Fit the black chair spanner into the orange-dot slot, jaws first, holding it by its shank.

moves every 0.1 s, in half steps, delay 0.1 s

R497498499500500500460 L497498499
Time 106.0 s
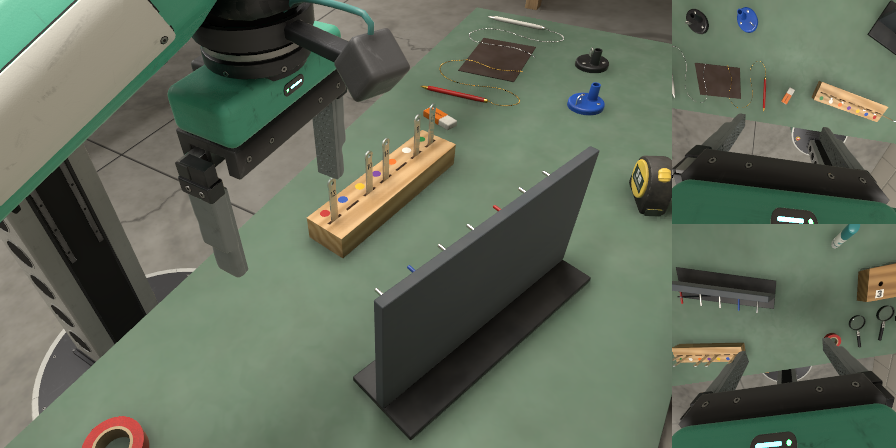C544 R488574330500600500444500417110e416556285 L544572457500600500444501417110e509556534

R508506512497502497460e505486503
R525518530494504494460e514470510
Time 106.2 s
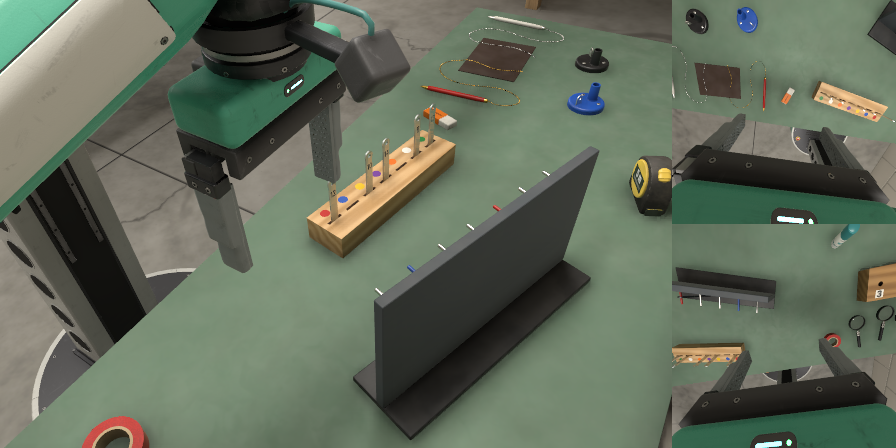C544 R488574330500600500443500418089e416556285 L544572457500600500444500417110e509556534

R543530547490506489460e525458519
R555538557486510484470e532444527
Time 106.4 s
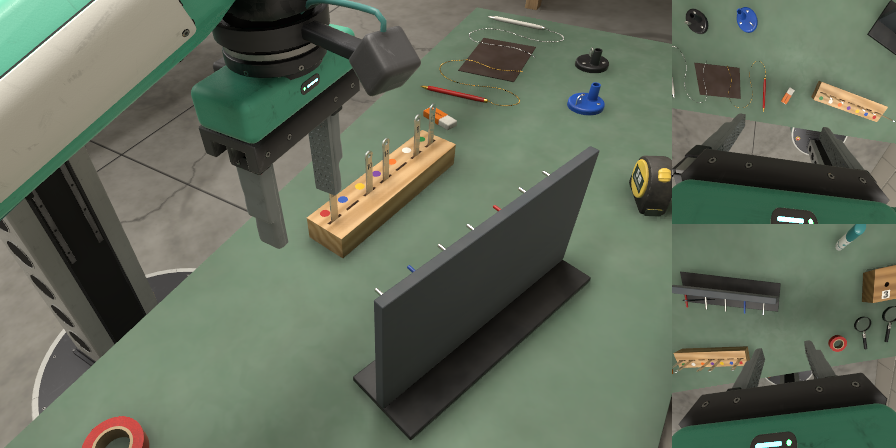C544 R492577334503600497442499419049e418553286 L544572457500600500444501417110e509556534

R561542564482512479500e540438537
R565544562479514475500e555464551
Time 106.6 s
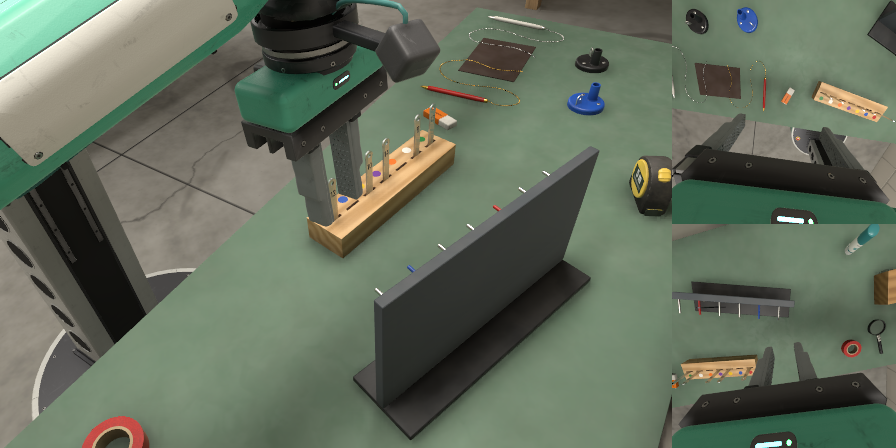C544 R497580339507599493439498421030e421547289 L545572457500600500444500417110e509556534

R565544562478516473500e561492557
R565544562478516473500
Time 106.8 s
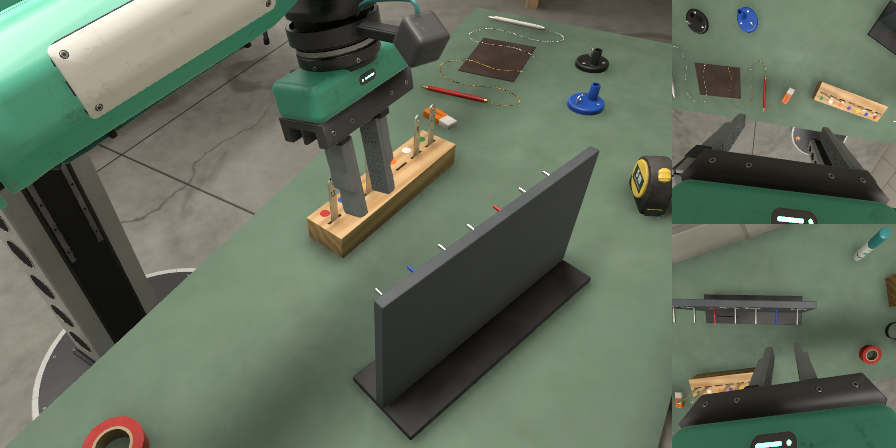C544 R506586347516597482434497425030e427542294 L544572457500600500444500417110e509556534

R566542564478516473500
R565542567478514473500
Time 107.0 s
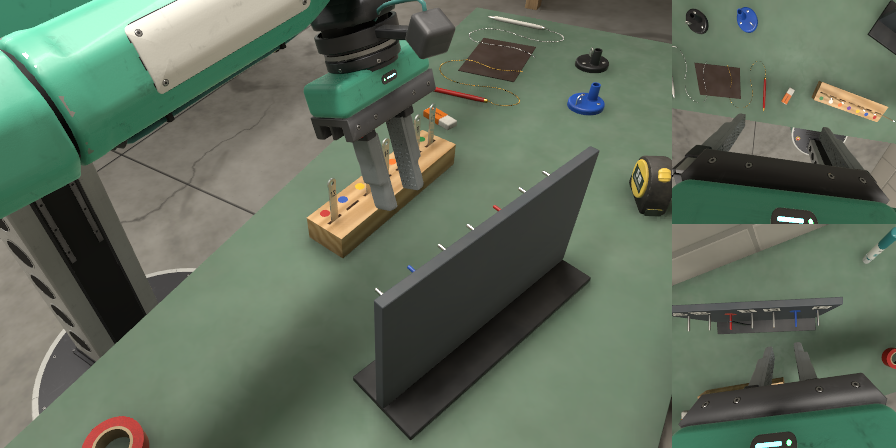C544 R513591354524593473429497430030e434542301 L545572457500600500444501417110e509556534

R559540563482512477500
R553534556485510482500
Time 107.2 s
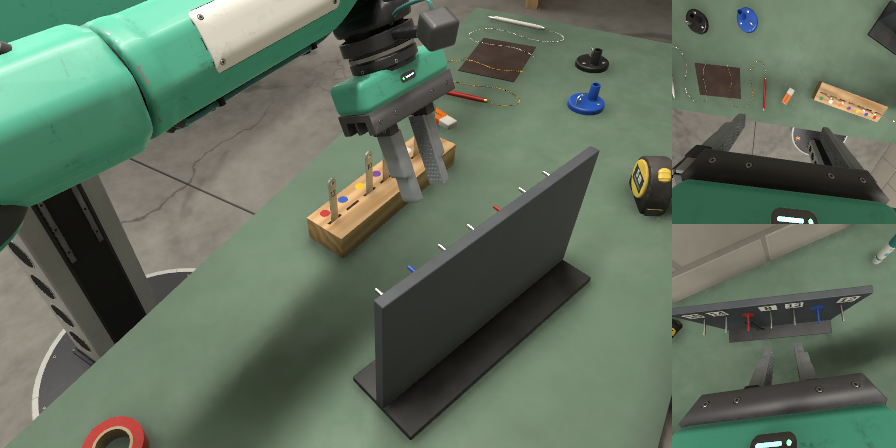C544 R521596361530588464425498433030e441543310 L545572457500600500444501417110e509556534

R543528547489508485500
R533522535492506490500
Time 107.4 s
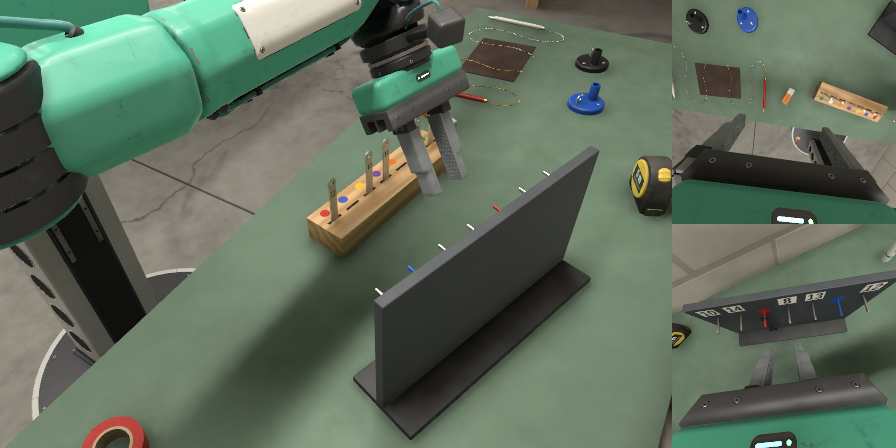C544 R526600367534584458423499436030e447544318 L545572457500600500444500417110e509556534

R520514521496502495500
R505504509
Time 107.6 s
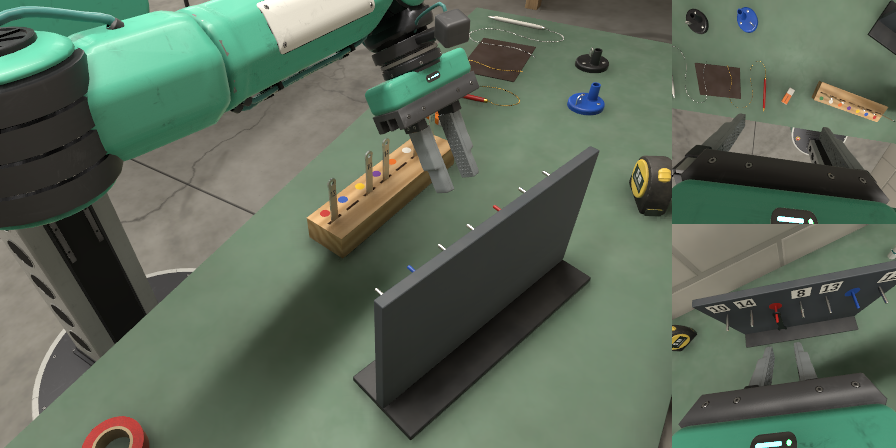C544 R529602370535583456422500438030e450546324 L545572457500600500444500417110e509556533

R499498503499500498500
hold
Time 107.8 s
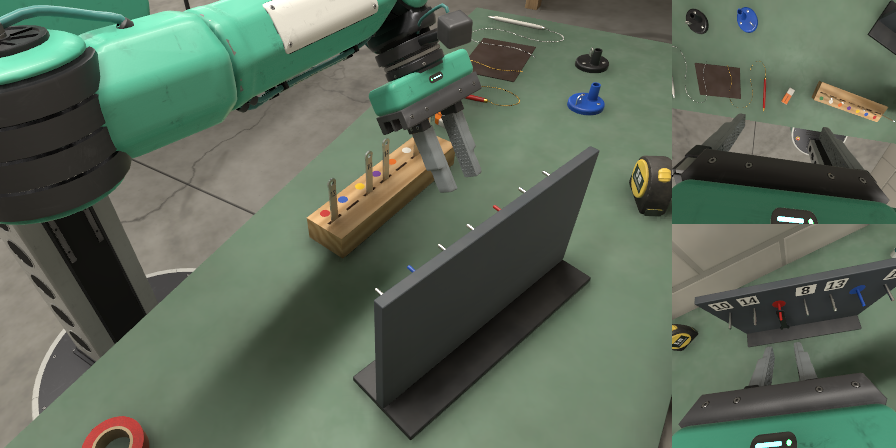C544 R530603371535582455422500438030e451546326 L545572457500600500444500417110e509556533

hold
hold
hold
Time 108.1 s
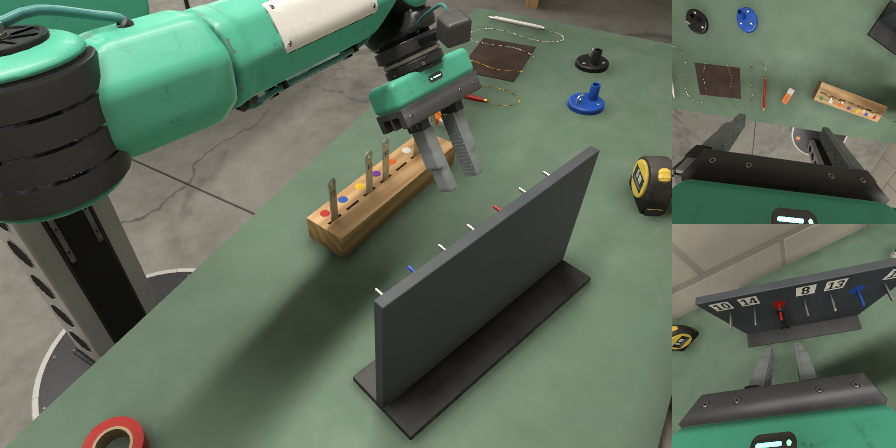C544 R530603371536582455422500438030e451546326 L544572457500600500444500417110e509556533

R495496497
hold
hold
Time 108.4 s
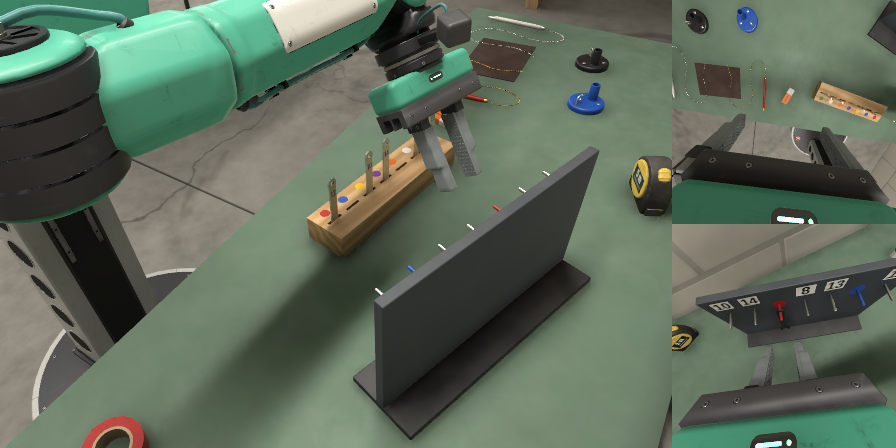C544 R530603371536582455422500438030e451546326 L545572457500600500444500417110e509556534

R496498499
hold
R499500496
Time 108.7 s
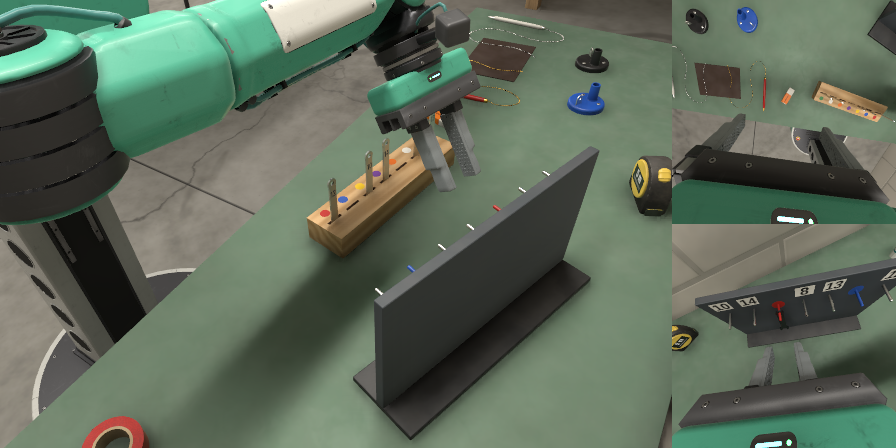C544 R530603371536582455422500438030e451546326 L545572457500600500444500417110e509556533

R504508488
R512518479
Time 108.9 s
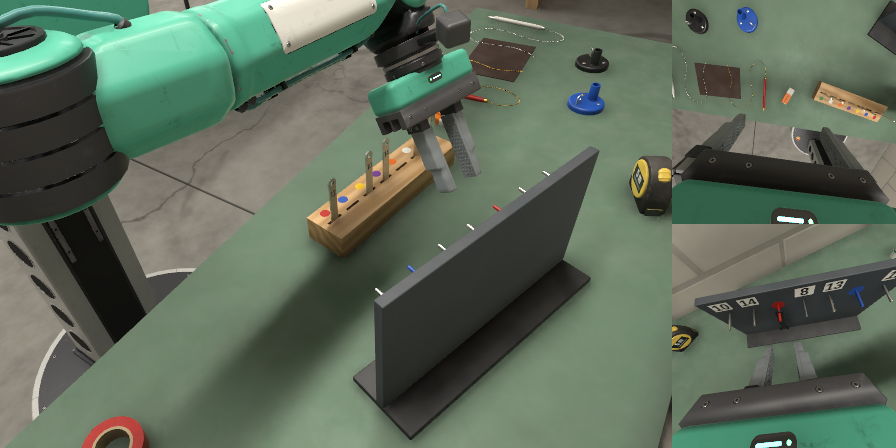C544 R530603370536582455422500438030e451546325 L544572457500600500444500417110e509556533

R518526471
R521528468
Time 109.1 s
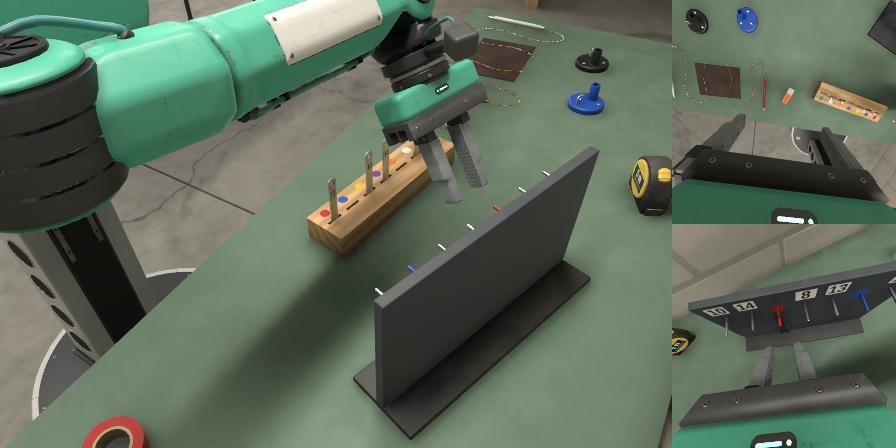C544 R532606367536582455422500438030e450547325 L544572457500600500444500417110e509556533

R521526470
R520524472
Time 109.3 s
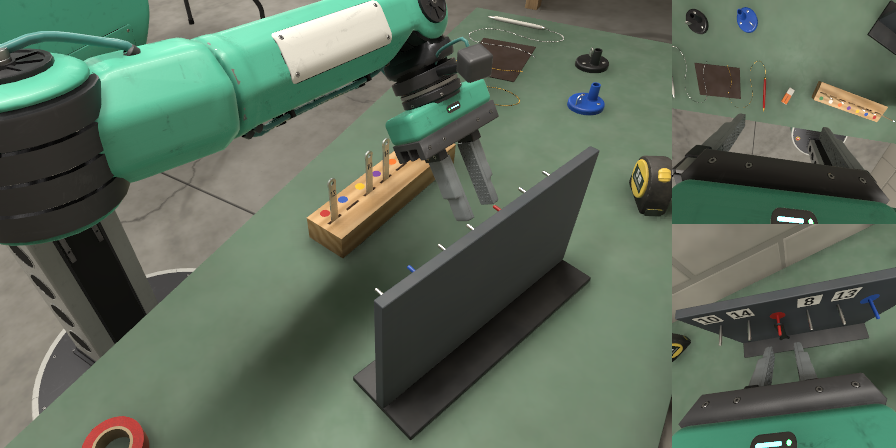C544 R535609364535582455422500438030e450549324 L545572457500600500444500417110e509556533

R517520475
R514516478
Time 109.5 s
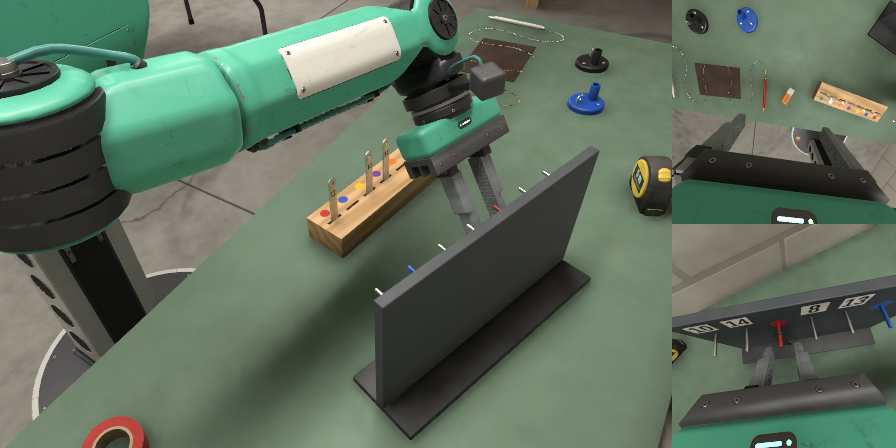C544 R537612361535582455422500438030e450551324 L545572457500600500444500417110e509556534

R509512484502500499500
R504506488
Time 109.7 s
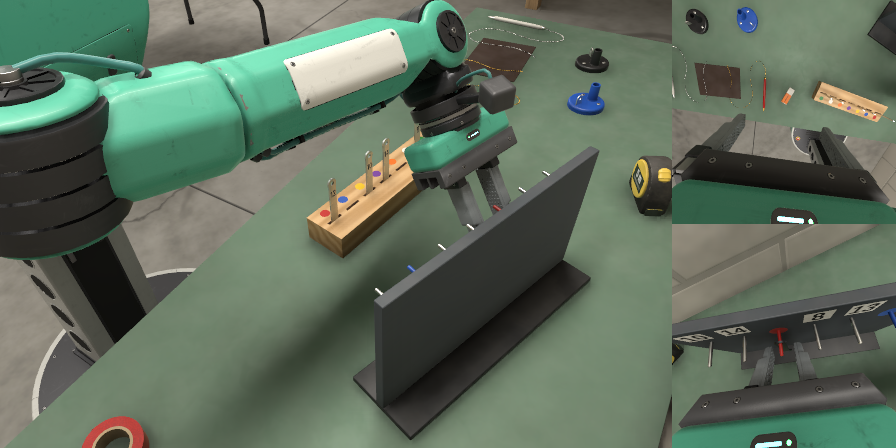C544 R539614359536582455422500438030e450552324 L545572457500600500444500417110e509556534

R500502494
hold
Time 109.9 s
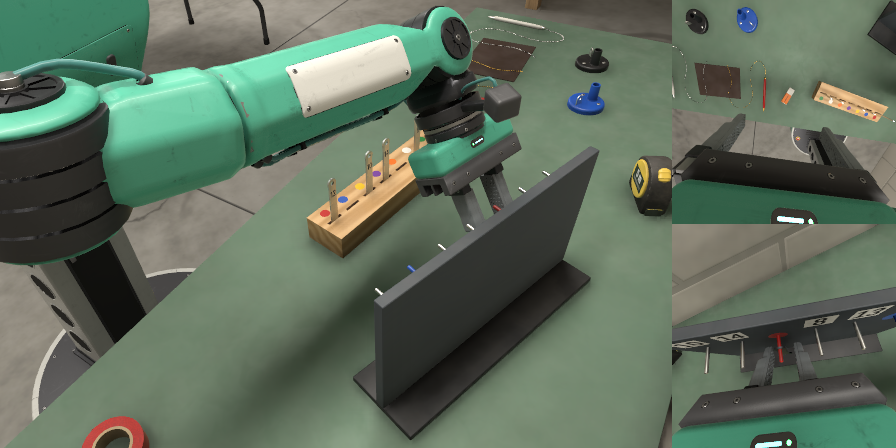C544 R540614358535582455422500438030e450553324 L545572457500600500444500417110e509556534

hold
R498496501500500500470
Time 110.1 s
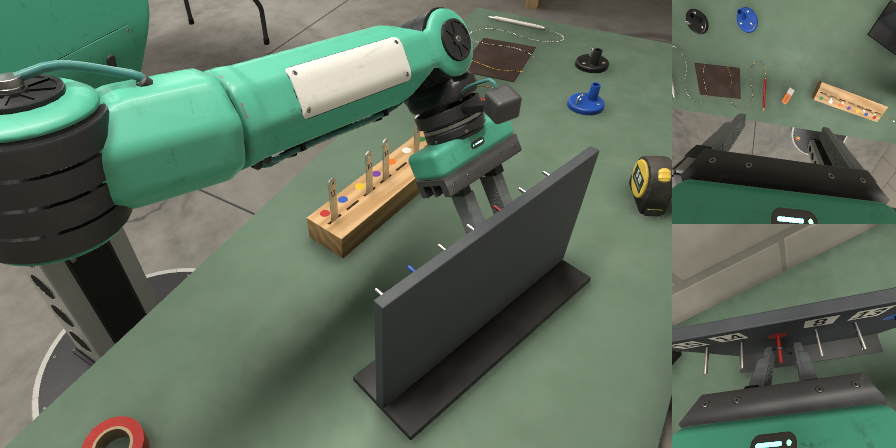C544 R540615358535582455422500438030e450553324 L544572457500600500444500417110e509556534

hold
R498498501
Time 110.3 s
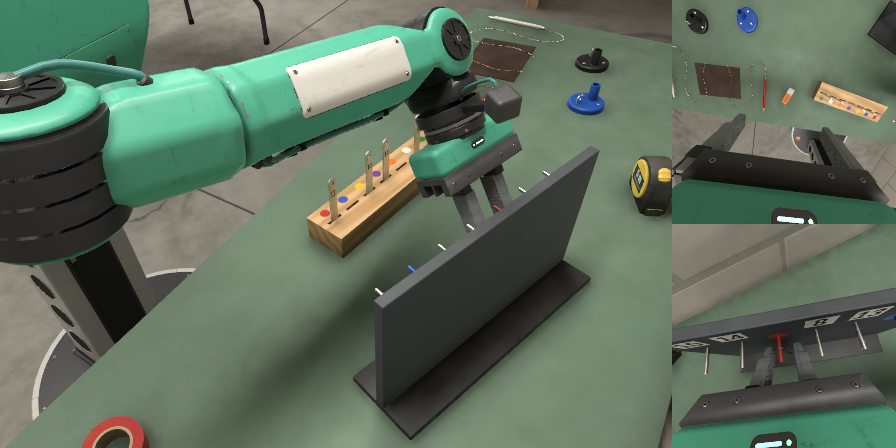C544 R540614358535582455422500438028e450553324 L545572457500600500444500417110e509556534

R498498501
hold
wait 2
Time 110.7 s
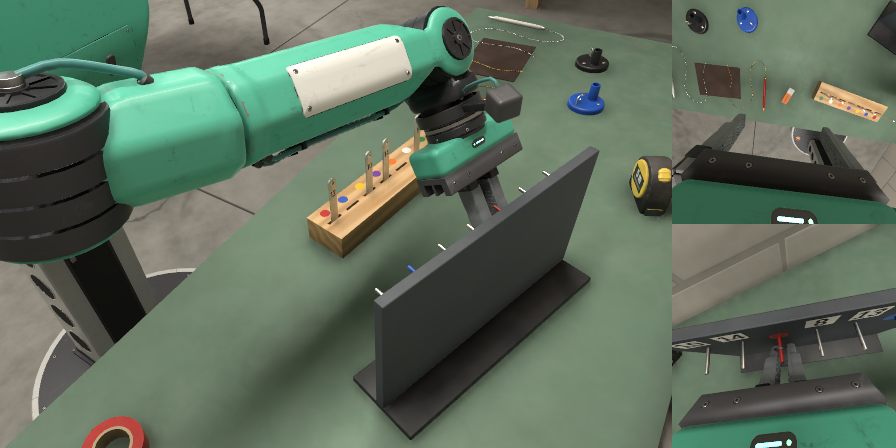C544 R540614358535582455422500438011e450553324 L544572457500600500444500417110e509556534

hold
R491496510
R483496518
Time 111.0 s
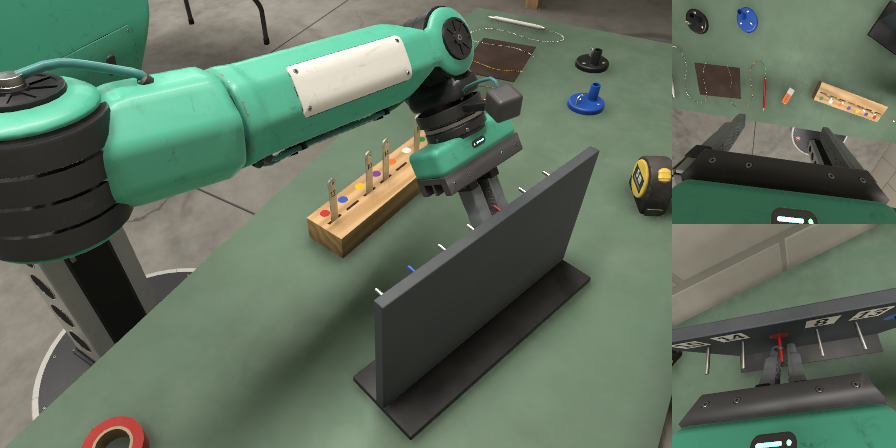C544 R540614358535582455422500438011e450553324 L545572457500600500444500417110e509556534

R477494525
R473494528
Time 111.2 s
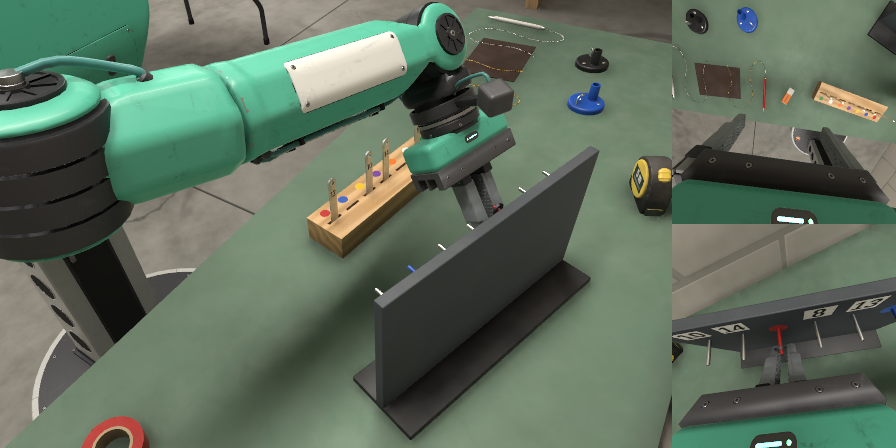C544 R538614360536582456422500438011e450552324 L545572457500600500444500417110e509556534

R470490537e506506511
R465484547
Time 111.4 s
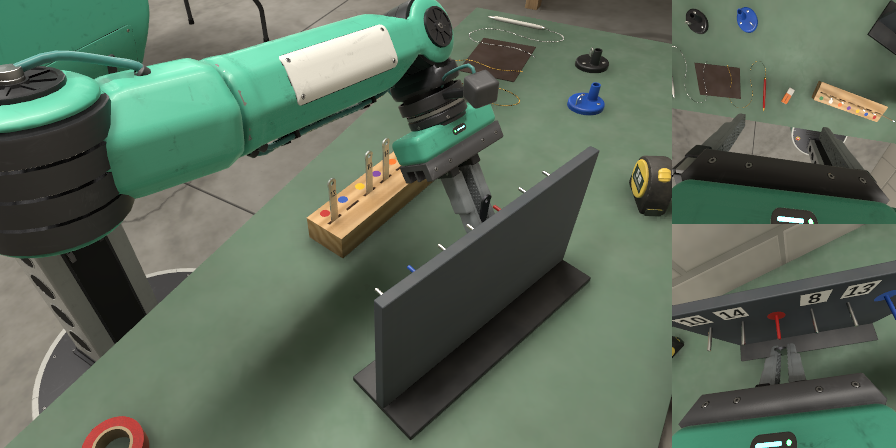C544 R535613364536582455422500438011e450552324 L545572457500600500444500417110e509556534

R461476560499498498500
R460464568499496498500
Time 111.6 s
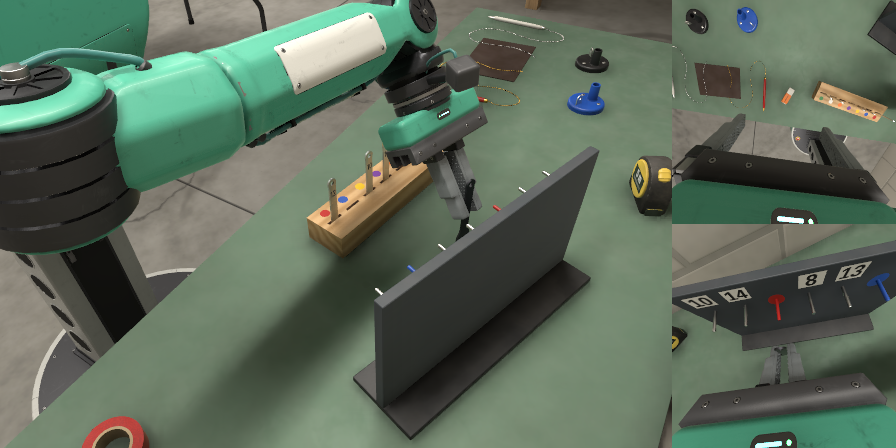C544 R532612370536582455422500438011e451552325 L545572457500600500444500417110e509556534

R462452576500494500500
R466444581501494502500
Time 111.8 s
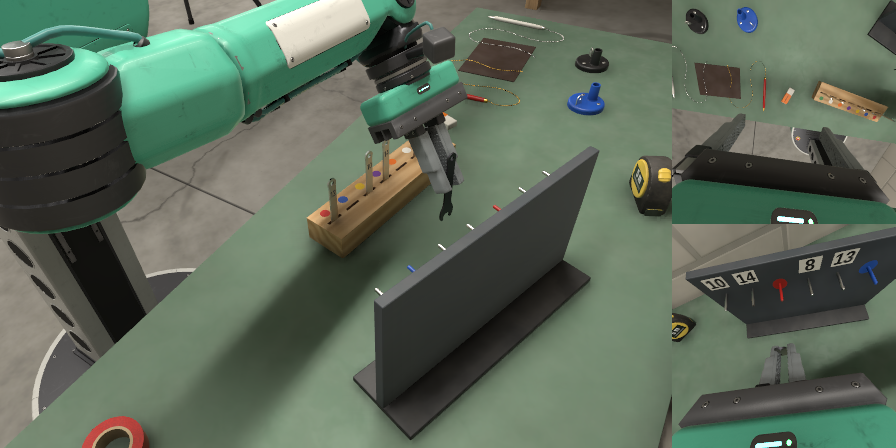C544 R529609376537582456423501437011e452550328 L545572457500600500444500417110e509556534

R468442580498494501500
R469444582498494501500
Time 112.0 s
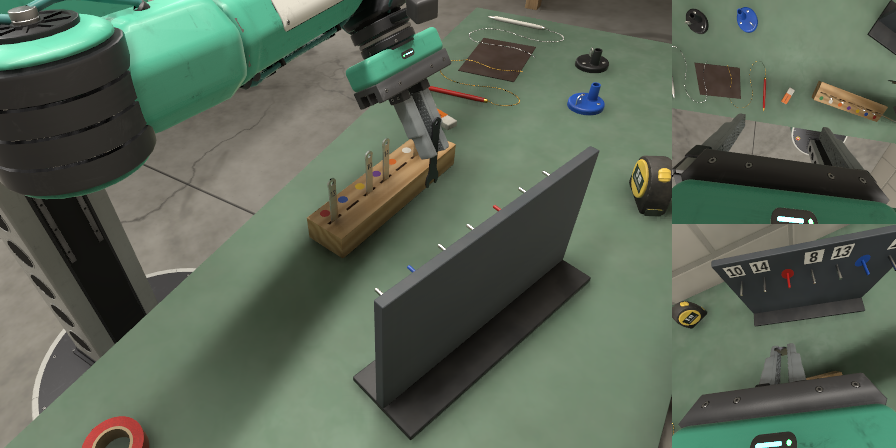C544 R524601387538582457425500434011e453547332 L544572457500600500444500417110e509556534

R469448584500494500500
R468458587500494500500
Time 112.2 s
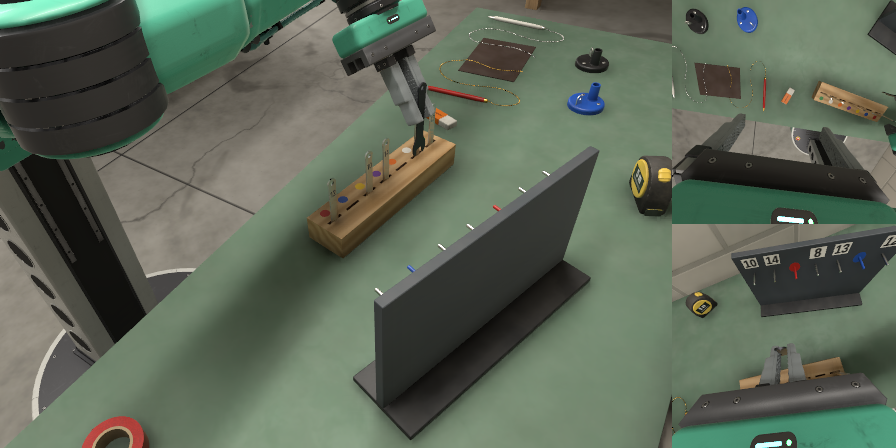C544 R521595396539582457426500433011e455543337 L545572457500600500444500417110e509556534

R467486585500492500500e516504560
R472516579500494500500e515520558
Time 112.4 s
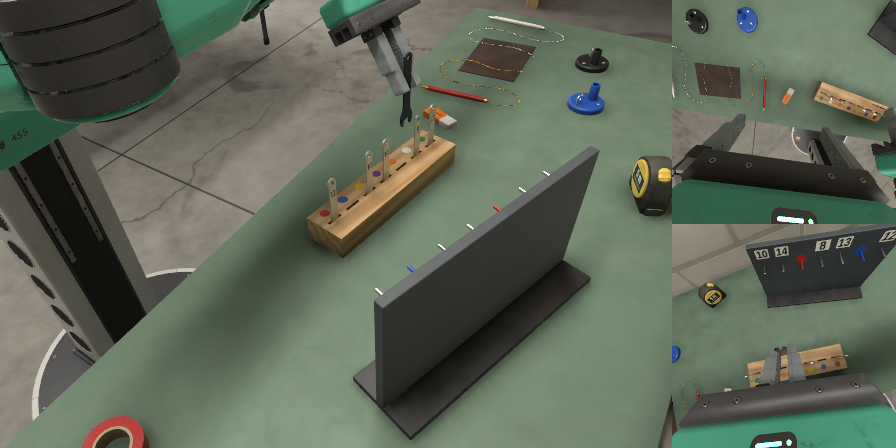C544 R518592406540582458428500431011e456540344 L544572457500600500444500417110e509556533

R482550553502494499500
R491572524
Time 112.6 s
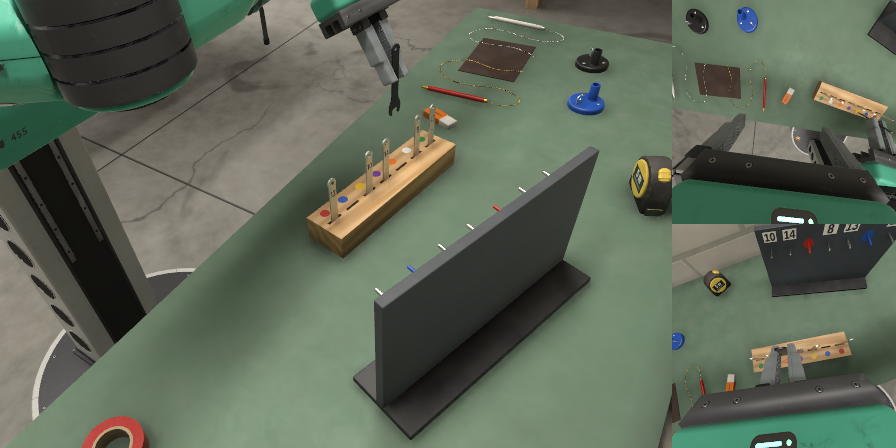C544 R516593412540582459429500429011e458542350 L544572457500600500444500417110e509555533

R497572505500496500500
R499562498
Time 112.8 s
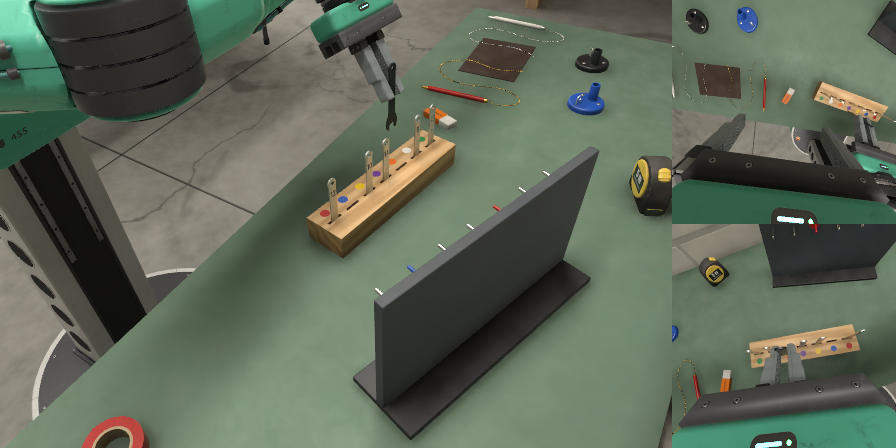C544 R515604415541582460430500428011e459546352 L545572457500600500444500417110e509555533

R499546498
R499532498
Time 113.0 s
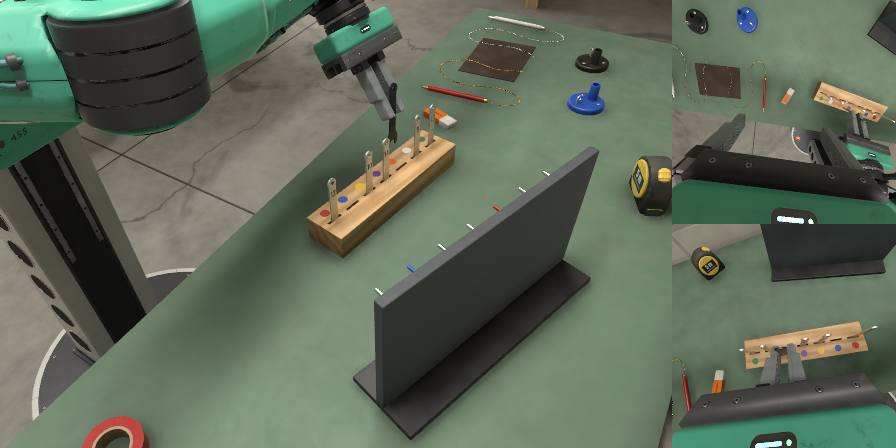C544 R516609415541582460431499428011e459549352 L545572457500600500444500417110e509555533

R497516499
hold
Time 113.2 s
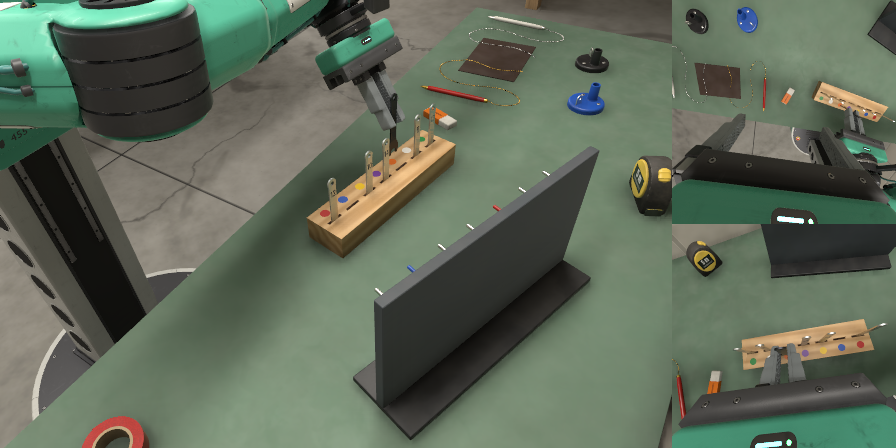C544 R516613415541582460431499427011e459551353 L545572457500600500444500417110e509555533

hold
hold
R499498498
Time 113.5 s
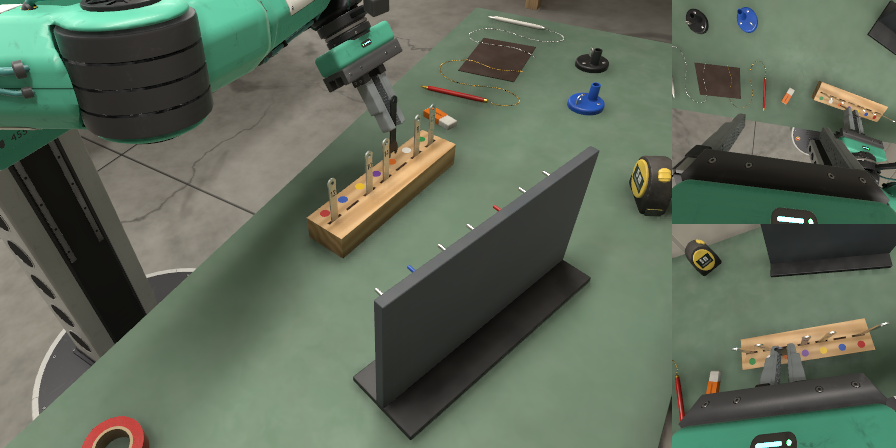C544 R516613415541582460431500427011e459552352 L544572457500600500444500417110e509555534

R503498495
R506500492
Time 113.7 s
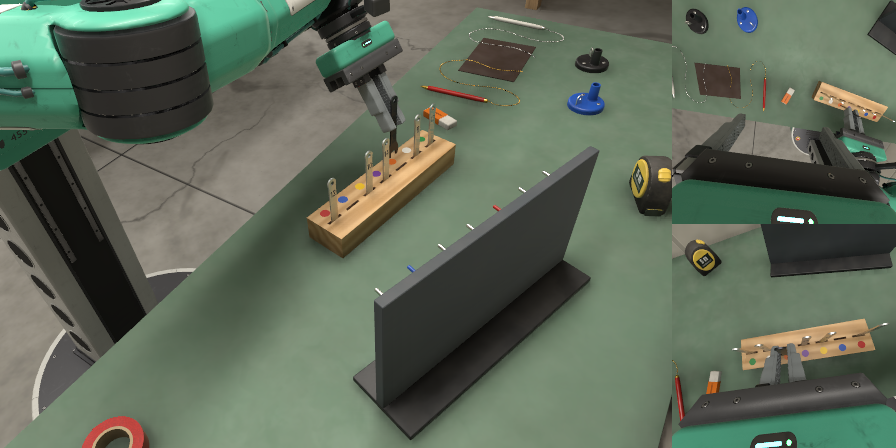C544 R516613415541582460431500427011e459552352 L544572457500600500444500417110e509555534

R506500492
R506500492
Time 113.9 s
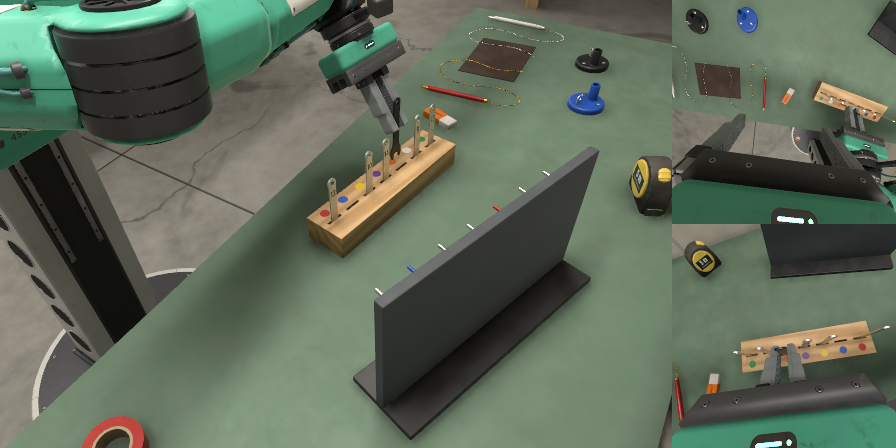C544 R517614414541582460431499428011e459552352 L545572457500600500444500417110e509555533

R504502492
R503504495
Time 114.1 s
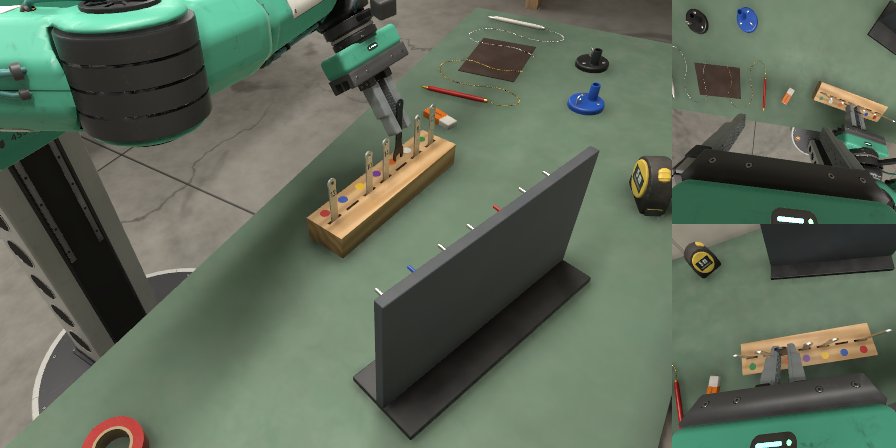C544 R518614413541582460431500428011e459552352 L545572457500600500444500417110e509555533

R501506497
R501506497
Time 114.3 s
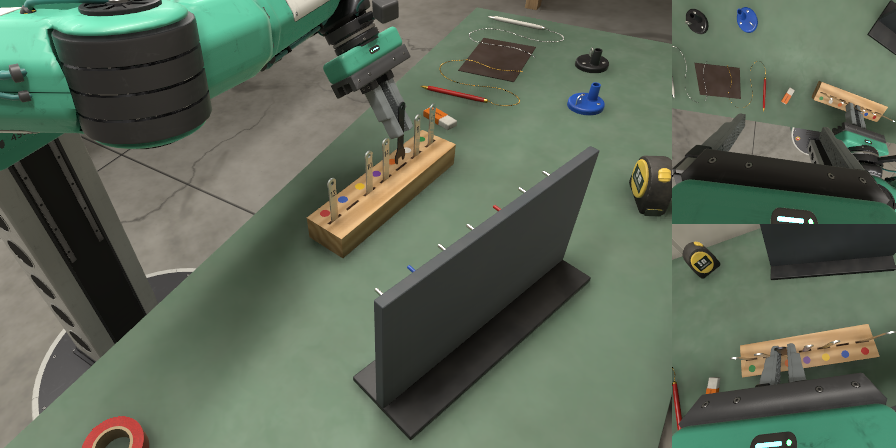C544 R519615413541582460431500428011e459552351 L545572457500600500444500417110e509555533

R499506498
R497504499
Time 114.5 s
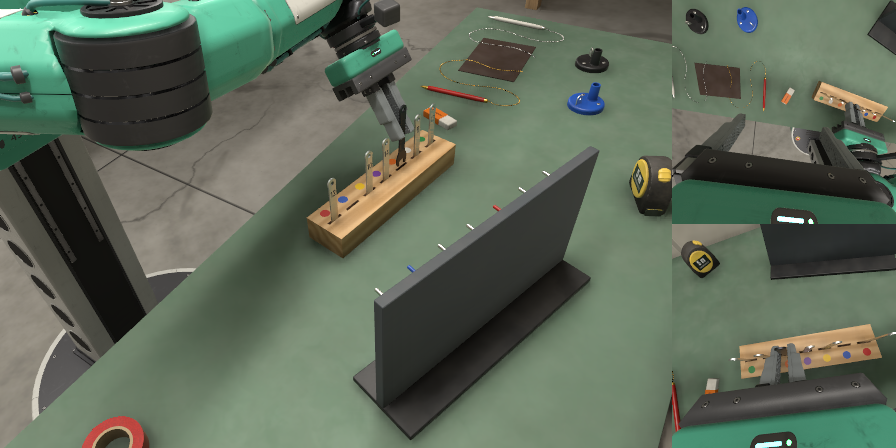C544 R519616412541582460431499428011e459553351 L545572457500600500444500417110e509555533

R497502499
hold
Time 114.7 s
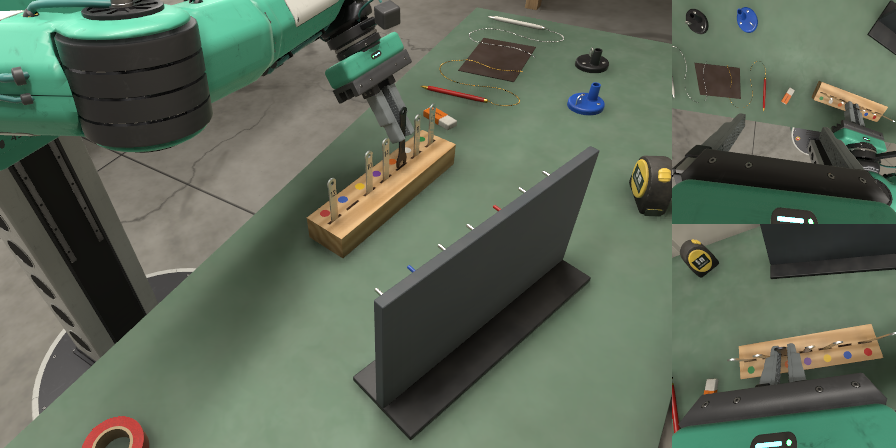C544 R519617412541582460431500428011e459553351 L545572457500600500444500417110e509555533

R499500498
hold
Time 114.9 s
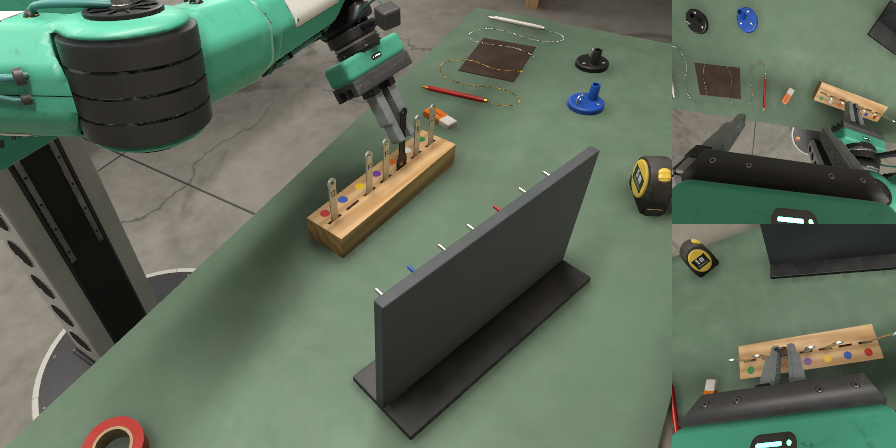C544 R519617412541582460431500428011e459553351 L545572457500600500444500417110e509555533

R499500498
R499502498
R497506499
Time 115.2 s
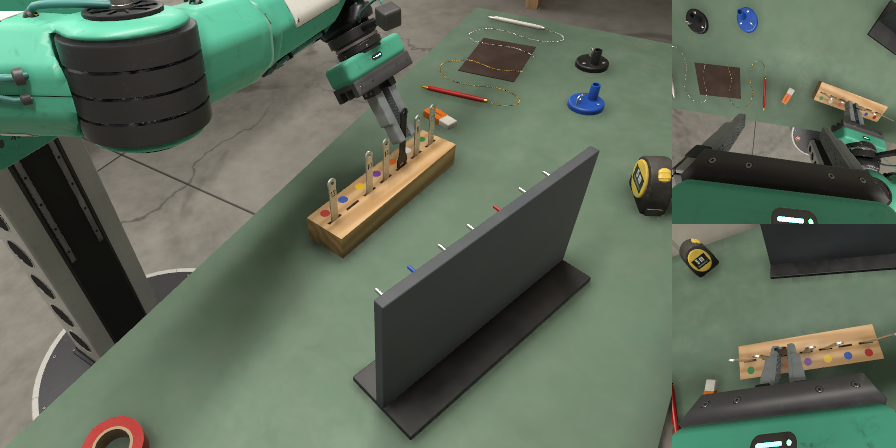C544 R519617412541582460431499427011e459553351 L544572457500600500444500417110e509555534

R497508499
R497510499e501514502
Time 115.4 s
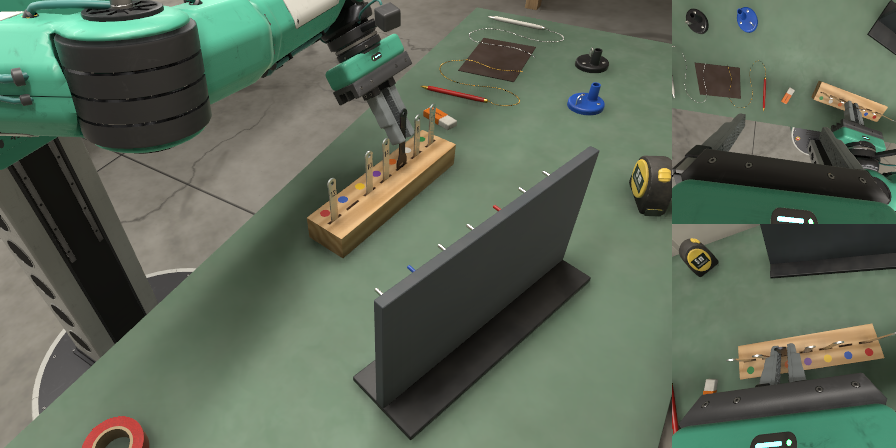C544 R519618412541582460431500427011e459553351 L544572457500600500444500417110e509555533

R497508499e501514502
R497508499 L496496499
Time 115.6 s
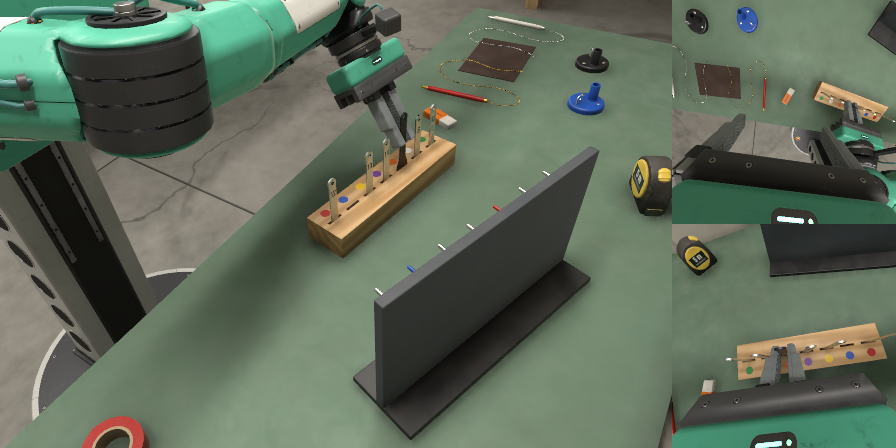C544 R519619412541582460431500428011e459555351 L545572457500600500444500417110e509556533

R498506501
R496508501
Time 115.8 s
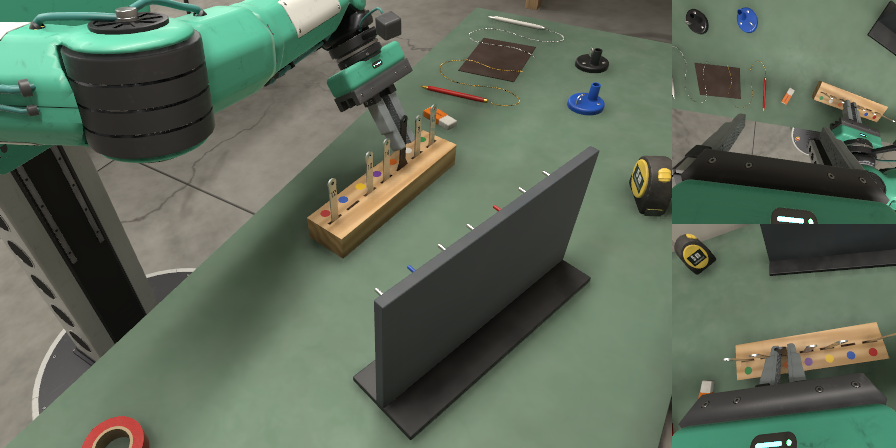C544 R519620412541582460431500428011e459556351 L545572457500600500444500417110e510557533

R496508499
R497508499
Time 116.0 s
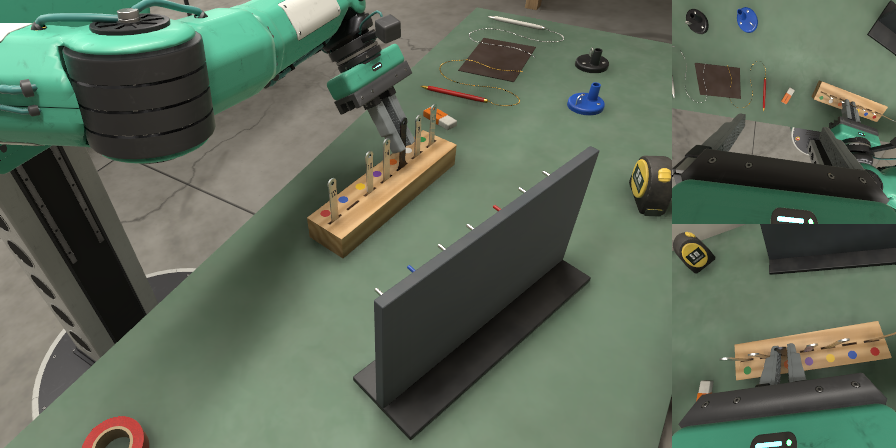C544 R519621412541582460431500428011e459556352 L544572457500600500444500417110e510557533

R497508499502500499500
R498508501
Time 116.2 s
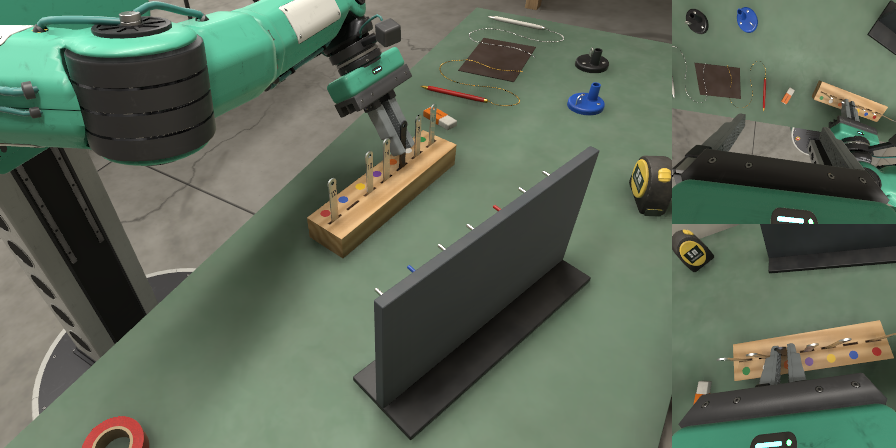C544 R519622412541582460431500427011e459557352 L545572457500600500444500417110e510557533

R497508499
R497506499
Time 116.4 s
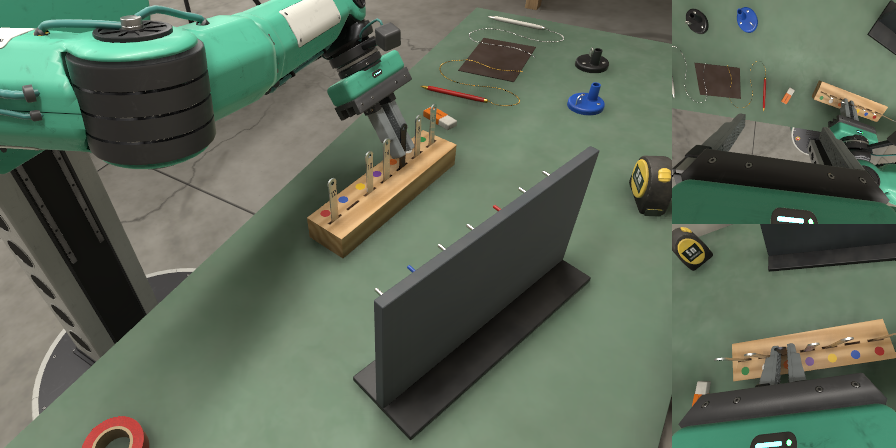C544 R519623412541582461431500427011e459557352 L544572457500600500444500417110e510557533

R497504499
hold
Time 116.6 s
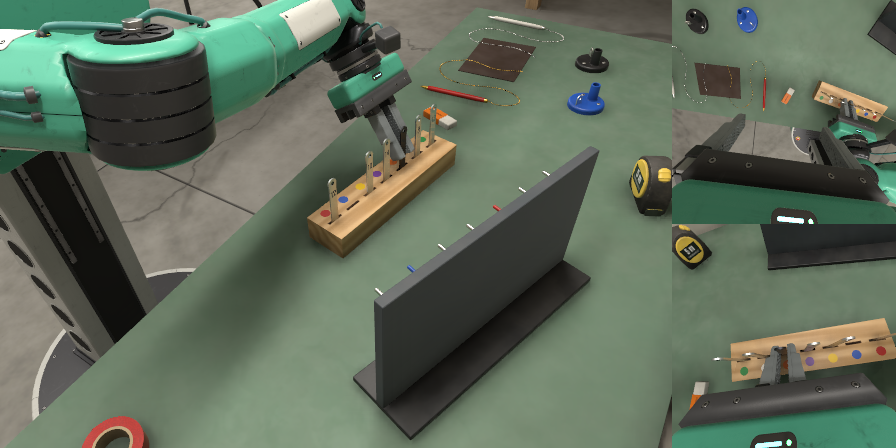C544 R519624412542582461431500427011e459558352 L544572457500600500444500417110e510557533

hold
R498500501500500500513
hold
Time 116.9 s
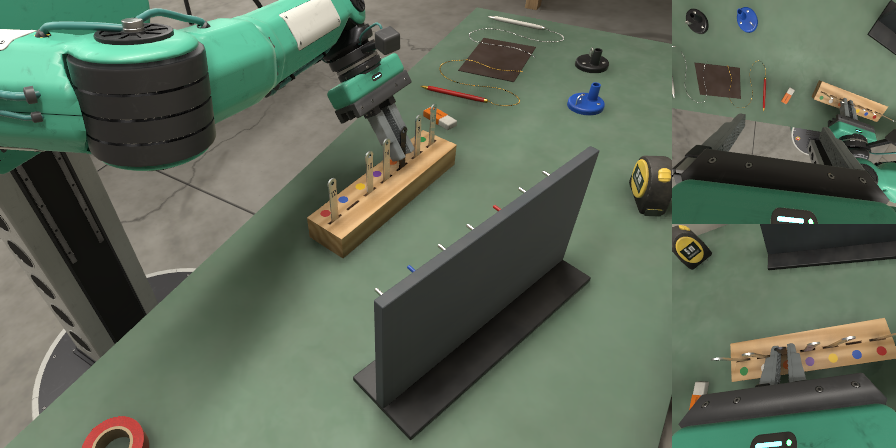C544 R519624412542582461431500427011e459558352 L544572457500600500444500417110e510557533

hold
hold
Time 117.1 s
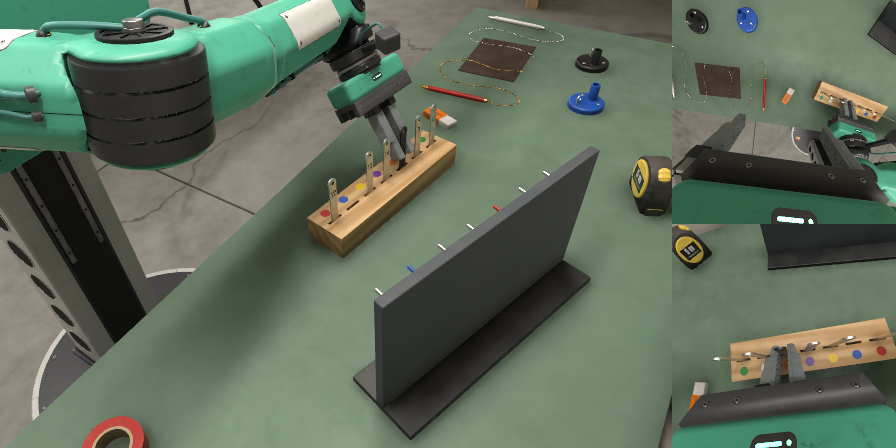C544 R519624412542582460431500428011e459558352 L544572457500600500444500417110e509557533

hold
hold
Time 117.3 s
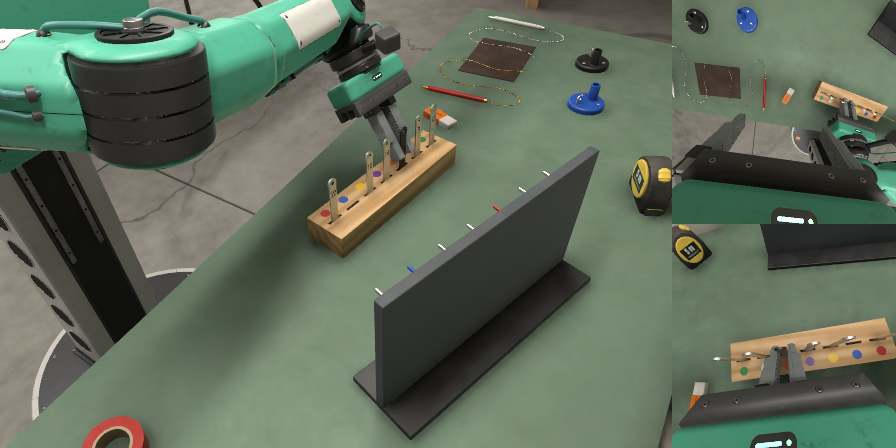C544 R519624412542582460431500427023e459558352 L544572457500600500444500417110e510557533

R497498499
hold
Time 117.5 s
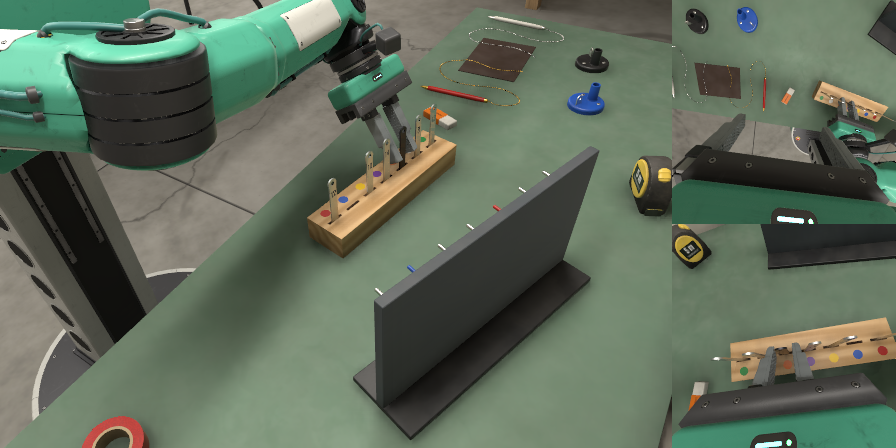C544 R519625412542582461431500427024e459558352 L545572457500600500444500417110e509557533

R491488503
R483474512
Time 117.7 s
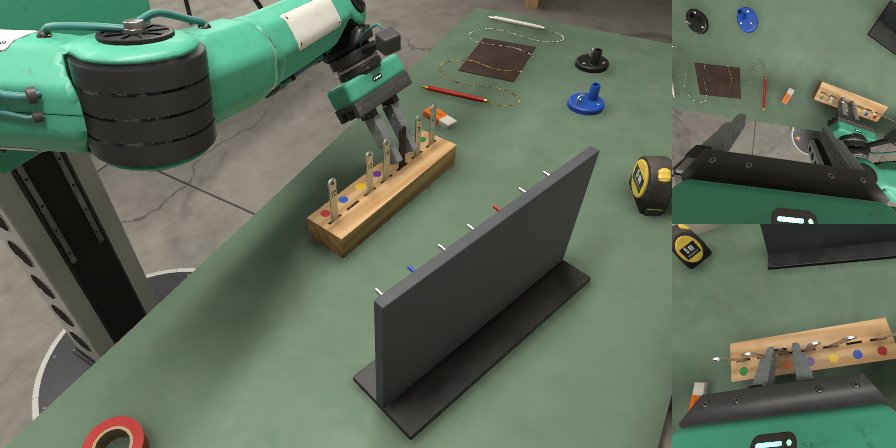C544 R519624412542582461431500427024e459558352 L544572457500600500444500417110e510557533

R477456520
R468440525
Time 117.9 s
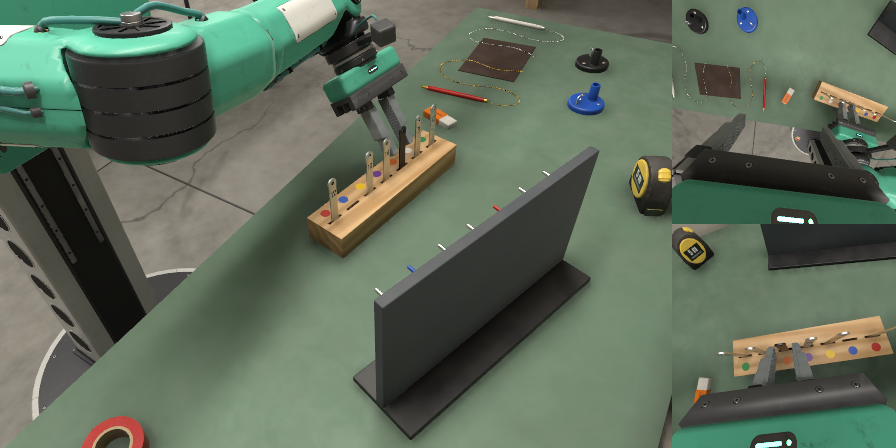C544 R518622413542582461431500427024e459557352 L545572457500600500444500417110e510557533

R467430528
R467424528
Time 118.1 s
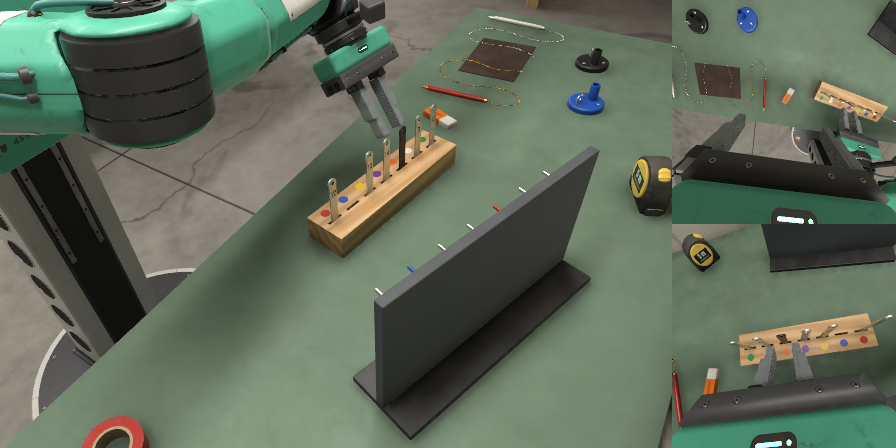C544 R514614417542582461431500427024e459553353 L544572457500600500444500417110e510557533

R470430525e501476515
R473442520e503530508
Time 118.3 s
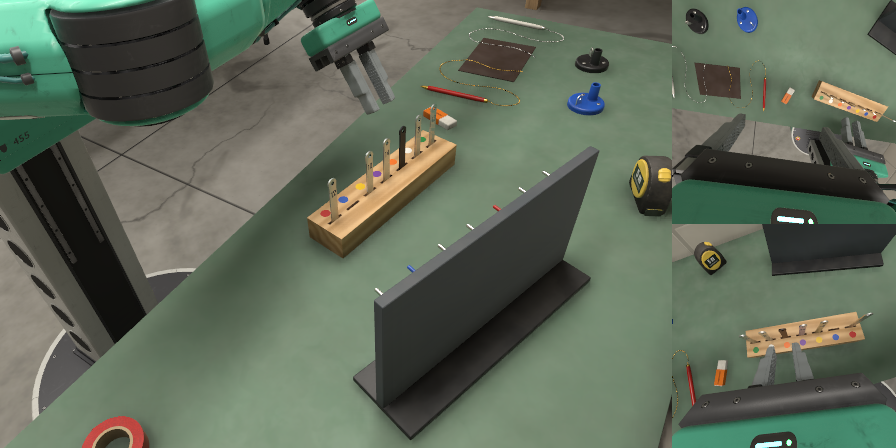C544 R512608419542582461431500427024e459549354 L544572457500600500444500417110e510557533

R482460508500502500500e504564505
Re501546504 Le502496499
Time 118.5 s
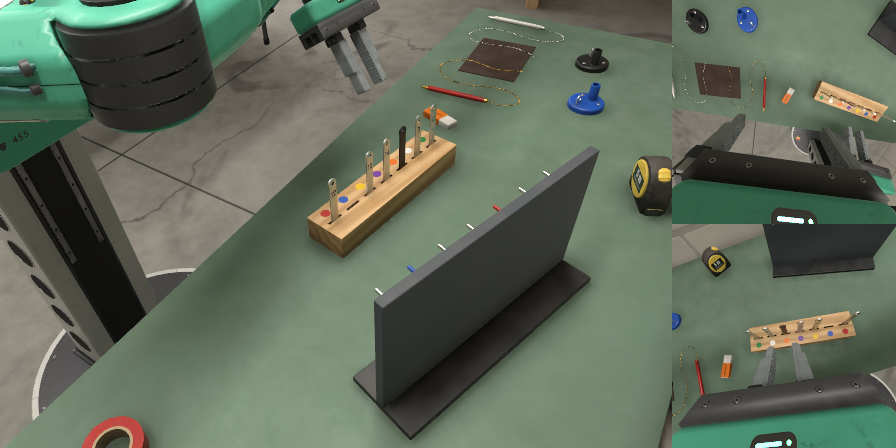C544 R508600422542582461431500427024e460551355 L544572457500600500444500417110e509556533

hold
R496498499
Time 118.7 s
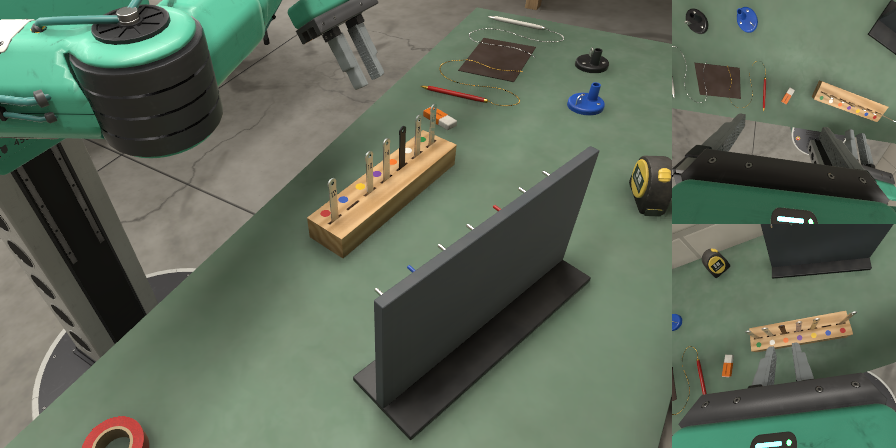C544 R508599422541582461431500428024e460556355 L545572457500600501444501417110e510556533

hold
R497498499
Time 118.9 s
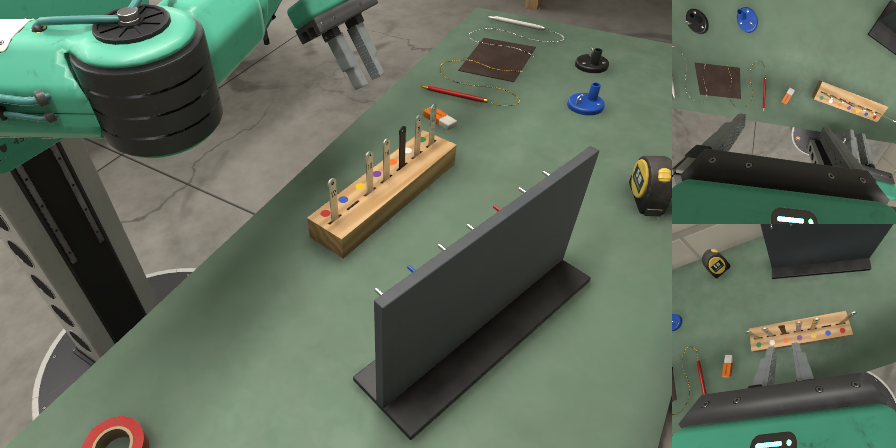C544 R508599422541582461431500428024e460556355 L545572457500600500444501417110e509556533

hold
hold
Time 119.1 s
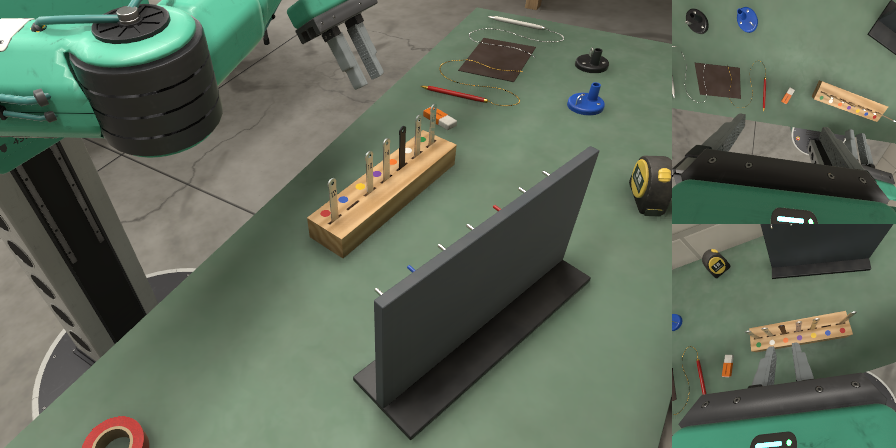C544 R508599422541582461431500428024e460556355 L544572457500600500444500417110e509556533

hold
hold
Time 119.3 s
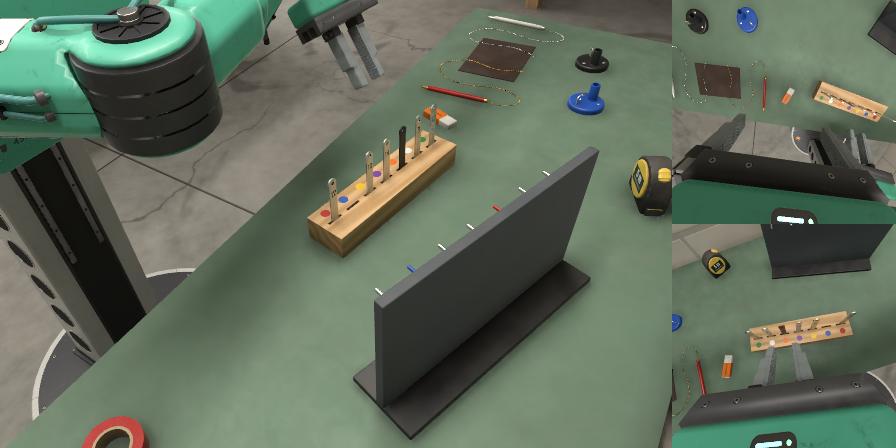C544 R508599422541582461431500428024e460556355 L544572457500600500444500417110e509556533

hold
hold
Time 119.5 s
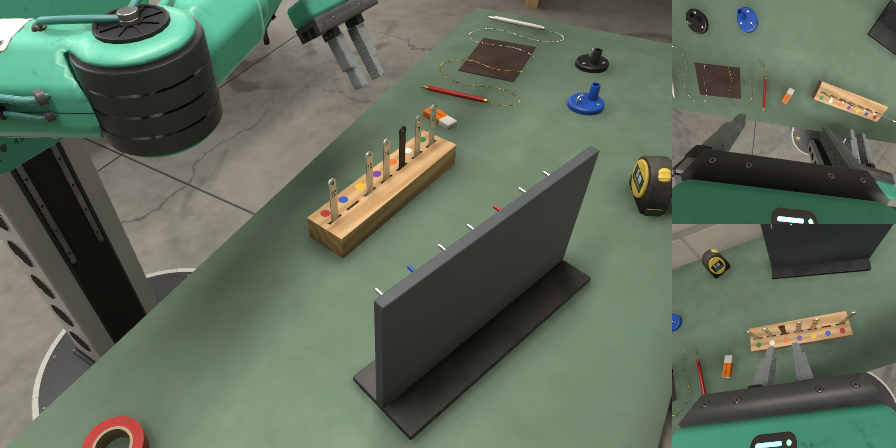C544 R508599422541582461431500428024e460556355 L544572457500600500444500417110e509556533

hold
hold
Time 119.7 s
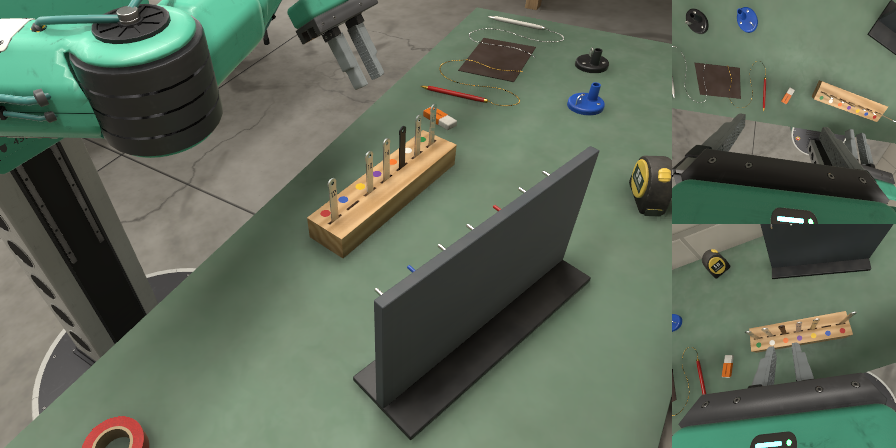C544 R508599422541582461431500428024e460556355 L544572457500600500444500417110e509556533

hold
hold
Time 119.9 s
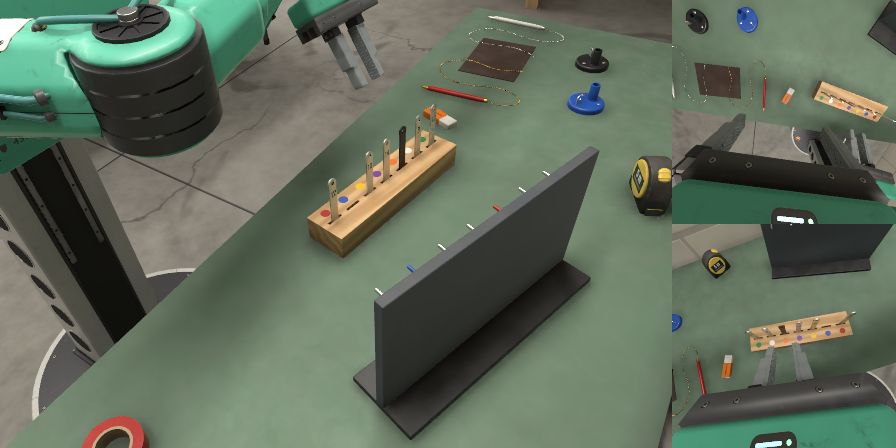C544 R508599422541582461431500428024e460556355 L544572457500600500444500417110e509556533

done
